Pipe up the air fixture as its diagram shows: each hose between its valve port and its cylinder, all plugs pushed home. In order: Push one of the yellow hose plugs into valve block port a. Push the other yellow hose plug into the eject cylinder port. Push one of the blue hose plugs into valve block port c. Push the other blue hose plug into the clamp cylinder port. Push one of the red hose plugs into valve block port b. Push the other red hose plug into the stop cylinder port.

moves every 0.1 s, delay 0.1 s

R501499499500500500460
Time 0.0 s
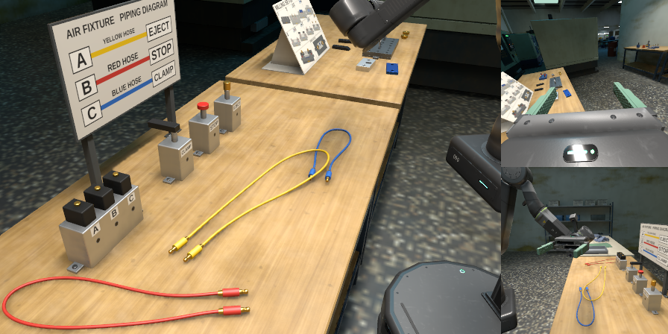C531 R601562569567507574574501433110e623495503

R502501499499500503460
R504505498497501507460
R504508496496501512500
R503511495495501516460
R502513495494501517460
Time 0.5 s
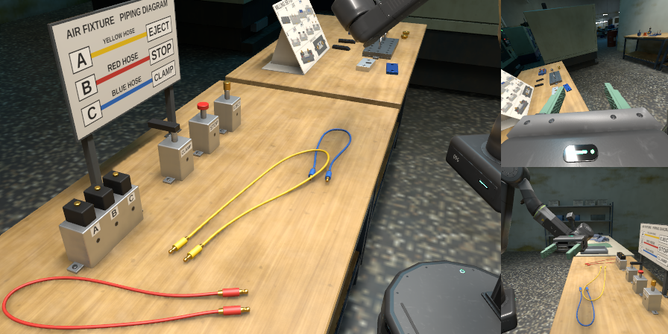C531 R602566568566521572572509431069e627493502

R500513494494502518462
R498512493494502518500
R497511492494502518500
R496511491494503518500
R495510490494503518500
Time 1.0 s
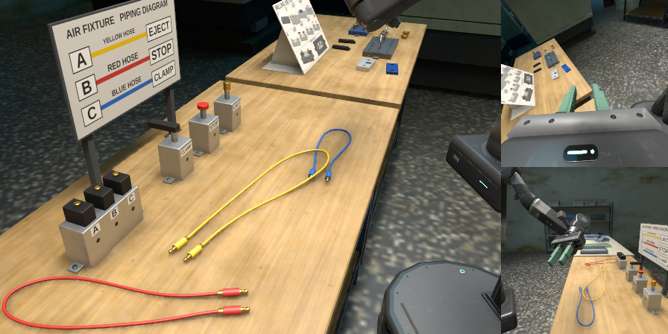C531 R600572565557549566564524427031e635489499

R493509489494503518500
R492508488494503518500
R490508488494503518500
R489507487494503517500
R488505487494504517500
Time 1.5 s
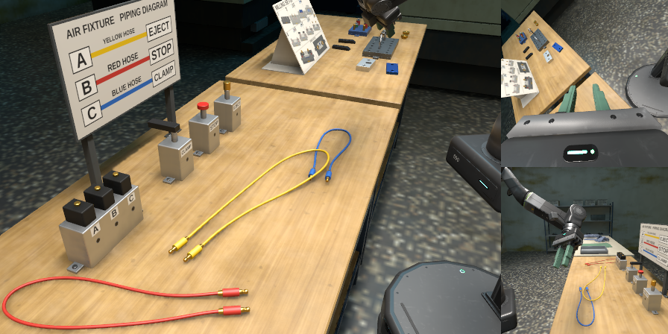C531 R595577559540572557550534421031e643487497

R488503486494504517500
R487502486493504518500
R486501485493504518500
R485499485494504517500
R484498484494504517500
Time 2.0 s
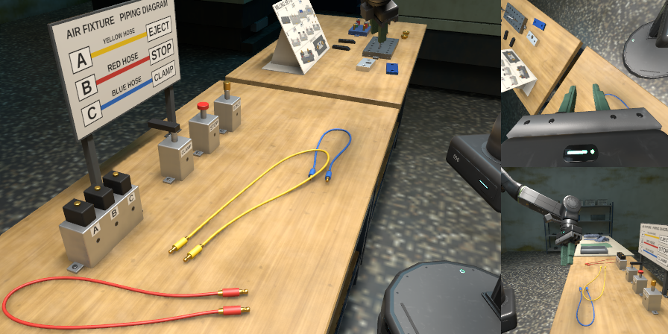C531 R588578551519587545532538413031e652485494

R483497484493505517500
R483495484492505517500
R483493484493505517500
R483492484493505517500
R483490484492505517500
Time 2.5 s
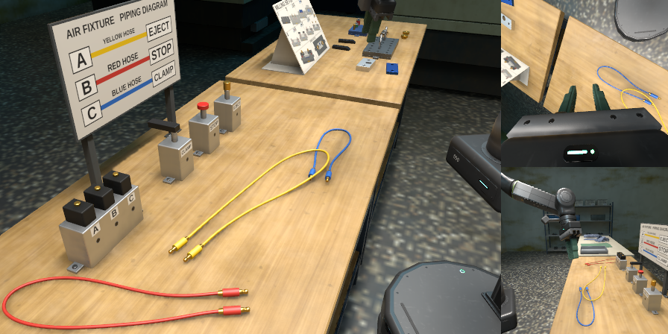C531 R578576543493594533512533406031e660483493

R483488484492505516500
R483486484492505516500
R483485484492505516500
R484483484492505516500
R484482484492505516500
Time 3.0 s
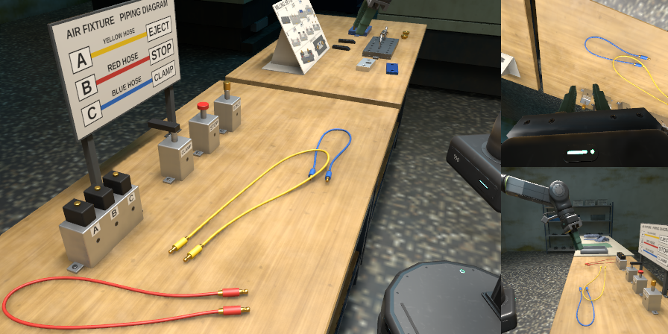C531 R569568535468592521495520402031e668483491

R484481484491505516500
R485480485491505516500
R487480487492504514500
R490482489493504512500
R494488492495503508500
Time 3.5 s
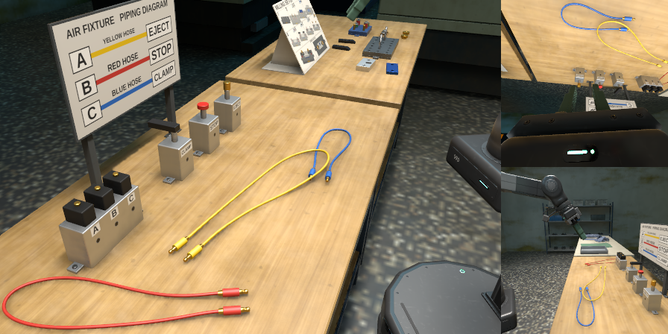C531 R561558527446583511483502401031e676483489

R498495496
R499499499
hold
hold
B501502500
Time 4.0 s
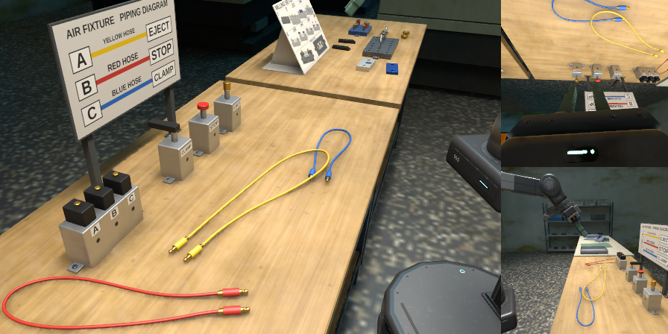C531 R561557526444582510482500402031e677483489

B504507499
B509514498
B514521497
B519527496
B522533495
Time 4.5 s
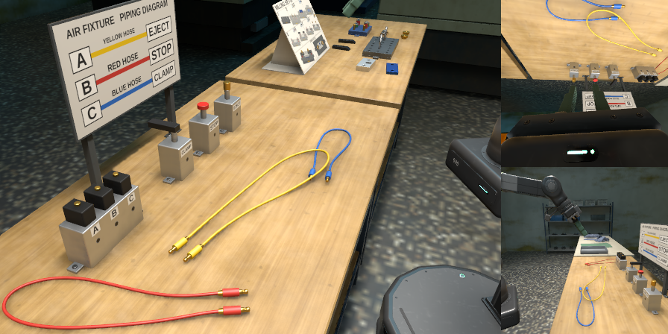C531 R557557519444582511481500402031e672483480

B526539495
B529545494
B533549494
B535553493
B537556492
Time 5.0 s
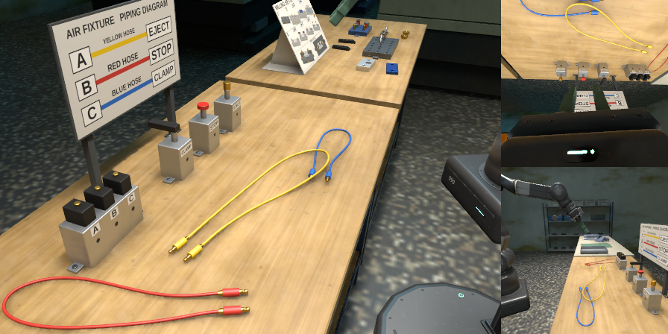C531 R544557495444582512479500402031e659483455

B538558492
B540559492
B540560492
B540560492
B539560492
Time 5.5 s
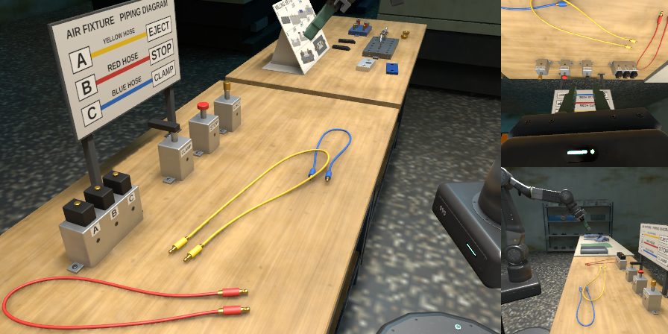C531 R527557466444582514476500403031e641483422

B538558492
B537555492
B534551493
B531547494
B528542494
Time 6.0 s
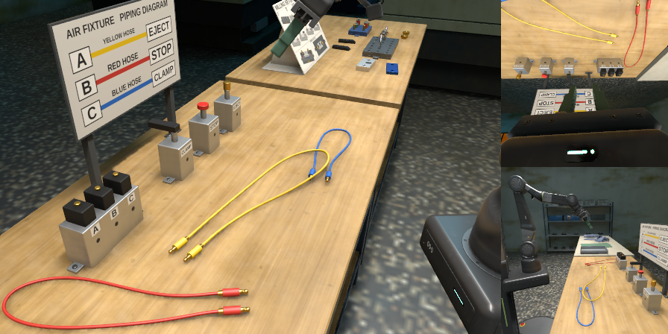C531 R511557439445582515473500404031e624483392

B525537495
B521532496
B517526497
B512518497
B507511498
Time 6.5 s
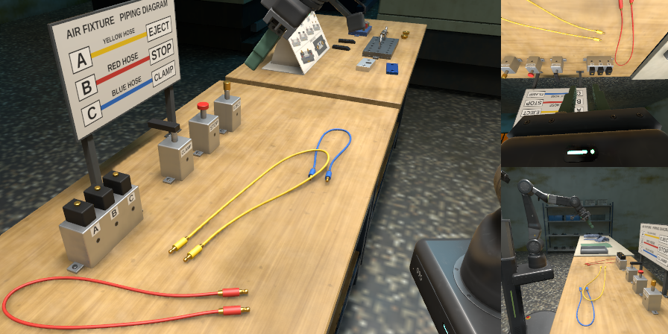C531 R502557425445582516472500404031e615483378

hold
hold
hold
hold
hold
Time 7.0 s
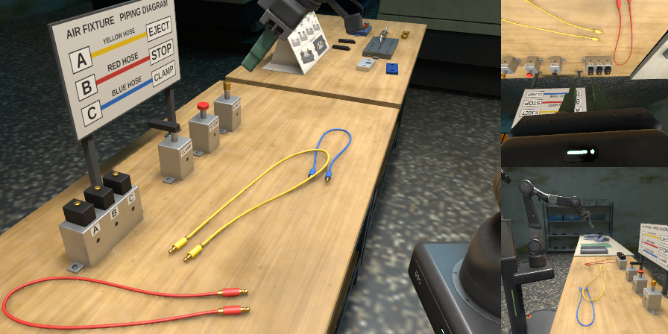C531 R502557424445582516472500404031e613483375

hold
R500503500
R500507500e500508500
R500513500e501515500
R500518499e501520500
R500522499e500521500
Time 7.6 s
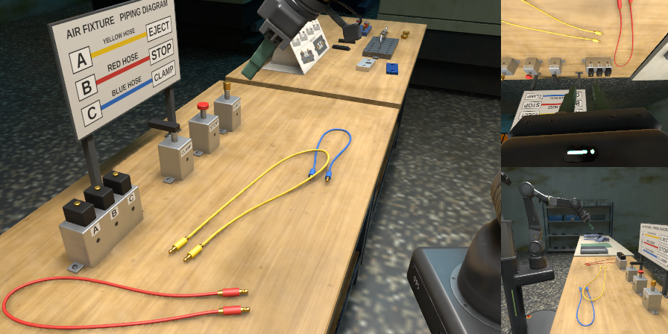C531 R501561424445582516472500404031e613486375

R501527500e499522500
R501526500e499522500
R500522500e500521500
R500520499e500521500
R500521499e500521500
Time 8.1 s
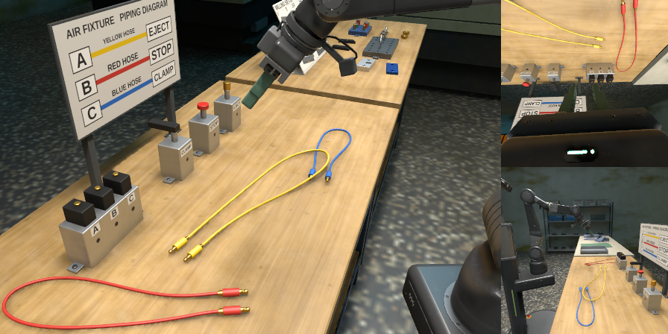C531 R501574424445582516472500404031e613497375

R500522500e500521500
R500520500e500521500
R501520500e500521500
R501521499e500521500
R500520499e500521500
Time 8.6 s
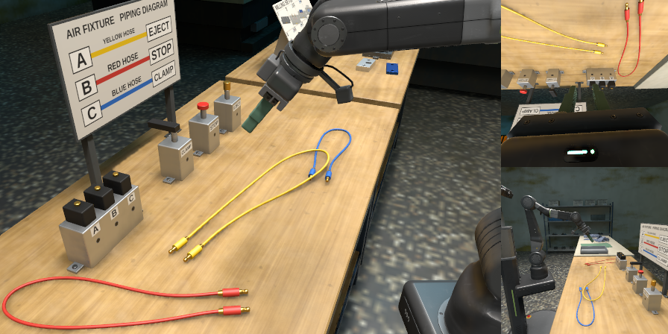C531 R502587424445582516472500404031e613511375

R500520500e500521500
R500520500e500521500
R500522500e500521500
R500520499e500521500
R500521500e500521500
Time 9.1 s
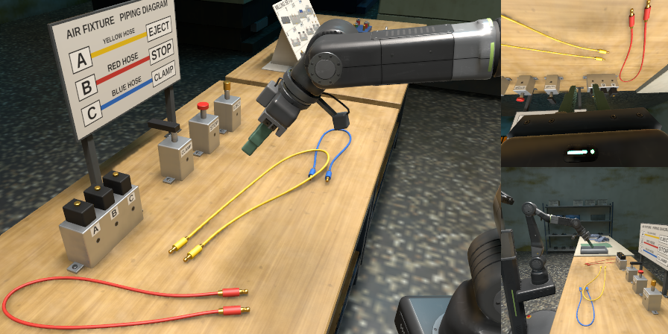C531 R501598424445582516472500404031e613522375

R500520500e500521500
R500521500e500521500
R501518499e501521500
R501514499e503521499
R500507500e502514499
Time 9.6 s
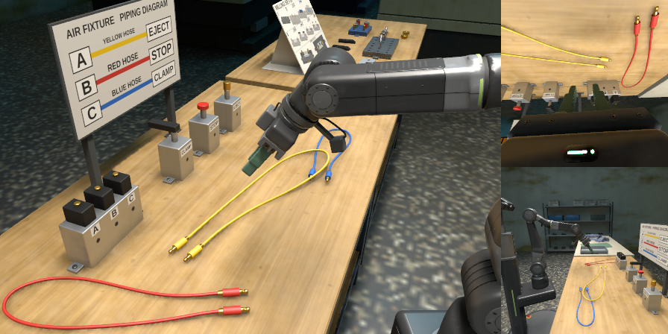C531 R502608424445582516472500404031e613533375

R500502500
R500500500
hold
hold
hold
R496505498500495500500
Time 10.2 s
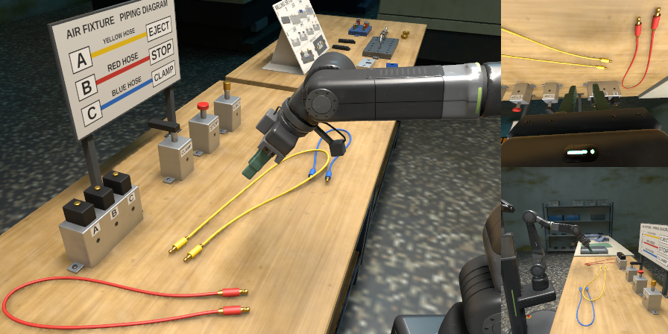C531 R502608424445582516472500404031e613534375

R492509497500489500500
R489513497500484500500
R488515496500482500500
R487515496500481500500
R487515495500480500500
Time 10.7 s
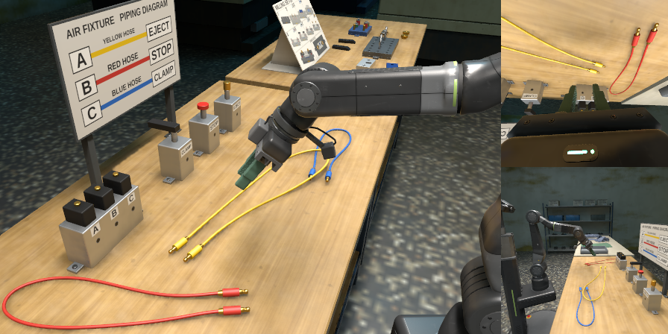C531 R497614423443582502496500400031e607534377

R488516496500480500500
R488516495500481500500
R488515495500481501500
R488515496500480501500
R488515496500480500500
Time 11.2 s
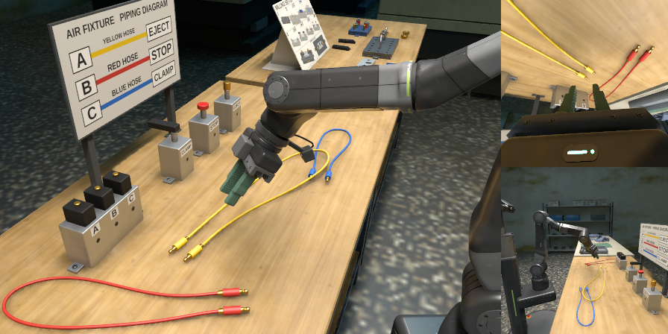C531 R490623420445582482532500405031e594535383

R488516496500481500500
R489516496500481500500
R490515496499480500500
R489515495499480500500
R489515496500481500500
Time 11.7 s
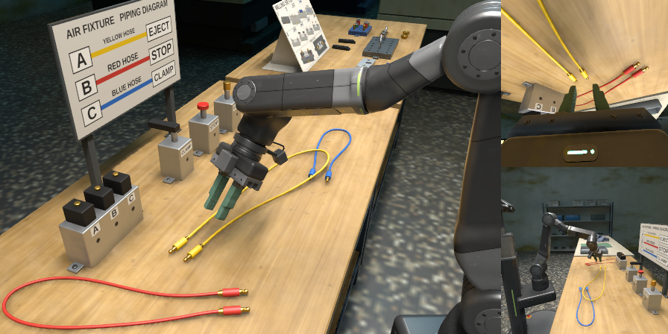C531 R483632418457582461566500425031e576541393

R490515496500481501500
R491514496500482501500
R493511497500485500500
R495508498500489500500
R498504499
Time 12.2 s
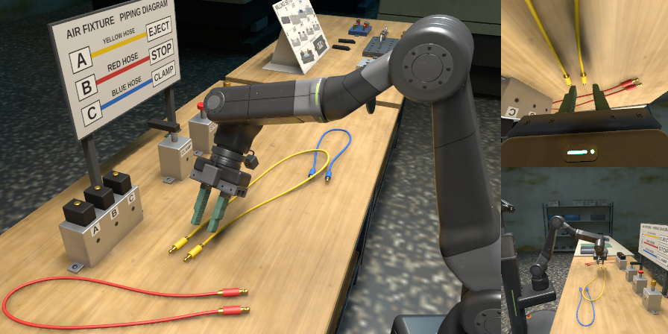C531 R478639417470582451585500448031e563546398

hold
R501499499500500500500
R501499499
R500500498
R497505493500503500500
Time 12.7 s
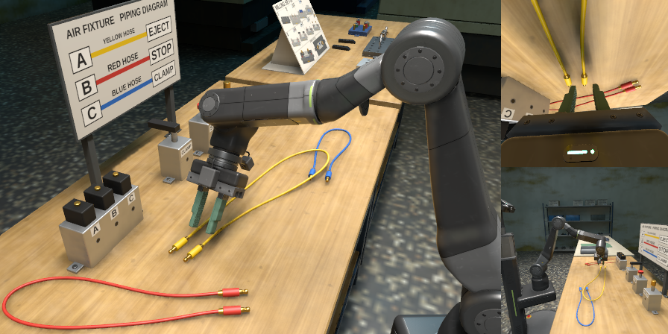C531 R478640417471581450586500449031e563547399

R494512488500506500500
R494516487500506500500
R495518490501504500500
R497516493
R499512496
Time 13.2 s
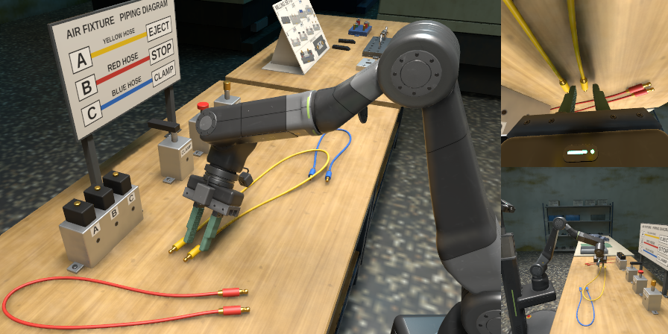C531 R475648411467582453582500443031e560548397

hold
R501501499
hold
R501499500500500500469
hold
hold
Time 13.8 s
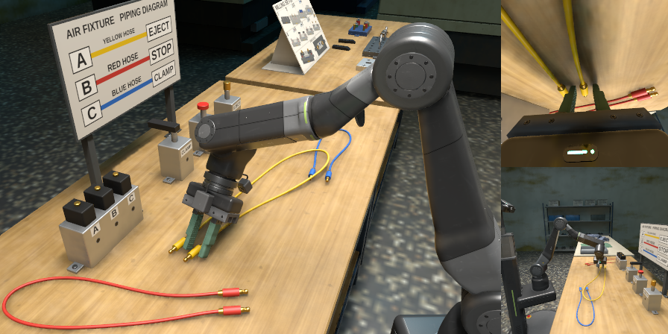C531 R474649411467582453582500442029e559548397

hold
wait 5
R501499499
R501498499
hold
hold
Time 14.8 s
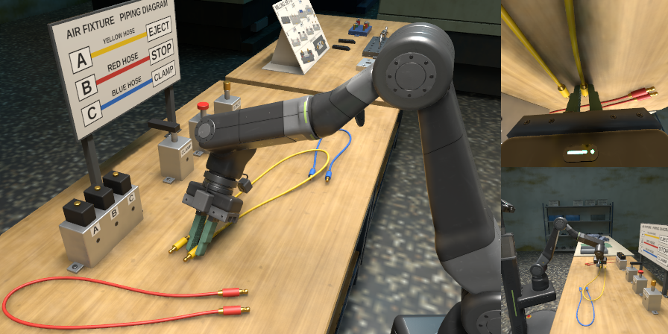C531 R474649411467582453582500442014e559548397

R501499499
hold
R501497499500501501500
R498486497500503501500
R494475496500506500500
R490475494500511500500
R487482492500516500500
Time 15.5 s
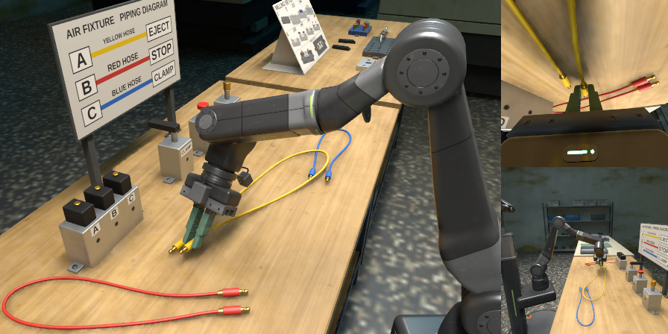C531 R472641410463582456576500435014e563546394

R487489492500518500500
R487493492500519500500
R488495493500519500500
R488496493500519500500
R488495493500519501500
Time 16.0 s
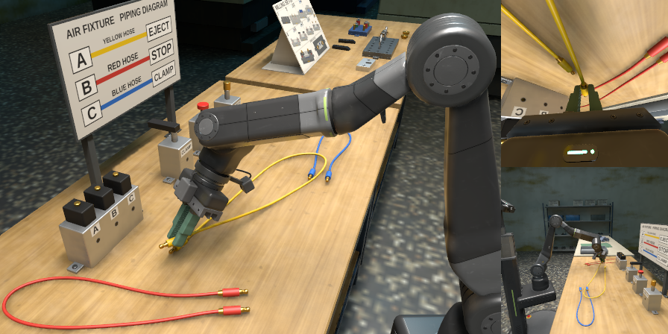C531 R465638406451582469553499415014e567543389

R489496493501519501500
R489496494501519500500
R489495494500519500500
R489496493500519500500
R490496493500519500500
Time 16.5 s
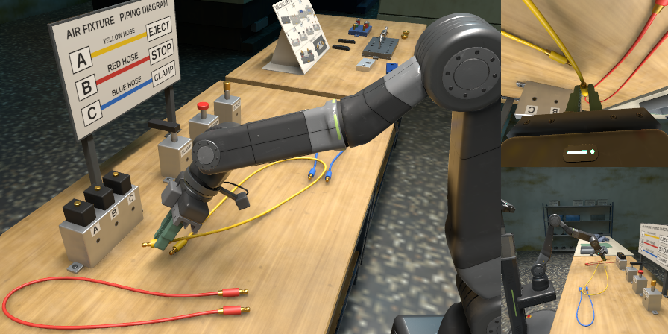C531 R458636403444582490516500401014e568542382

R489496493500519500500
R489496494500519501500
R489497495500520501500
R488498496500520500500
R483501498500519500500
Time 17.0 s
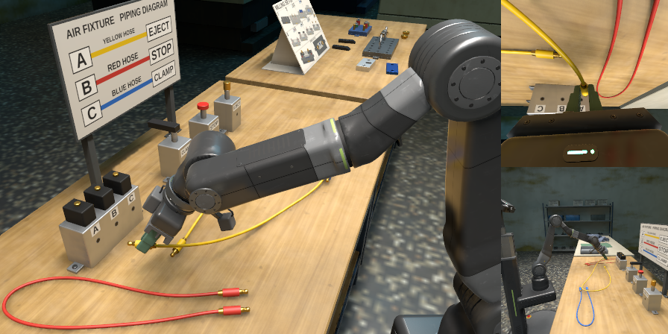C531 R452635400443582509485500401014e566543378

R480505500500517501500
R479510504500513500500
R481510507500508500500
R489507506500504500500
R497501502500502501500
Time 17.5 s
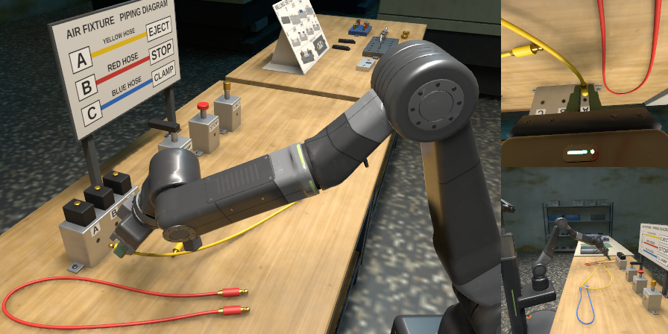C531 R442639402448582522462500408014e554549375

hold
hold
hold
R496499503
R492498505
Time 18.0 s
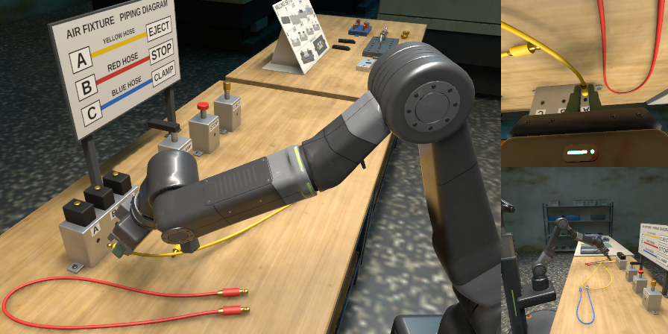C531 R441639402447582522461500408014e553549376

R491499505
R492498504
R493499504
R493499504
R494499503
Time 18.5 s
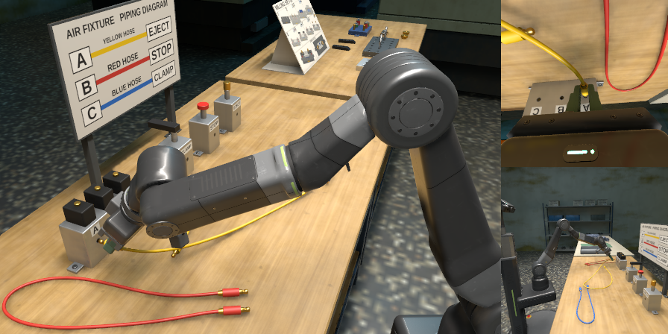C531 R436639404447582522461500408014e549552376

R494499503
R493499503
R491499504
R489499504
R490499504
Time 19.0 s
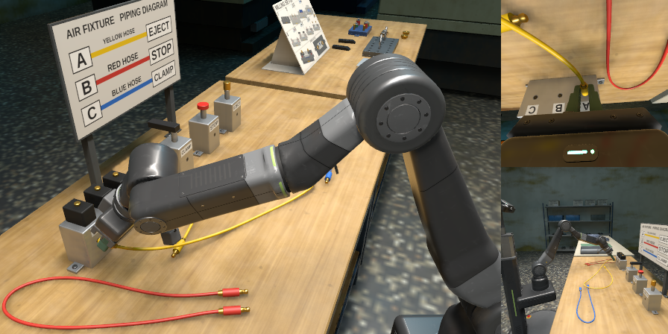C531 R433639406448583522461500408014e546554377

R490499504
hold
hold
hold
hold
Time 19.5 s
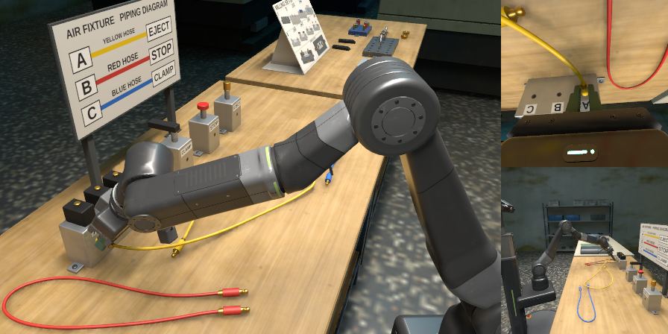C531 R432639406449583522461500408014e545554377

R499499500
R502499499
R503499499
R503499499
hold
hold
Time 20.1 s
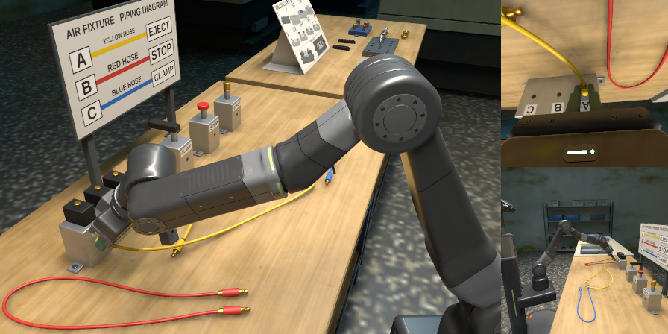C531 R432639406447582522461500408014e546554377

R503499499500500500517
hold
hold
hold
hold
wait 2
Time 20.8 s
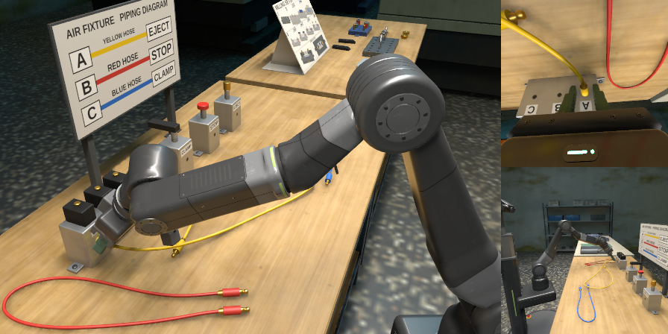C531 R433639406447582522461500408031e547553377

hold
hold
hold
R500499501
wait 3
R508487497500498500500
R515476496500495500500
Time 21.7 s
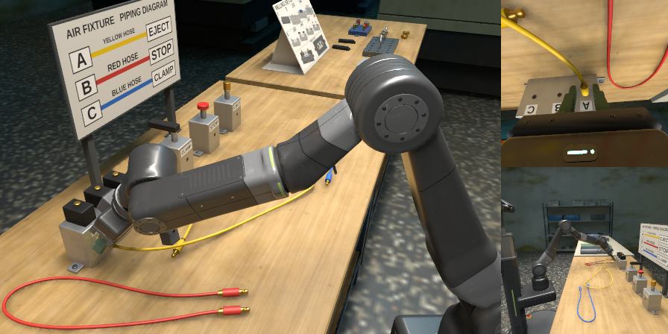C531 R434637406447582522462500407031e548553377

R519476498500490500500
R517484501500485500500
R513492503500482500500
R511497505500481500500
R510500506500481500500
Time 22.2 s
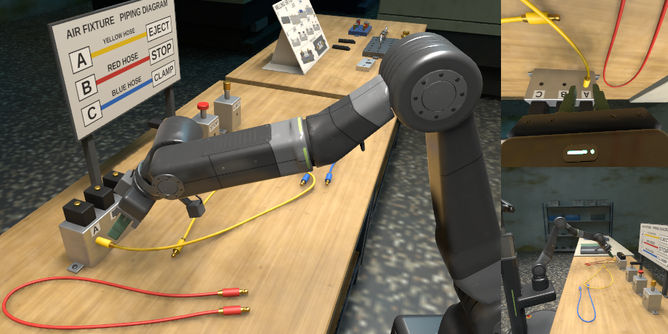C531 R441630406443582509485500401031e557547379

R510500506500481500500
R510500505500482500500
R511500505500482500500
R511500506500481500500
R510501506500481500500
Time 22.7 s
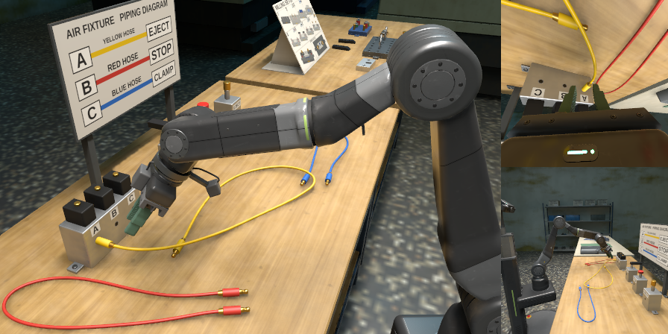C531 R447630409443581487522500402031e560546386

R510501505500481500500
R511500505500481500500
R512500505499481501500
R511501506499481500500
R511501506500481500500
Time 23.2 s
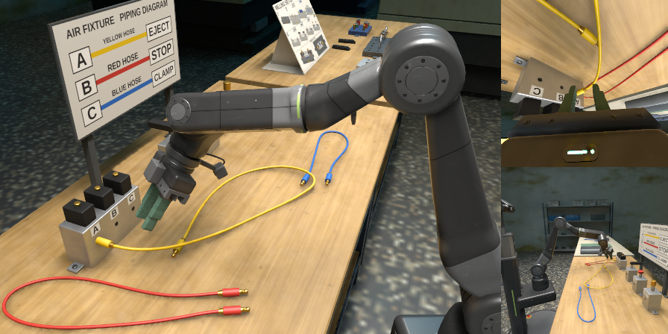C531 R451631412450581470551500414031e559547391

R512501506500481500500
R513500506500482500500
R512500506500482500500
R512501505500481500500
R512501506500481500500
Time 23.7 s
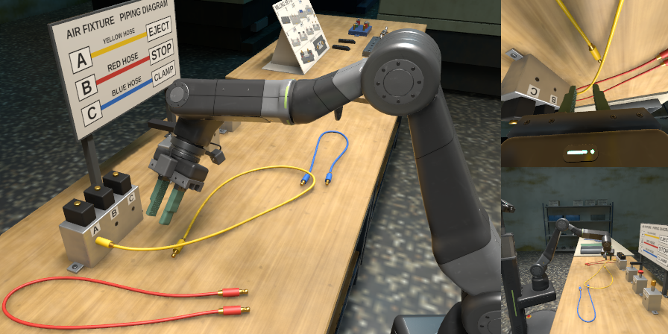C531 R458632416465581453580500440031e554551398

R512502507499482500500
R513503507499482500500
R515507507500482500500
R516510507500483500500
R515513507500486500500
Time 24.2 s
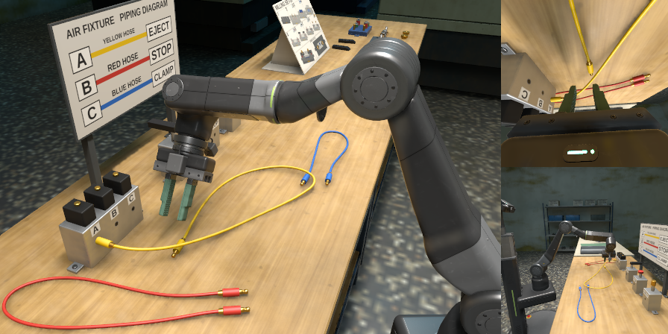C531 R465635420482581444595500469031e549556404

R512513507500490500500
R508508503500494500500
hold
hold
hold
hold
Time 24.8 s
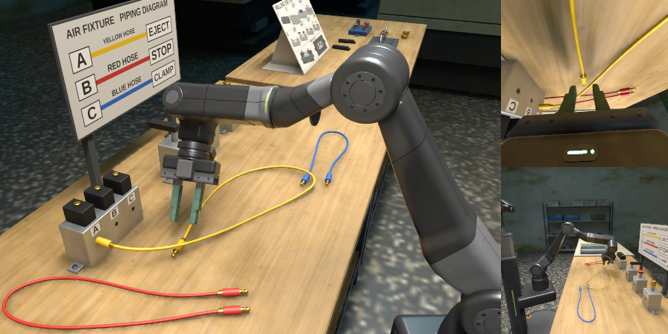C531 R468639422487581442598500479031e548558406

hold
hold
R501499498
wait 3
R498506492500502500500
R496512486500504500500
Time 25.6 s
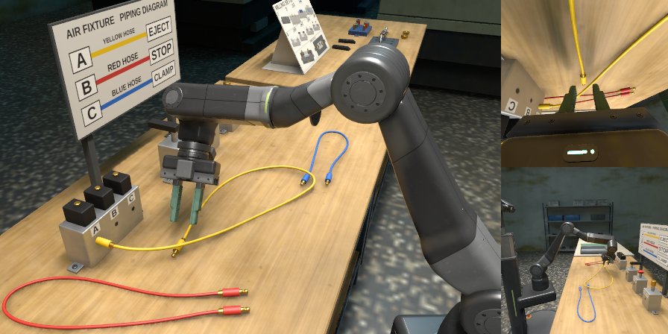C531 R468640421487580442597500477031e548558406

R496517484500505500500
R498518488
R499516492
R499512495
R500506497
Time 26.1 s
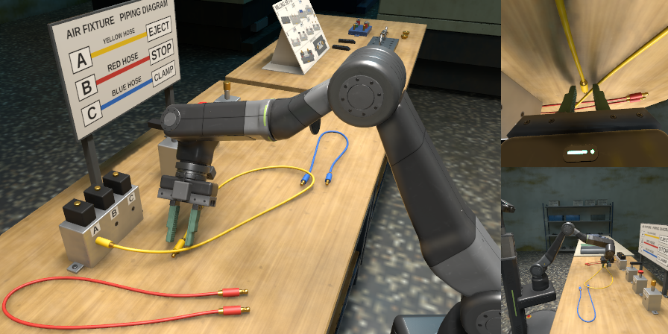C531 R466649415484580443596500473031e546558404

R501502499
R501501499501501500469
hold
hold
R500501499500500501500
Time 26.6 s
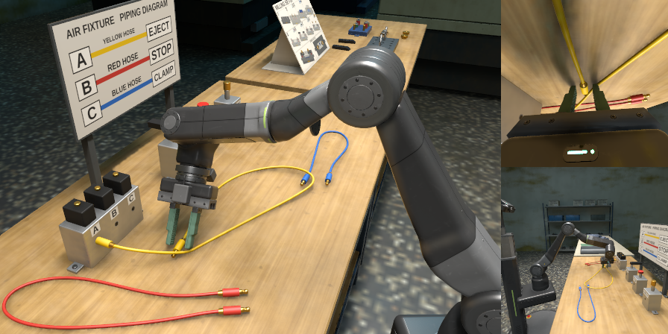C531 R466649415484581443596499473031e546558404

hold
R501500500
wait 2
R504489509500501500500
R507480519500503500500
R512476532500508500500
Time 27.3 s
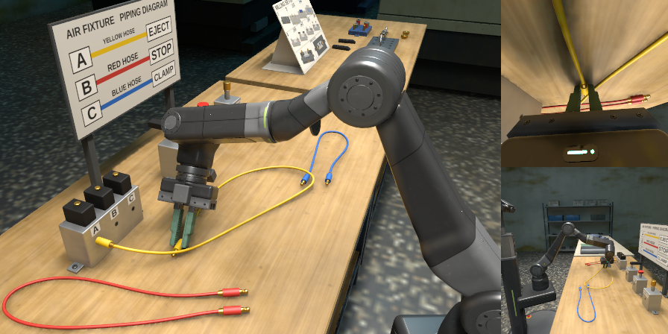C531 R466648416484581443596500472014e546558404

R515481542500513500500
R517487548500516500500
R517492549500518500500
R517494549500519500500
R517496548501519500500
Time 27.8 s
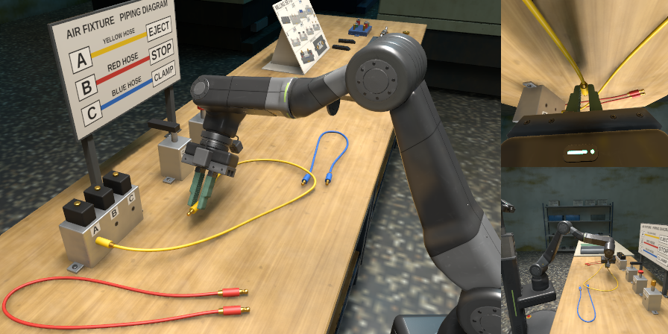C531 R474639441469580449585500447014e557554413

R517497548501518500500
R517497548500518500500
R517496548500519500500
R518496548501519500500
R518496548501519500500
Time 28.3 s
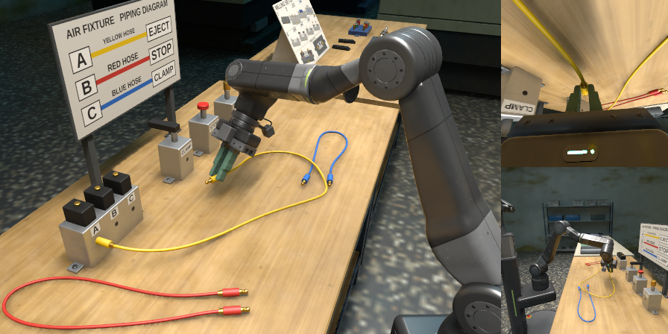C531 R483638467453580463562500422014e564554421

R518497549500519500500
R518497549500518500500
R518496549500518500500
R518496548501519500500
R518496549501519500500
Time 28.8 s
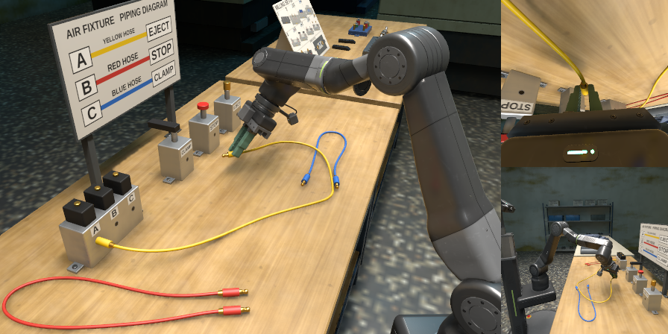C531 R492636494444580480532499405014e569557429

R518497549500519500500
R519497549500519500500
R519496549501519500500
R519496548501518500500
R517497549500518500500
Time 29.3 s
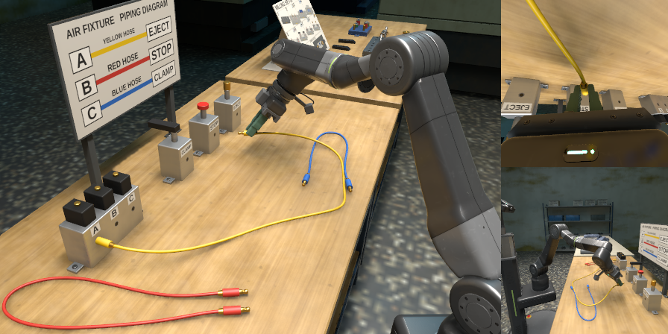C531 R501635518441581499501500400014e571560436

R515499548500519500500
R509503546501519500500
R502506541501517500500
R493509530501513500500
R487510518501508500500
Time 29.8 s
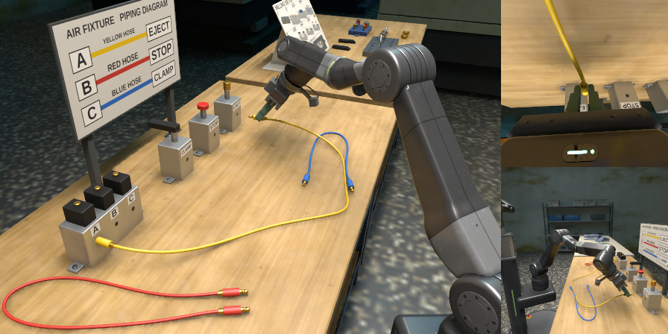C531 R506637545444581520466499406014e569571448

R489506507501504500500
hold
hold
hold
R496499500
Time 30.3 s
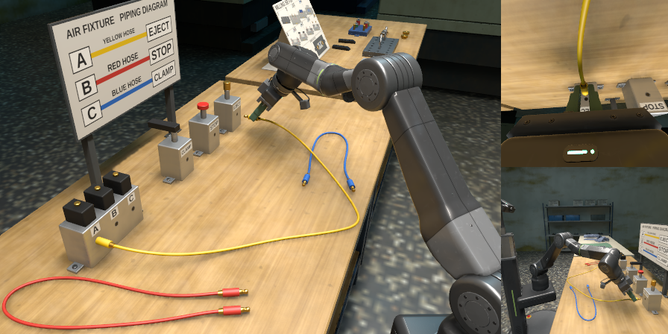C531 R503639549445581523461500408014e567573449

R491498502
R489498503
R491498503
R493499503
R494499503
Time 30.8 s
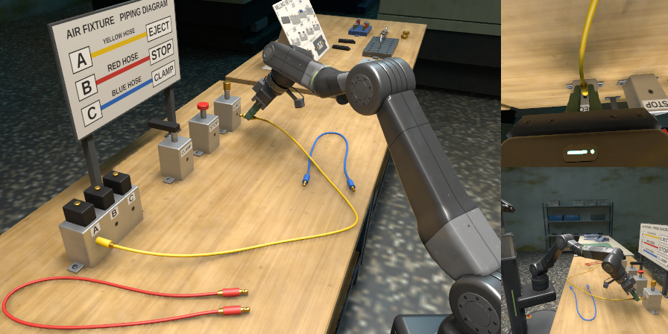C531 R499639550446581523461500408014e565576450

R494498502
R494498502
R492499502
R490500503
R489500503
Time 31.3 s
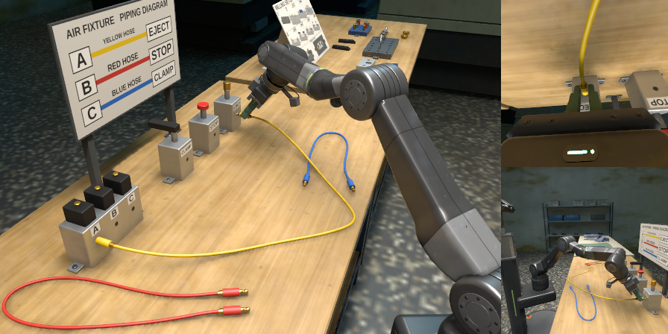C531 R495638552446581523461500408014e562581452

R489500503
hold
R491500502
R494500501
hold
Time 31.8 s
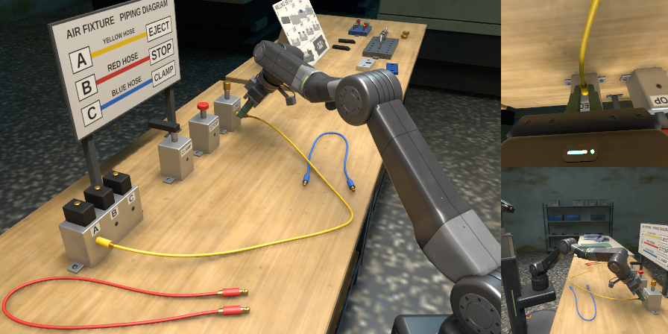C531 R494638552446581522461500408014e561583453

R495500501
R498500500
R502500499
R503500499
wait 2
R502499499499500500517
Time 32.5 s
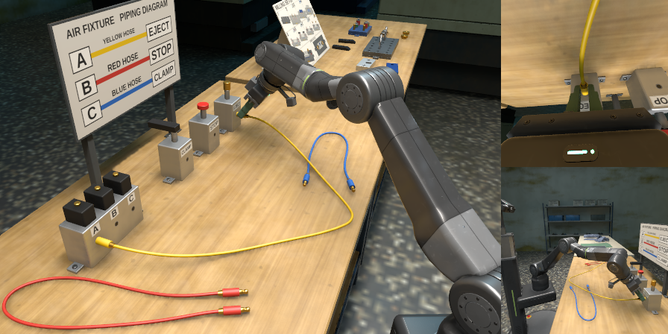C531 R494639552445580523461500408014e561581453

hold
hold
hold
hold
hold
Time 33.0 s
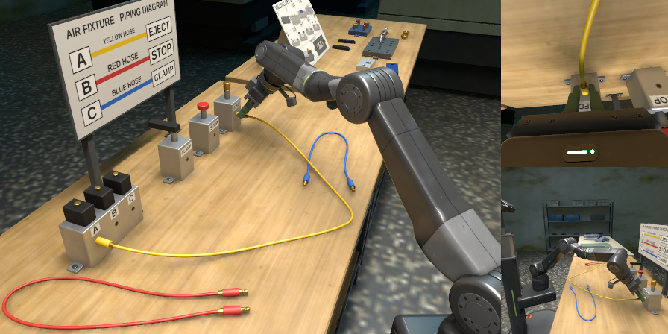C531 R494639553445580523461499408031e562582453

hold
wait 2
R508488494501499500500
R516477489501496500500
R523474482500490500500
R524483478499485499500
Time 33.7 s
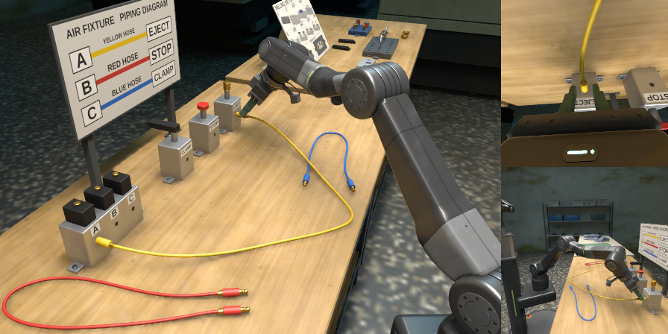C531 R498633550444580521465500406031e566575450

R523491476500482499500
R520496476500481500500
R519499477500481500500
R518500477499481500500
R519500477499481499500
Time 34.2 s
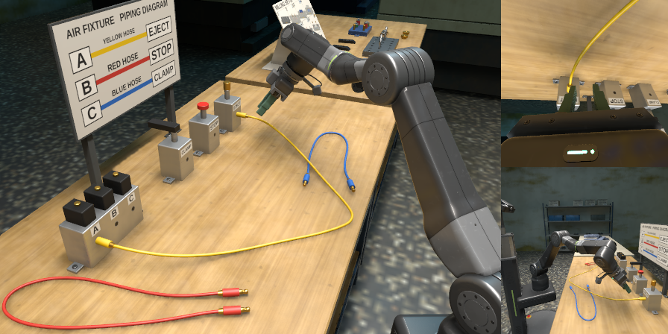C531 R508630539441581504494500400031e572570448

R519501477500481499500
R519500477500481500500
R519500477500481500500
R519501477500481499500
R519500477500481499500
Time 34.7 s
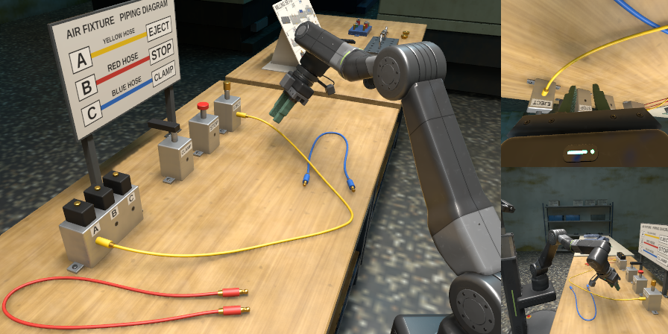C531 R519630526445581482532500405031e577566447

R520500478500481499500
R520501478500481500500
R520501478500481500500
R520501478500481499500
R520500477500481499500
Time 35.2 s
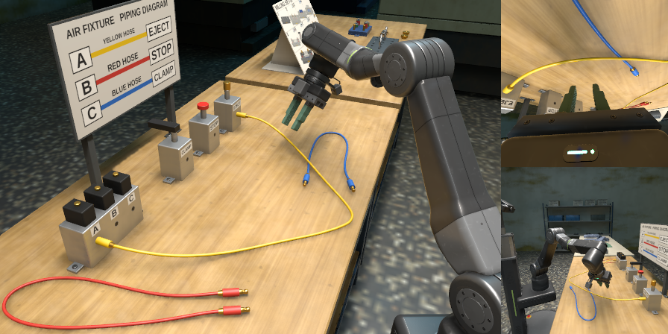C531 R530631514455582464563501422031e579564446

R520500478500481499500
R520500478500481499500
R520501478500481500500
R520501478500481500500
R521500479500481500500
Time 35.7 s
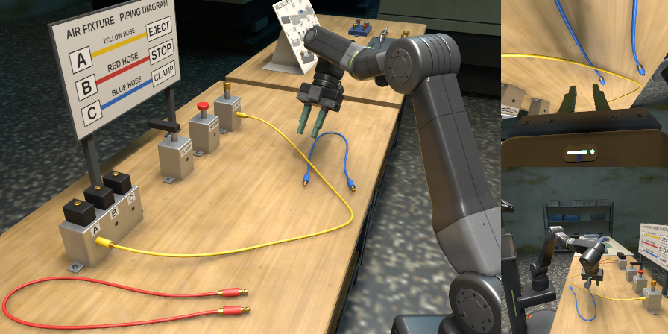C531 R539632504469582452584500446031e580562443

R520500479500481499500
R521502479500481499500
R522503478500481500500
R524504477501482500500
R526507475501482499500
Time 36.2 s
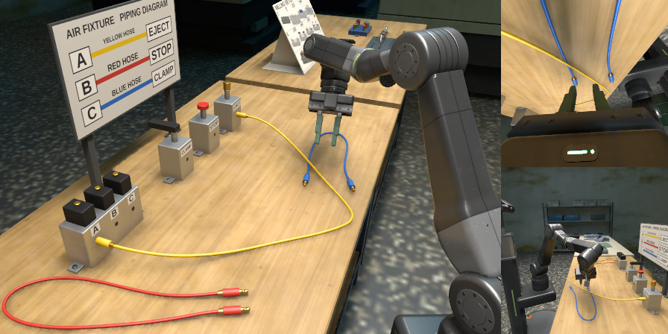C531 R552633492489582444598500481031e581557437

R527510474501483499500
R524512477500486500500
R519511482500490500500
R510507490
R503502496
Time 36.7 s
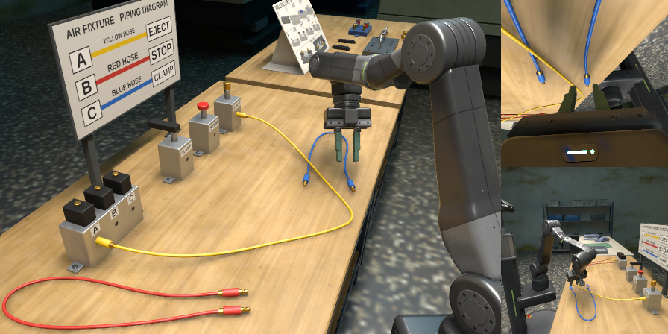C531 R564639481503583444600500506031e583552431

hold
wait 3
R499500499
hold
hold
hold
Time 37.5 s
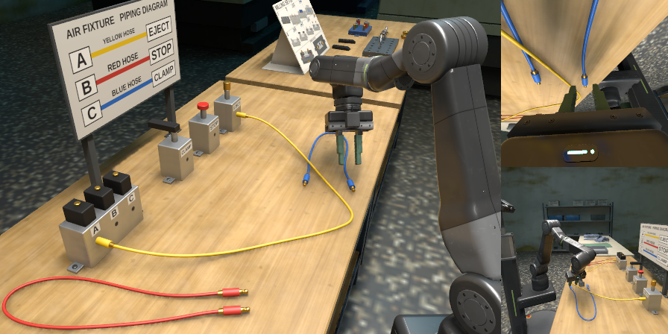C531 R564639481503583444600500506031e583552431

R501506492500501500500
R502512484500502500500
R502517482500502500500
R501518485501502500500
R501517491
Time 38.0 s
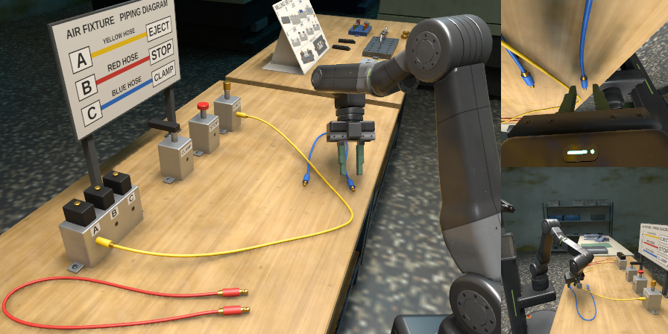C531 R564646474502583444600500503031e583551429

R501513495500501500500
R501507498
R500502499
hold
R500499499500500500469
hold
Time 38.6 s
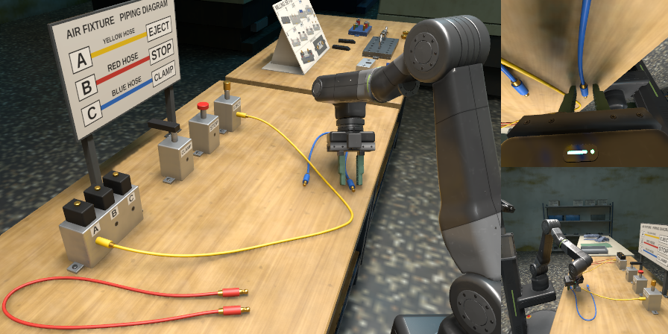C531 R564649473501583444600500502031e583551429

hold
hold
hold
hold
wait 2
R492489495500501500500
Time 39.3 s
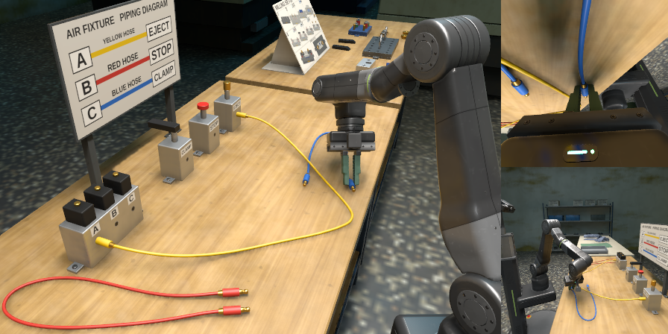C531 R564649473501583444600500502014e583551429

R483478490500504500500
R472476485501509500500
R464482481500515500500
R461488480500518500500
R463493481500519501500
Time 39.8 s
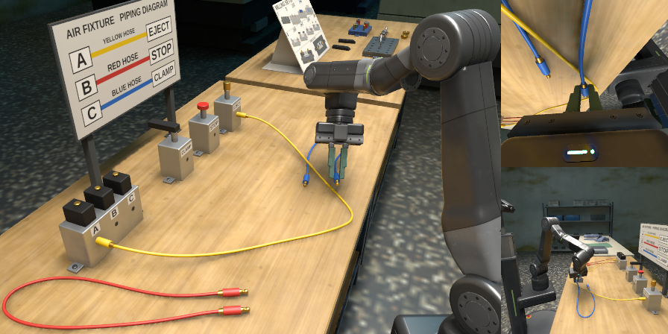C531 R549640466491583445598499483014e583547420

R465496482500519501500
R466496482500519501500
R465497482500519500500
R465497483500519500500
R466497483500518501500
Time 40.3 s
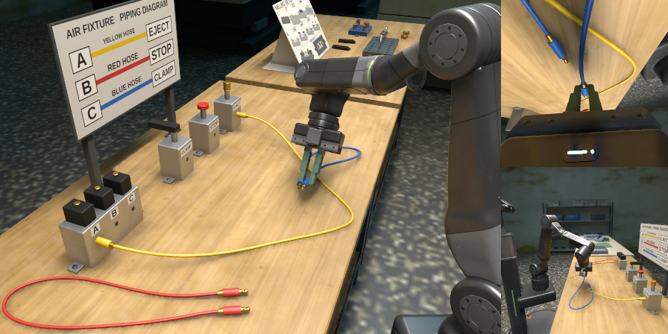C531 R530639456473583452587499450014e583543412

R467496483500518501500
R467497483500519500500
R466497483500519500500
R466497483500518501500
R467497484500518501500
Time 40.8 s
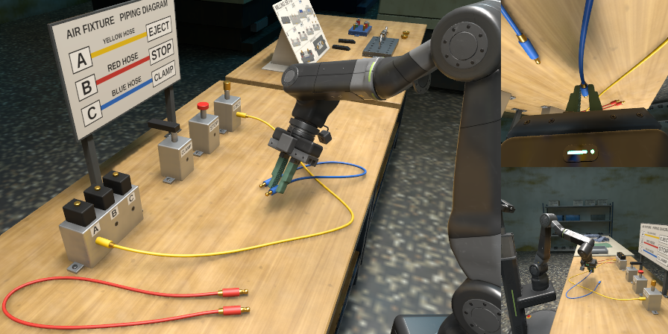C531 R512637448458583463565500424014e583541403

R467497484500519500500
R467497484500519500500
R467496484501518501500
R468496484501518501500
R468497483500519500500
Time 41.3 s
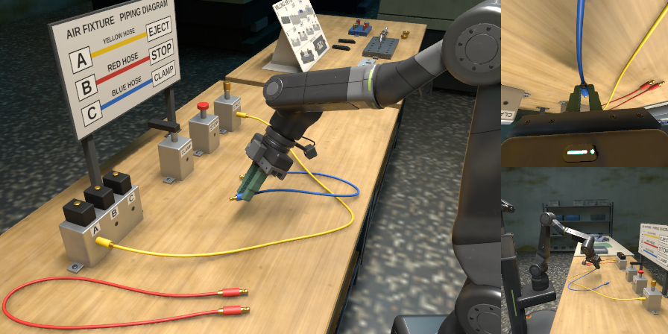C531 R494636440448583480536500407014e582539395

R468497484500519500500
R468497484500519500500
R468497484500519500500
R468497484500518501500
R468497485500518501500
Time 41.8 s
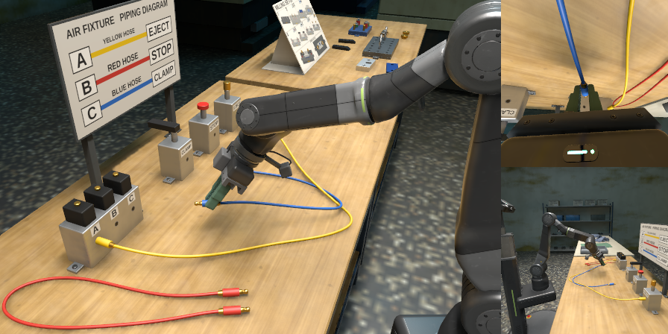C531 R477635431445583499502500400014e578539389

R468498486500519500500
R467500487500519500500
R465503490500518501500
R465506494500517501500
R471509500500514501500
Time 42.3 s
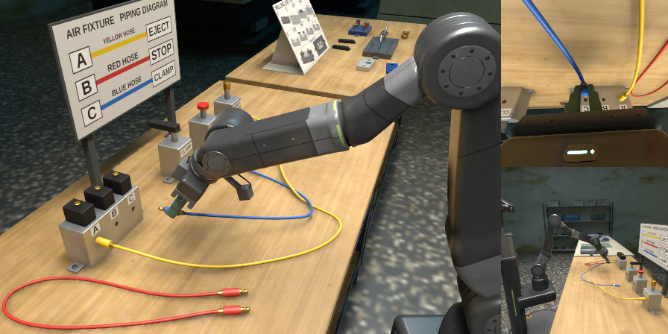C531 R458636426447583517469500405014e565544385

R479510504500509501500
R489506504500504501500
R497502502
hold
hold
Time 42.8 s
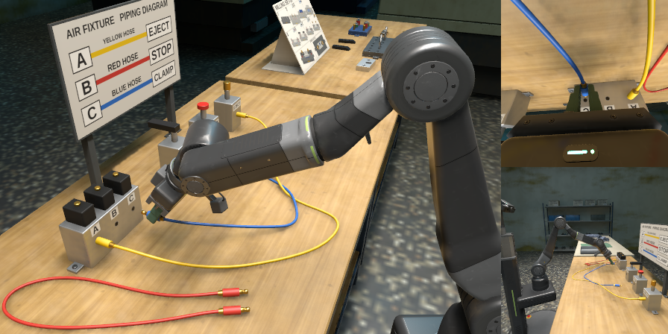C531 R452639427448583521461500408014e558547385

R501499499
hold
hold
R502499499
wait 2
R501499500
hold
R500498500
R496498503
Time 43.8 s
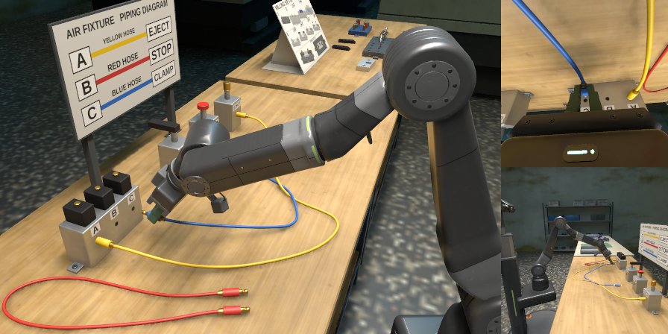C531 R453639427448583521461500408014e559547385

R492498505500501499500
R490498506
R491499504
R493499503
R494499503
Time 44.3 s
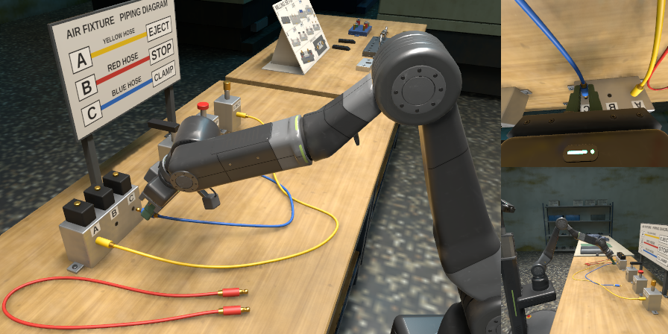C531 R448639429449583522461500408014e555549386

R494499503
R494499503
R493498503
R491497504
R489497504
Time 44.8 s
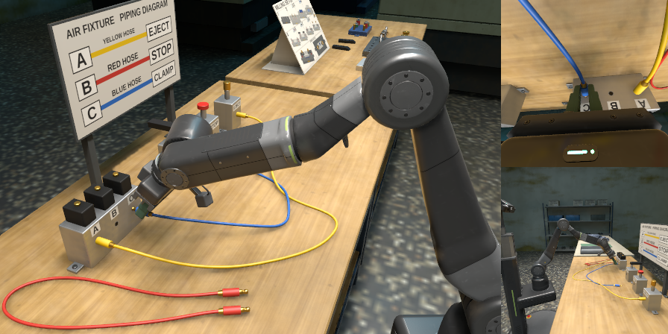C531 R445639431450584521461500408014e551551387

R490497504
R490498504
hold
hold
R498498500
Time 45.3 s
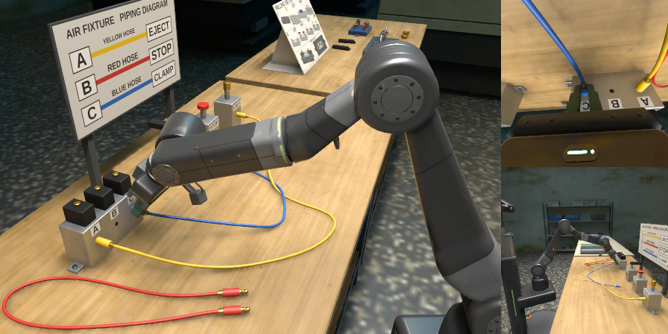C531 R443639431451585521461500408014e550552388

R502499498
R503499498
hold
hold
R502498499500499500517
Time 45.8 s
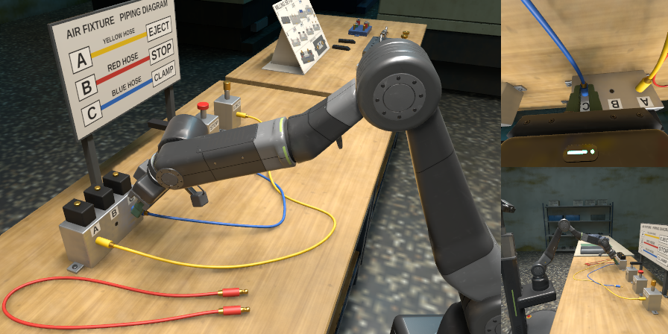C531 R443639431449583522461500408014e551551388

hold
hold
hold
hold
hold
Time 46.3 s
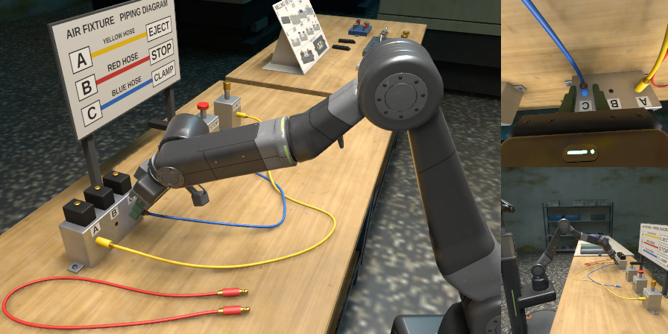C531 R443639431449583521461500408031e551551387

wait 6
R509489500500501500500
R518479502500502500500
R529477513500503501500
R535484525500505501500
R537491534500507500500
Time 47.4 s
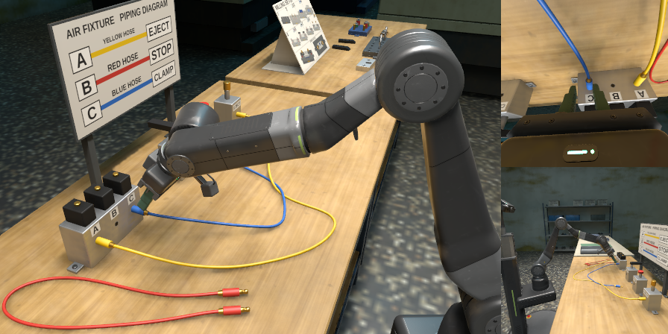C531 R452632435449583523458500409031e561546388

R536496537500507500500
R536500539501507501500
R536501540501507501500
R535501539501508500500
R535502539501508500500
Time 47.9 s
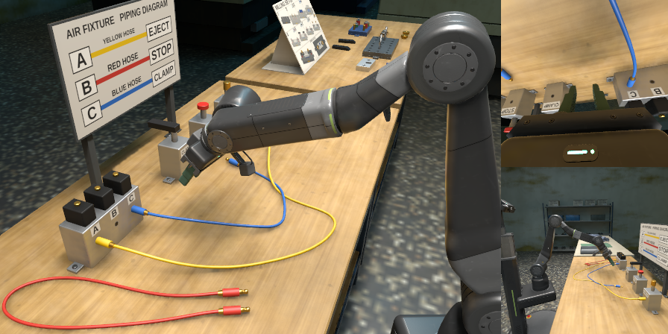C531 R471631455452582530447500415031e570543393

R535502539501507500500
R536502540500507500500
R535503539500507501500
R535505538501507501500
R534508536501507500500
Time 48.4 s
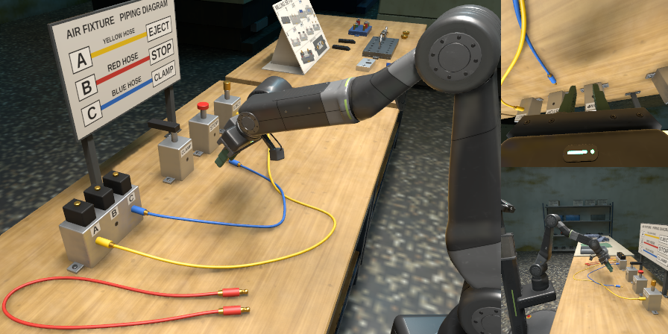C531 R489633477455582536436499423031e575542399

R532511533501505500500
R525512526501504500500
R518511517
R509506508
hold
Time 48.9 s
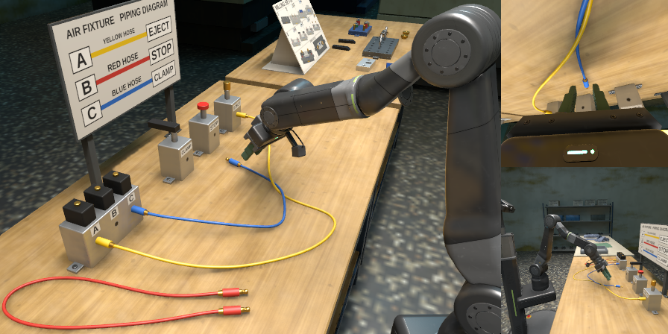C531 R502639491458581540431500428031e576543405

hold
hold
hold
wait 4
R492501504500499500500
R483503509500498500500
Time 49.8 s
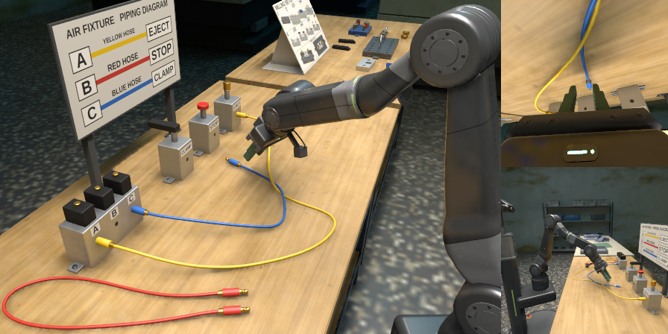C531 R502639491458581540431500428031e575544405

R477507513500496500500
R476509514500496501500
R483514511500497501500
R491518506
R496516503
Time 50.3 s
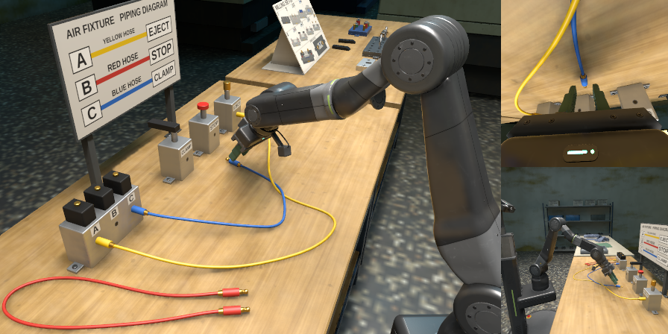C531 R492645498456581537435500424031e566550413

R498512501
R500506500
R501502499
hold
R501499499501500500469
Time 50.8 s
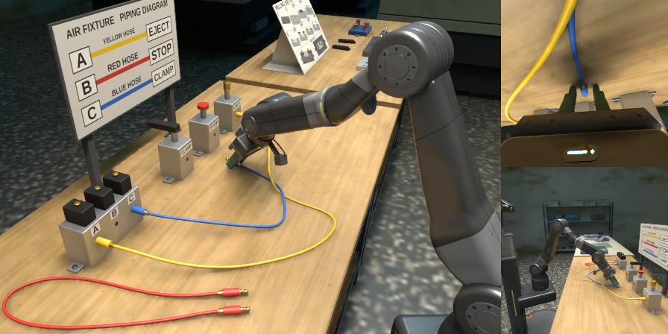C531 R491649498455581538435500424031e564551415

hold
R501499499500500500500
hold
hold
hold
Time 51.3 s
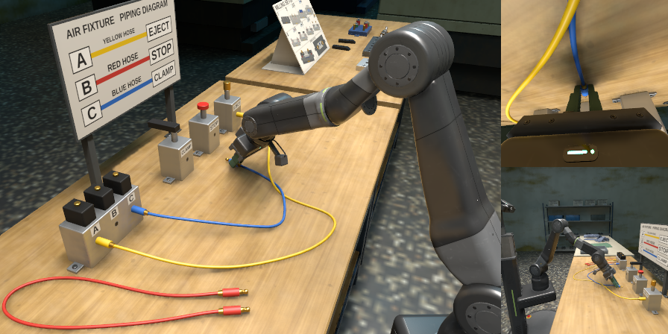C531 R491649498455581538435500424013e564551414

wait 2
R498485495500499500500
R495472488500496500500
R490467472500490500500
R485473459500485500500
R477483456500483500500
R472493462499484500500
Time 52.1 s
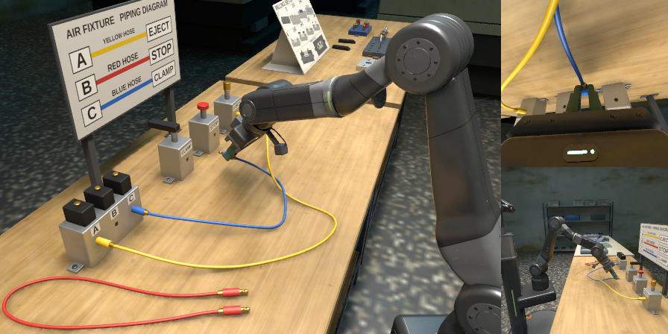C531 R485637486450581531448500414013e569546406

R472503480499489500500
R477509496500494500500
R487508501
hold
hold
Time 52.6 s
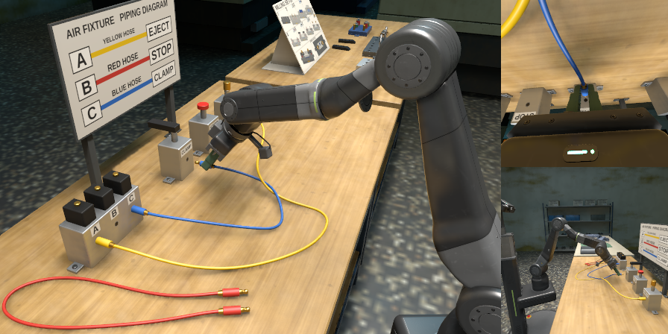C531 R474640479447581523461500408013e564549407

hold
R501499500
hold
hold
R502498500
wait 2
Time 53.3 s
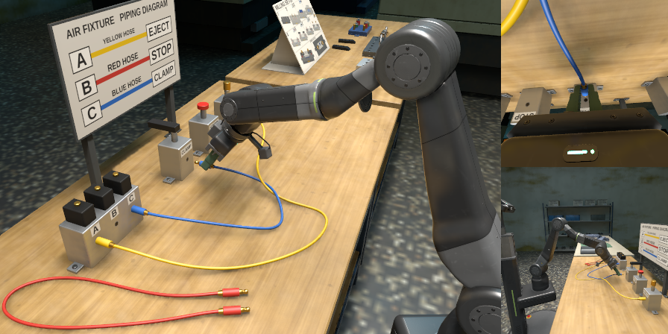C531 R474639479446581523461500408013e564549407

hold
R496498501
R491498503
R490498503
R491498502
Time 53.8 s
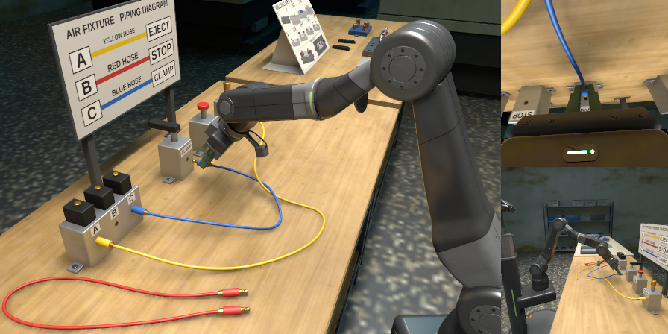C531 R471639480447581523461500408013e562550408

R493498502
R494499502
R494499503
R494499502
R492499502500500501500
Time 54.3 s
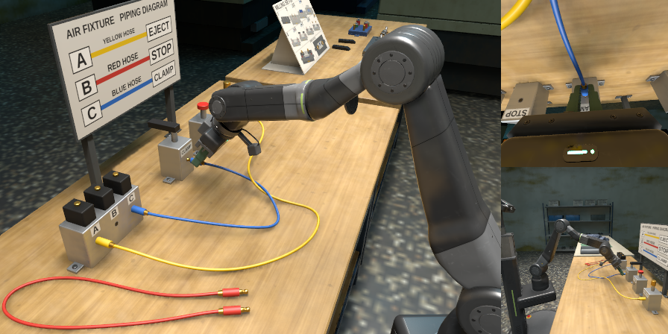C531 R468639482447582523461500408013e559552409

R490499503
R489499504
R489499504
R489499504
hold
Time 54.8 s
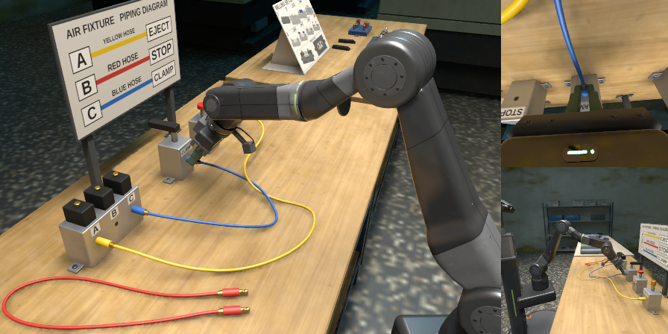C531 R465639483447582522461500408013e557554411

hold
R498499501
R502499500
R503499499
hold
hold
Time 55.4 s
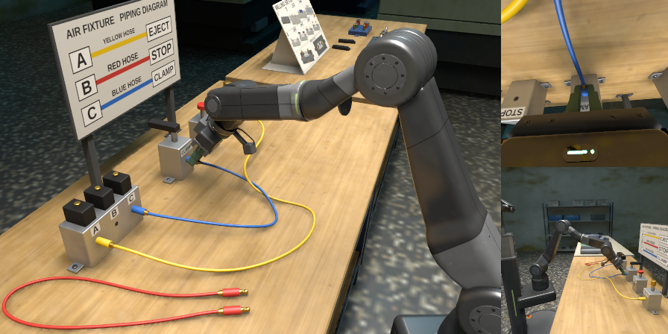C531 R465639483446581523461500408013e558553410

R502498499500500500518
hold
hold
hold
hold
hold
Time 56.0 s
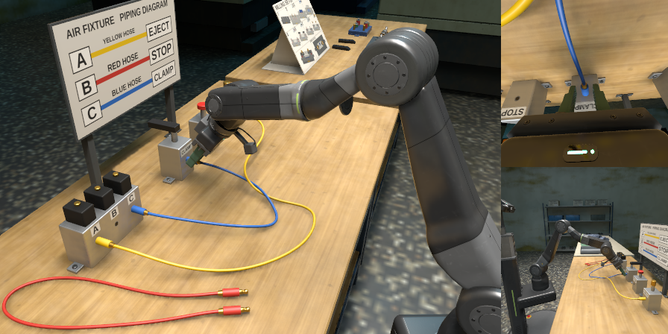C531 R466639483446581523461500408031e558553410

hold
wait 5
R507487494500502500500
R514476488500504500500
R516475480501510500500
R513484476500516500500
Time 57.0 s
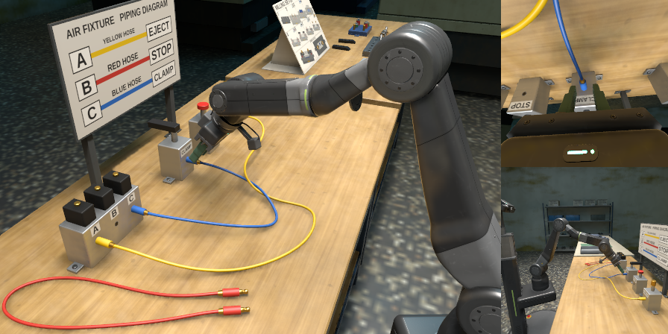C531 R470632479448581527454500411031e563548405

R509492475500519500500
R507497476500519500500
R506499476500519500500
R506499476500520500500
R506500476500520500500
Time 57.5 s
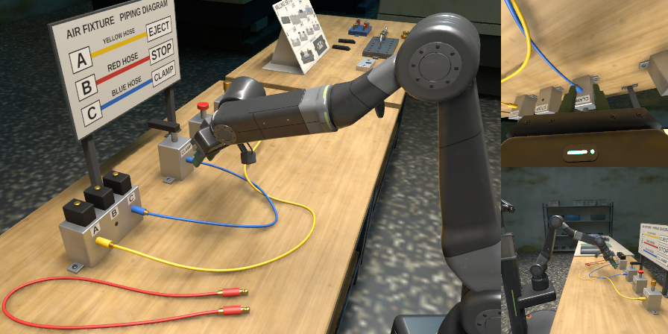C531 R474630466461581543426500432031e567544395

R506501475500519500500
R506500475499519500500
R506500476499519500500
R506500476500519500500
R507501475500520500500
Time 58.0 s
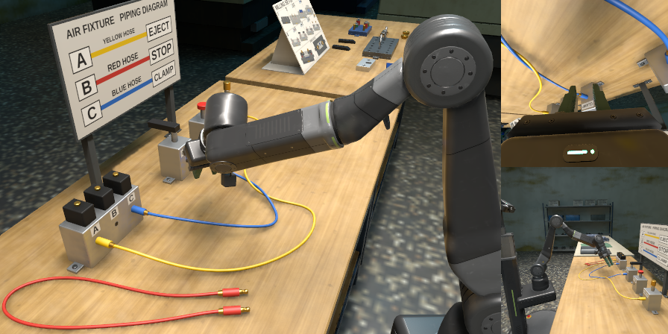C531 R476630453478581554408500462031e565544388

R507501475500520500500
R506500475500519500500
R506500475499519500500
R507501475499519500500
R507501475500519500500
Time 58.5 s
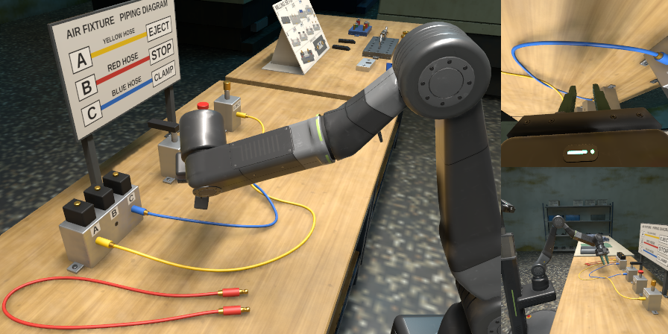C531 R479631441496582557400500494031e562545384

R506500474500519500500
R507500474499519500500
R507500474499519500500
R507500473500519499500
R506501473500519499500
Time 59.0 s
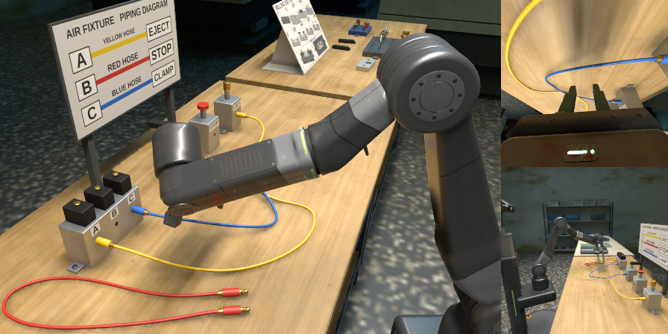C531 R483631426518582555405500532031e555548378

R506501474499519500500
R507500474499519500500
R507500473500519500500
R506501473500519500500
R505501473500519500500
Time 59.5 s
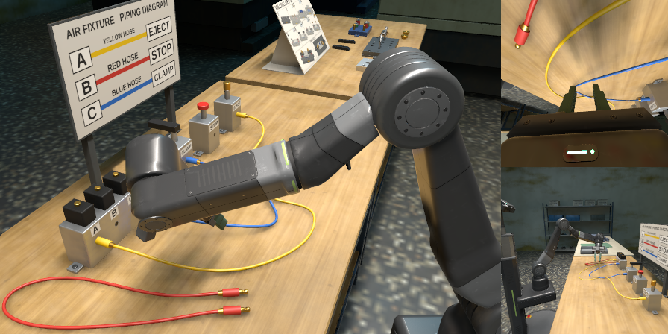C531 R485632413534582546420500560031e551551375

R505501473499519500500
R506502470499519500500
R507504468500520500500
R507508465500519500500
R507511464500518500500
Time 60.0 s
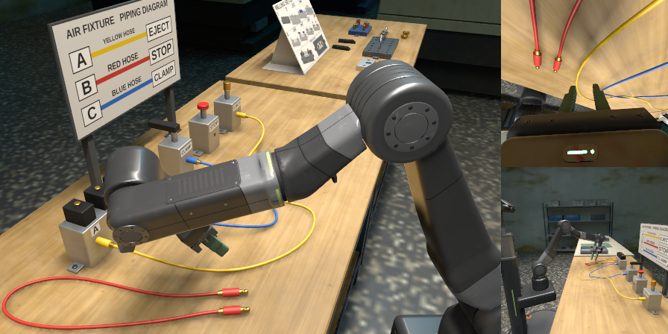C531 R488634397548582531446500584031e547554372

R507512468500514500500
R506511474499510500500
R504506485
hold
hold
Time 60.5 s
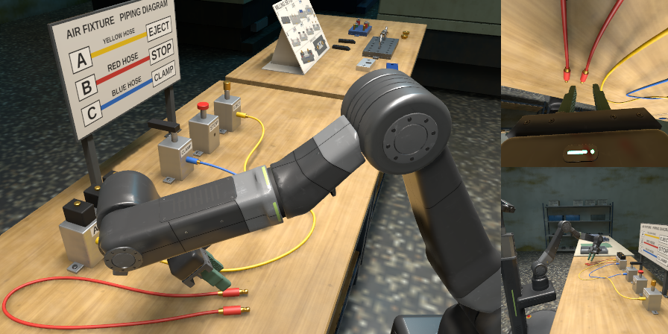C531 R491639384553582521463500593031e545555368

hold
hold
hold
R501500501
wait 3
R504506501500498501506
R507514502500495501500
R508518503500494500500
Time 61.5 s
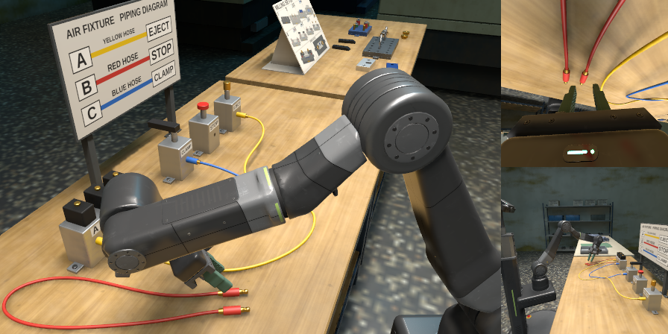C531 R492642385551583523459500591037e546555368

R507519502500496500500
R505517502
R504512501
R502505501
hold
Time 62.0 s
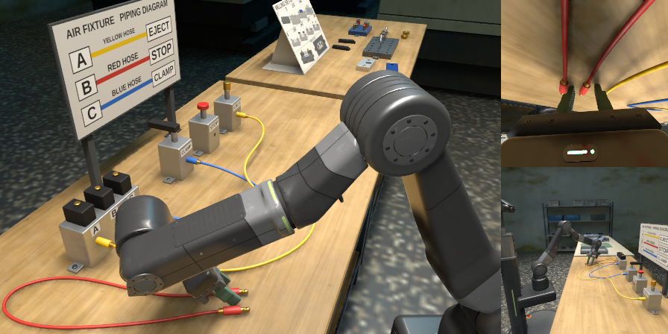C531 R494649386551583525456500590037e545555367

hold
R501500500500500500463
hold
hold
hold
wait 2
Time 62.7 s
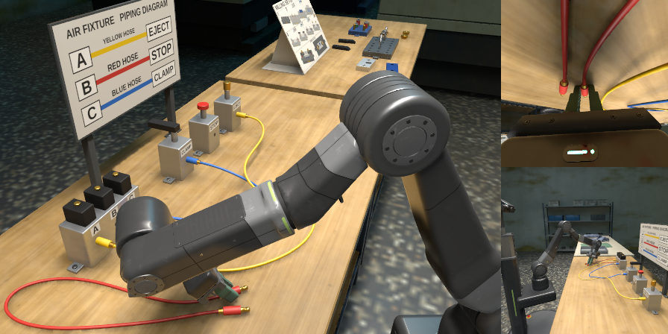C531 R494649386551583525456500590014e545556367

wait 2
R499485502500499500500
R497470504500497500500
R493464507500492500500
R490469509500486500500
R489479510500482500500
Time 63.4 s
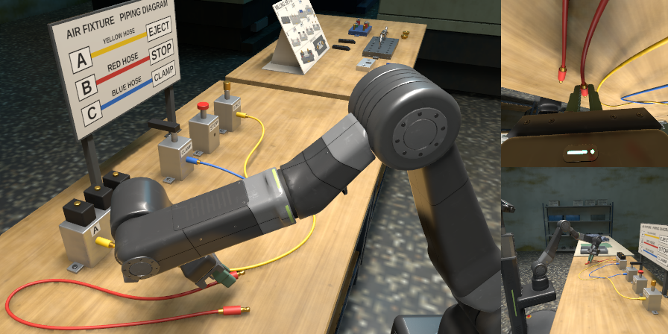C531 R492640387549583527451500587014e547553368

R491488510500481500500
R491495510501481500500
R491497510501481500500
R491498509500481500500
R490498508500481501500
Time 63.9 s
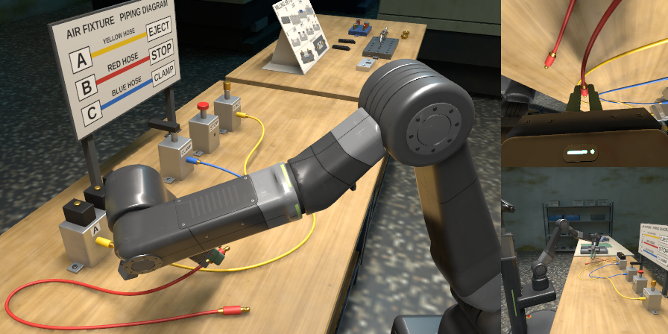C531 R486633393536582544423500563014e551551367

R490498508500481501500
R490497509500481500500
R490497509500481500500
R491498508500481500500
R491498507500481501500
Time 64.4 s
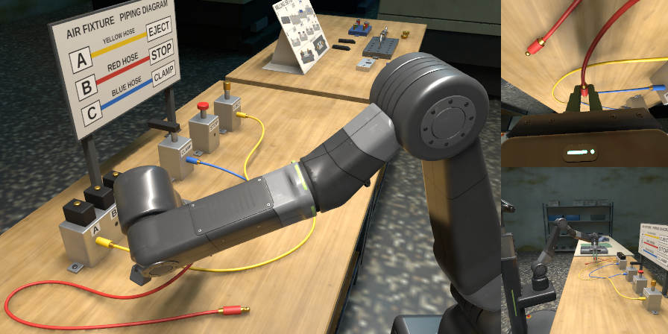C531 R480632397519582553405500533014e554549367

R490498508500481501500
R490497508500481500500
R490497507500481500500
R490498507500481500500
R490498507500481501500
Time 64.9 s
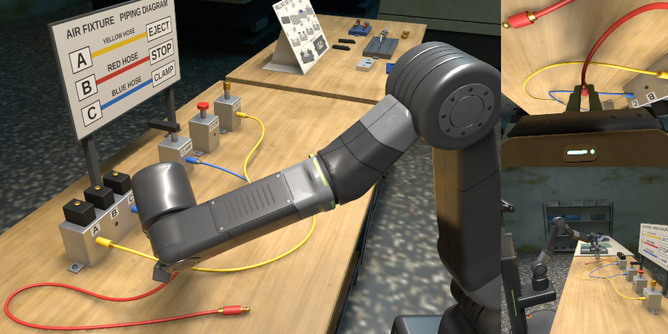C531 R475632401499582557400500498014e559546369

R490497507500481501500
R490497507499481500500
R490498506500481500500
R490498506500481500500
R491497506500481500500
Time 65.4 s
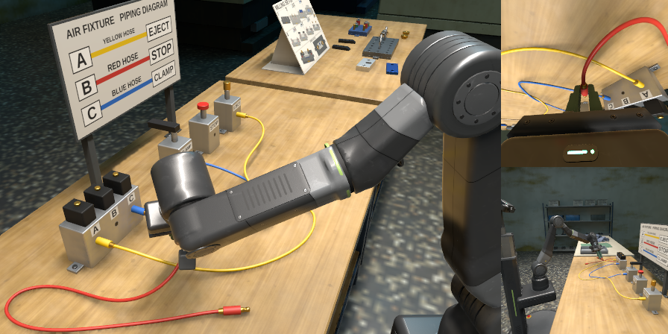C531 R469631405480582553407501463014e564544371

R491497506499481501500
R491497505500481501500
R491497505500481500500
R490498505500481500500
R490498506500482500500
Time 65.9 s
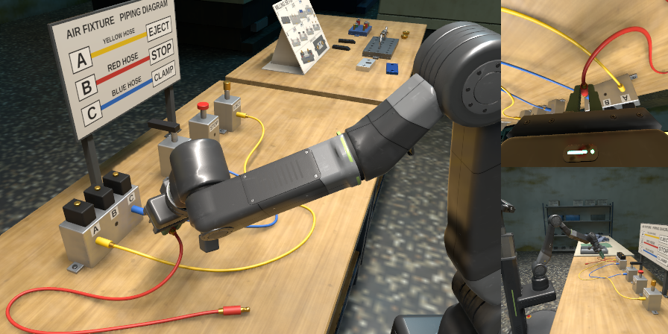C531 R463630408463583542426500433014e567542375

R489500506500481500500
R486504507500481501500
R480511509500482501500
R476517510500483500500
R477519509500488500500
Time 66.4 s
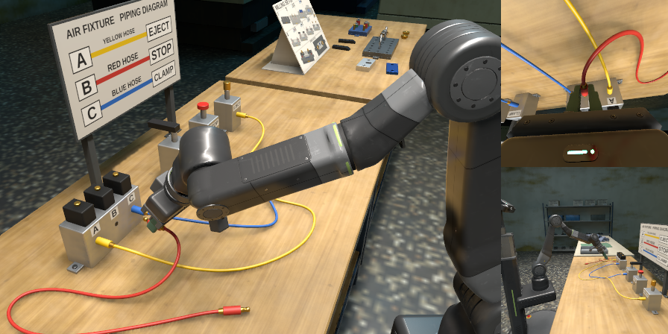C531 R454633412451583527452500412014e562545379

R482516507500493500500
R490509504500496500500
hold
hold
hold
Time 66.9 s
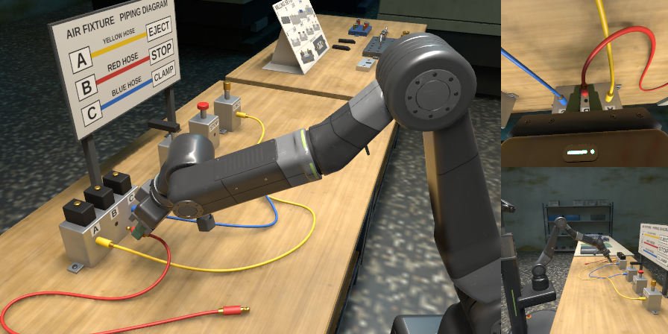C531 R448639414448583522461500408014e557547380

hold
hold
R501499499
hold
R501499499
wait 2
R496499502
R491498505
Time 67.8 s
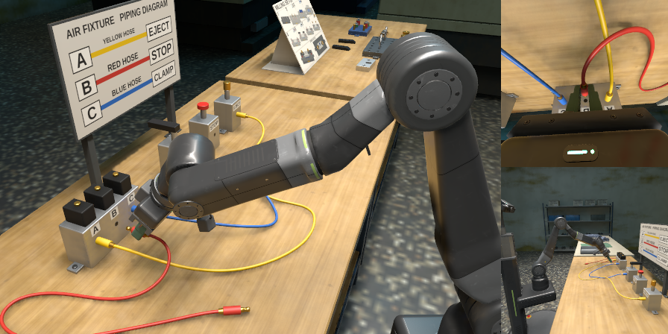C531 R447639414448583522461500408014e556548380

R490499506
R492498504
R493499503500500501500
R493499503
R494499503
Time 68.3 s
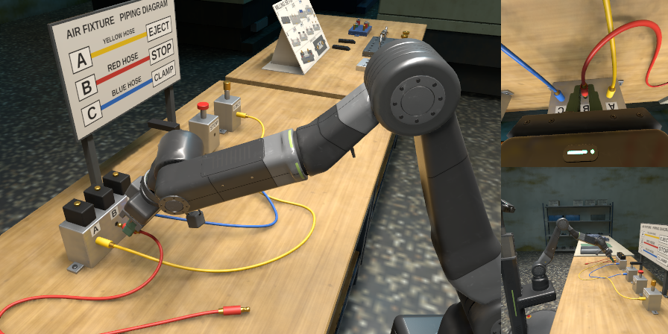C531 R442639416448583522461500408014e553550381

R494498503
R493499503
R491500504
R490500504
R490500504
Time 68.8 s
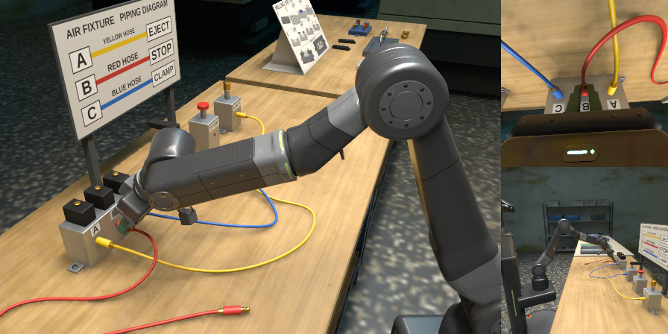C531 R439639418449583522461500408014e550552382

R490500504
hold
hold
R498499500
R502499499
R503499498
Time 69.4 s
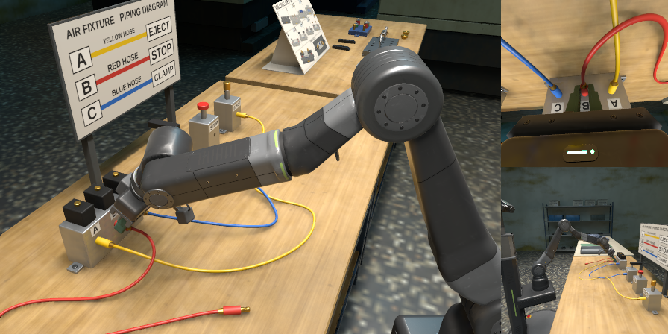C531 R438639418449583522461500408014e549552382

hold
hold
R502498499500500500517
hold
hold
hold
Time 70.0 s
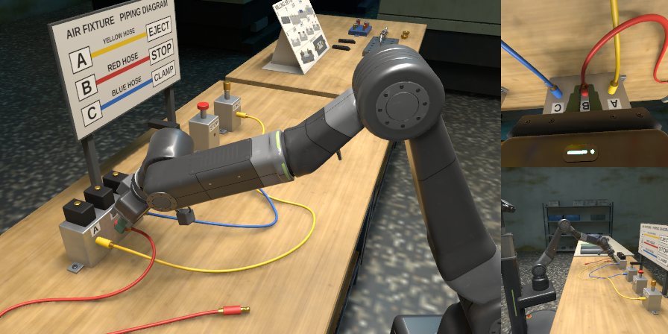C531 R438639418448582522461500408020e549552382

hold
hold
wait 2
R509487496500502500500
R516476492500505500500
R520475489500511500500
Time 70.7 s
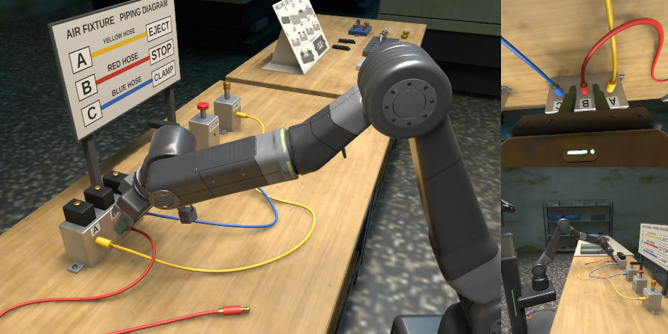C531 R441635417448582523459500409031e551551382

R520485488500516500500
R518493488500519500500
R515497489500519500500
R514499490500519500500
R514500491500519500500
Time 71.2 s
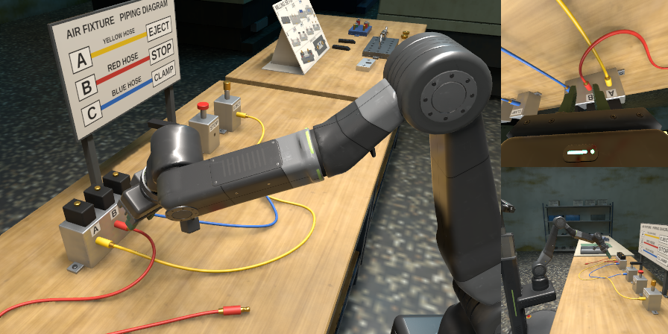C531 R450630411459582539431500428031e558547376

R514500490500520500500
R514501490500520500500
R514500490500519500500
R515500490500519500500
R515501489500519500500
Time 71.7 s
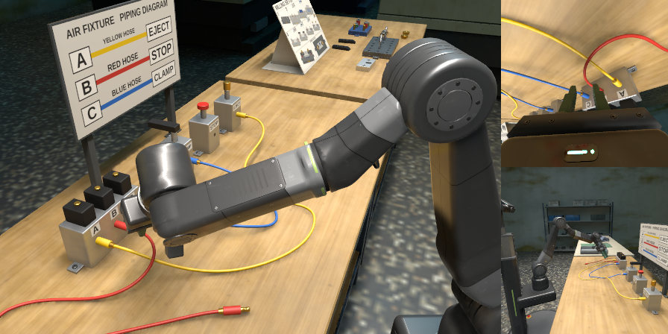C531 R458630405475582551410499457031e557547371

R514501489500519499500
R514501489500519499500
R515500489500519500500
R515500489500520500500
R515500489500520500500
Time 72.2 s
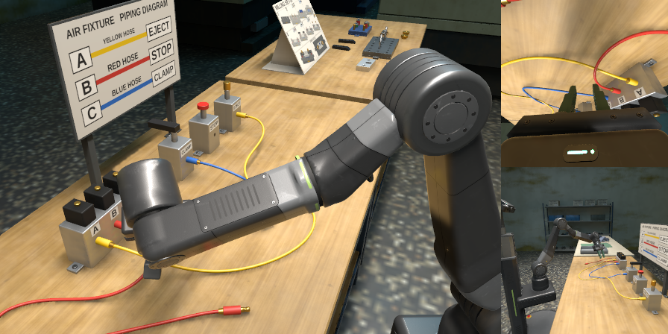C531 R465631399495582556400500491031e554550367

R514501489500519500500
R515500488500519500500
R515501488500519499500
R515501488500519499500
R514501488500519500500
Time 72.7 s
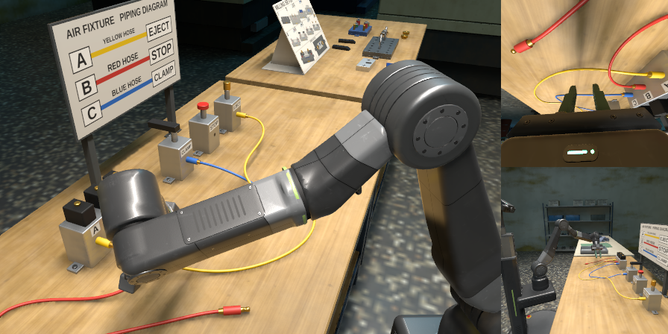C531 R472631394513582555403500523031e551552365

R514500488500520500500
R515500487500520500500
R515500487500519500500
R515500487500519500500
R514501487500519500500
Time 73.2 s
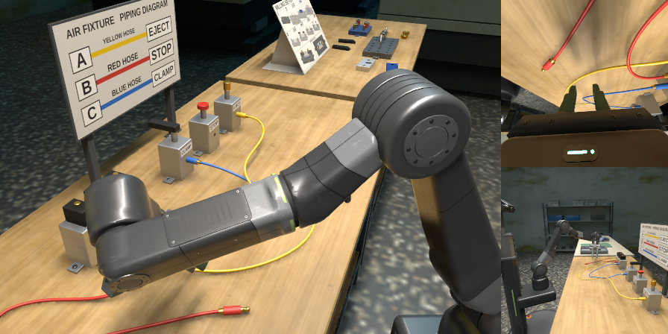C531 R480632386533582546419499559031e547554363

R515503486500519500500
R516504485499519500500
R517507484499519499500
R518510483500518499500
R517512484500515500500
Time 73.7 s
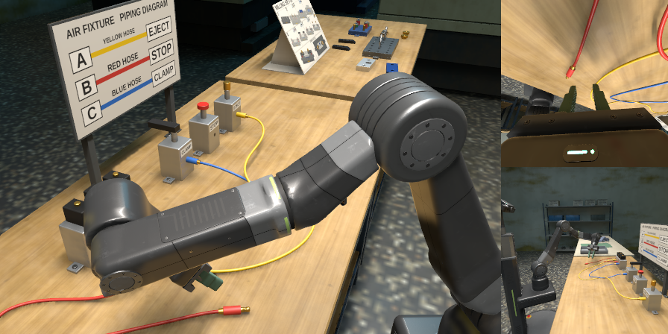C531 R488635378547582532444500583031e547555363

R514511486500511500500
R508507492500506500500
R503503497
hold
hold
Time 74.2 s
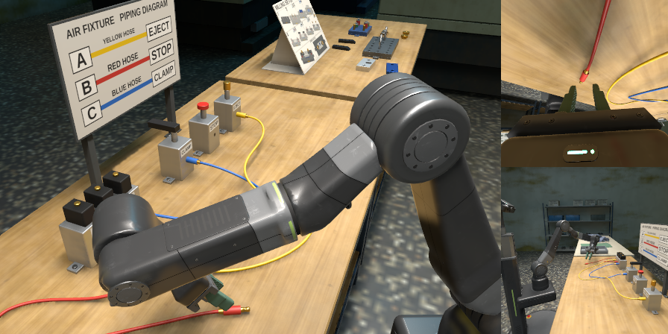C531 R492639374550582527453500588031e547554362

hold
hold
R501499501
hold
hold
R501500501
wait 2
R504507502500501500506
R507515503500502500500
R507519503
R506518503
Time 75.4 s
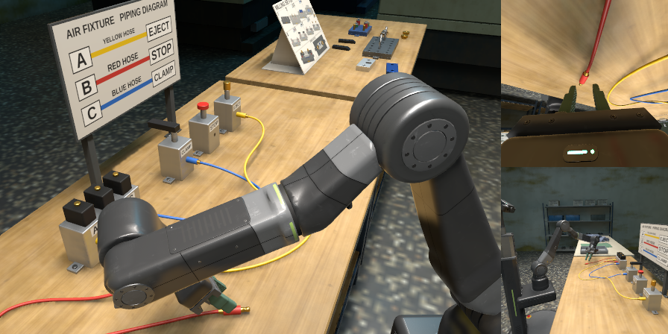C531 R494643375551582526454500589031e547555362

R504515503
R503511502
R502505501
R502501500
hold
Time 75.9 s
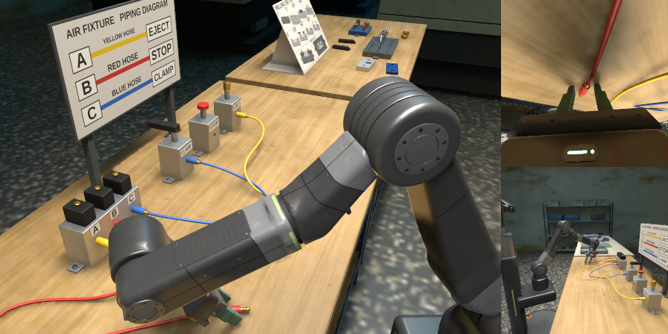C531 R495649376551582526454500589037e545556362

R501499500500501500463
hold
hold
hold
hold
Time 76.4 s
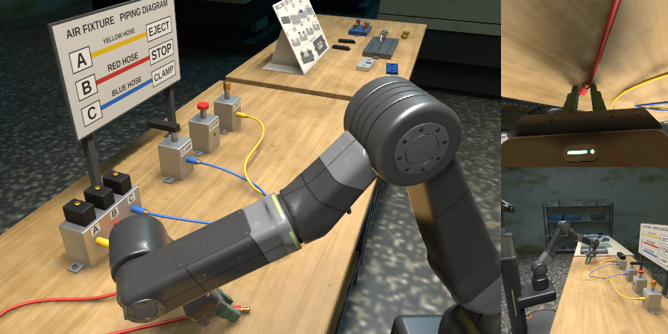C531 R495649376551582526455500589014e545556362

hold
hold
hold
R501486507500499500500
R501473515500498500500
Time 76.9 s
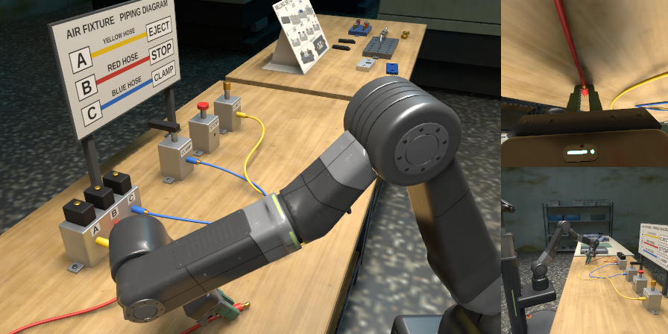C531 R495649376551582526455500589014e545556362

R502467527499493501500
R502469537500488500500
R503477543500484500500
R503487544500481500500
R503493543501480500500
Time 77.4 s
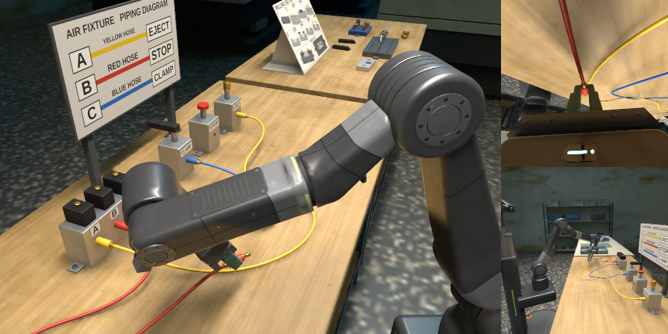C531 R496634396544582536436501576014e554549370

R502496541501481500500
R502498540500481500500
R502498541500481500500
R502497541501481501500
R502498540501480501500
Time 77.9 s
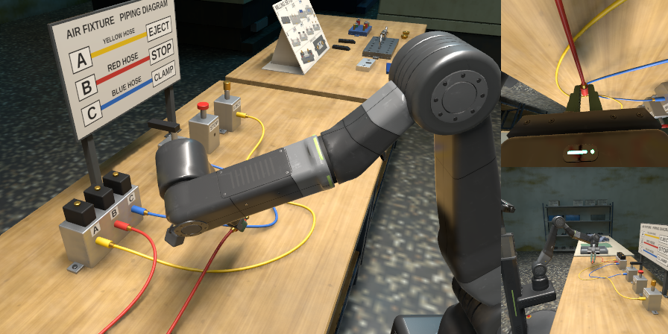C531 R496633418529582549413500550014e561545376

R502498539500480500500
R502498539500481500500
R502498540500481501500
R502497540500481501500
R502497539501481501500
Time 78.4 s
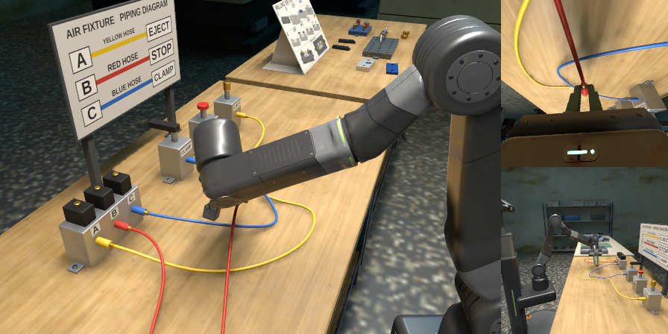C531 R497632437511582555402500520014e567542381

R502497538501481500500
R502498538500481500500
R501497538500481501500
R502498538500481501500
R502498538501481500500
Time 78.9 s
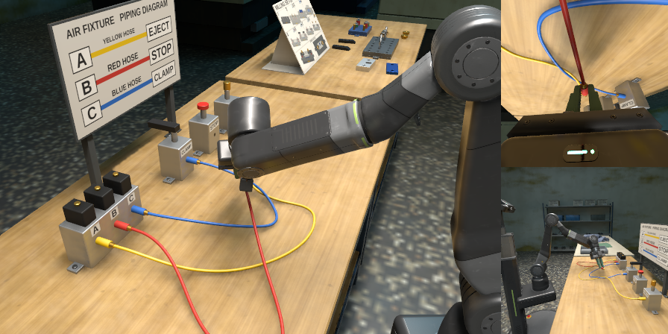C531 R497631460489582556402500481014e575540389

R502497538501481500500
R502497537500481500500
R502497537500481500500
R502497537500481500500
R502497536501481500500
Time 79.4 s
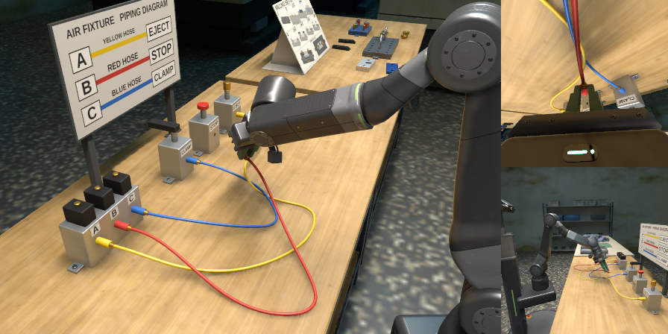C531 R498630480471582548415500448014e576541397

R502497536501481501500
R502497536500481500500
R502498536500480500500
R499500535500480500500
R496503535501481500500
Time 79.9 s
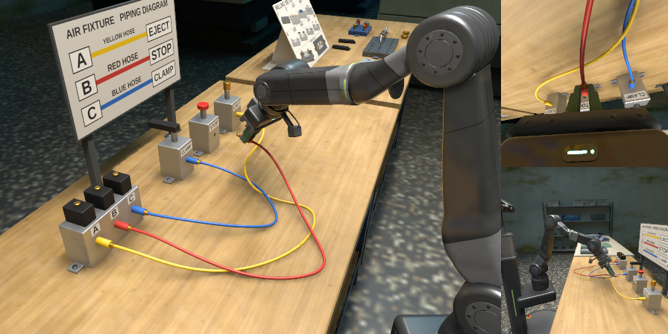C531 R498630500455582535438499422014e574545410

R489510533501482500500
R483517529500483500500
R481519520500487500500
R483516511501492500500
R490508503
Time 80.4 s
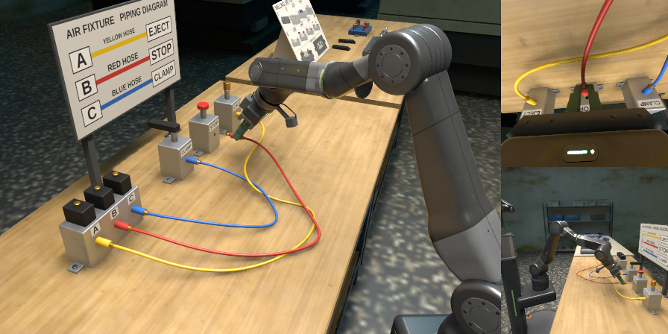C531 R490638513448582523460500408014e566556425

R497502500
hold
hold
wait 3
R501499498
hold
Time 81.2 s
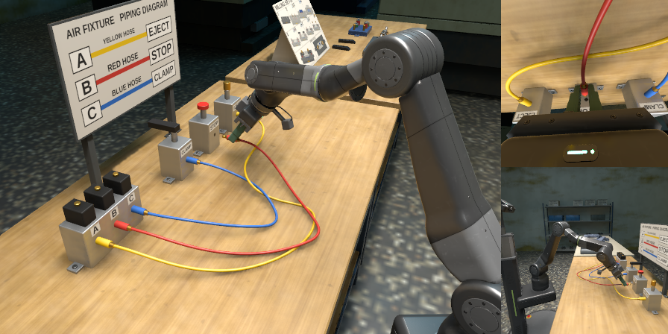C531 R489639513448582523461500408014e565556426

hold
hold
R496498502
R491498504
R490499504
R491499504500500501500
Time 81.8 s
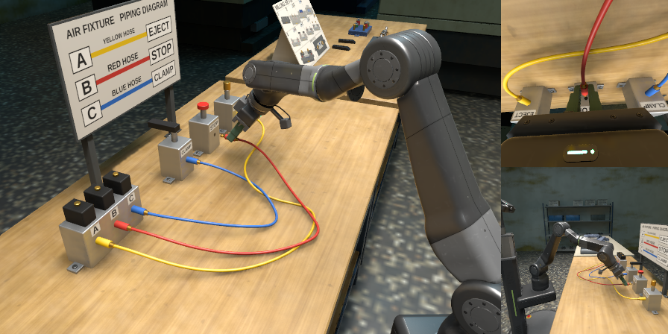C531 R487639515448582523461500408014e563558427

R493498503
R493498502
R494499501
R494499502
R493499503
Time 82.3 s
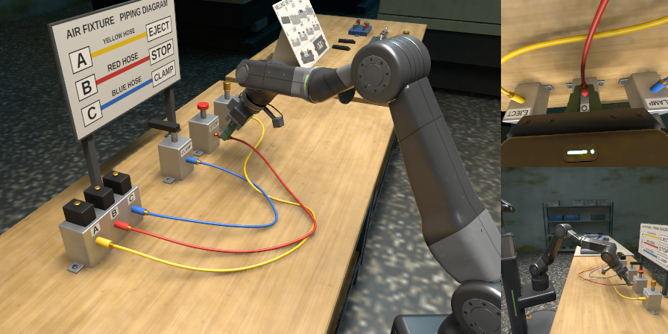C531 R483638516447582522461500408014e561560428

R491499504
R489499505
R490499505
R490499504
hold
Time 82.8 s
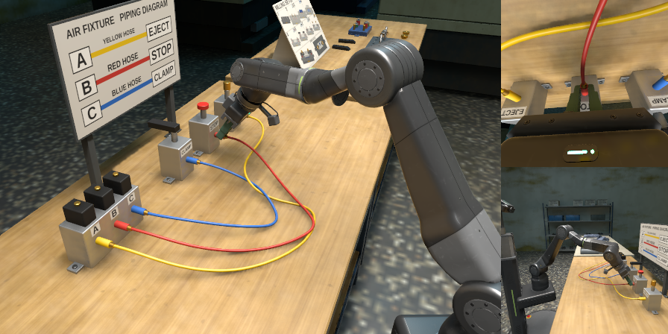C531 R480638518448583521461499408014e558563430

hold
R499498501
R502498499
R503498499
hold
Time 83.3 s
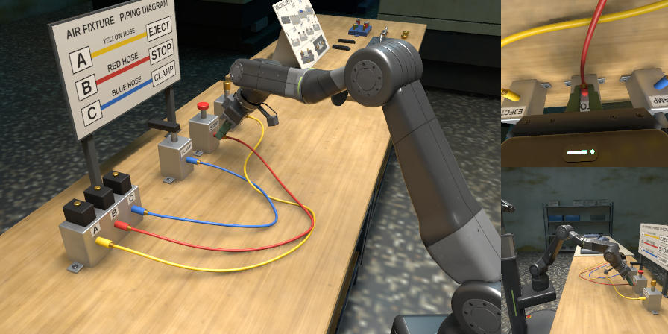C531 R480639517447582522461500408014e559562430

hold
R502497499500500500517
hold
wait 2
R502498499
hold
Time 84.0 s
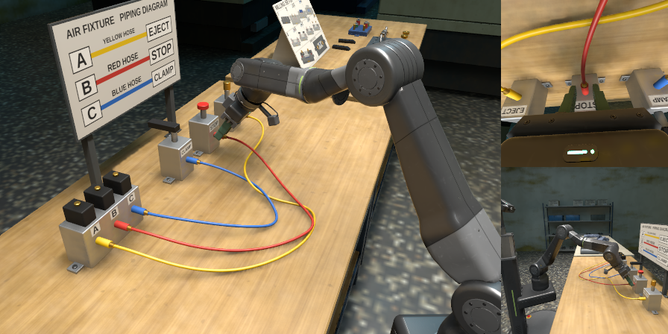C531 R480638518447582522461500408031e559562429

hold
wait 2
R507487495
R515474490
R522463483
R525462476
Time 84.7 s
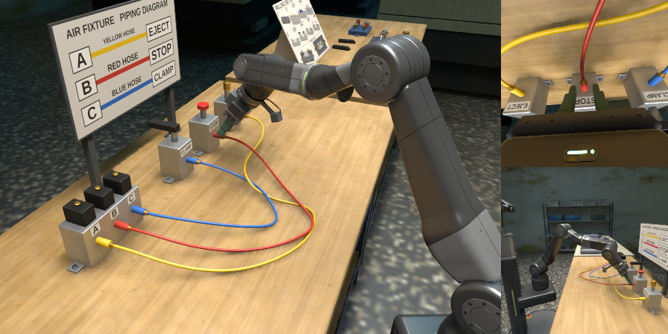C531 R484631515447582522461500408031e565556425

R528463470
R528465467
R527467466
R525470466
R521476472
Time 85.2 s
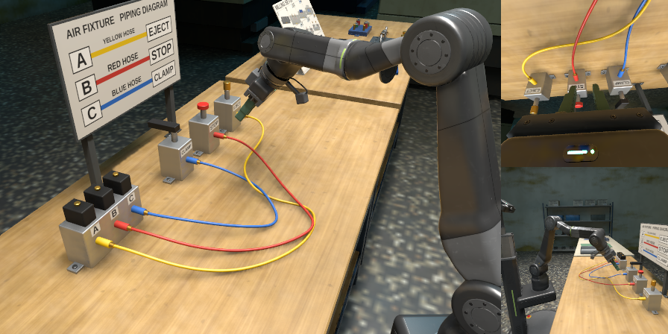C531 R498613499447582523461500408031e580543407

R515483480
R508491489
hold
hold
hold
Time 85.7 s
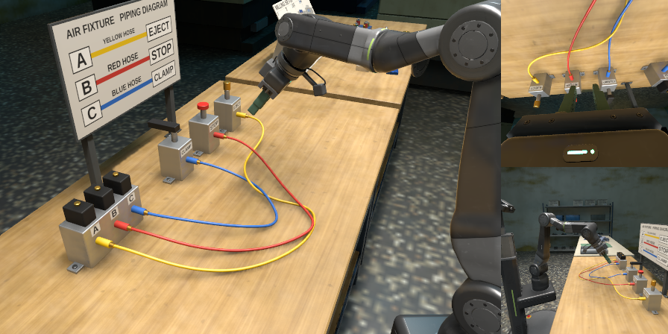C531 R504607492447582522461500408031e584540402

hold
hold
hold
hold
hold
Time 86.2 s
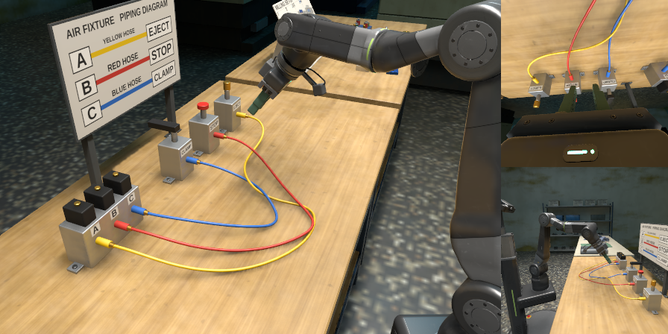C531 R504607492447582522461500408031e584540402

hold
hold
hold
hold
hold
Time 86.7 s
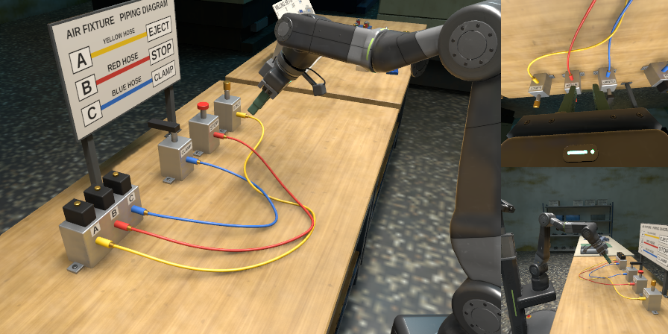C531 R504607492447582522461500408031e584540402

done
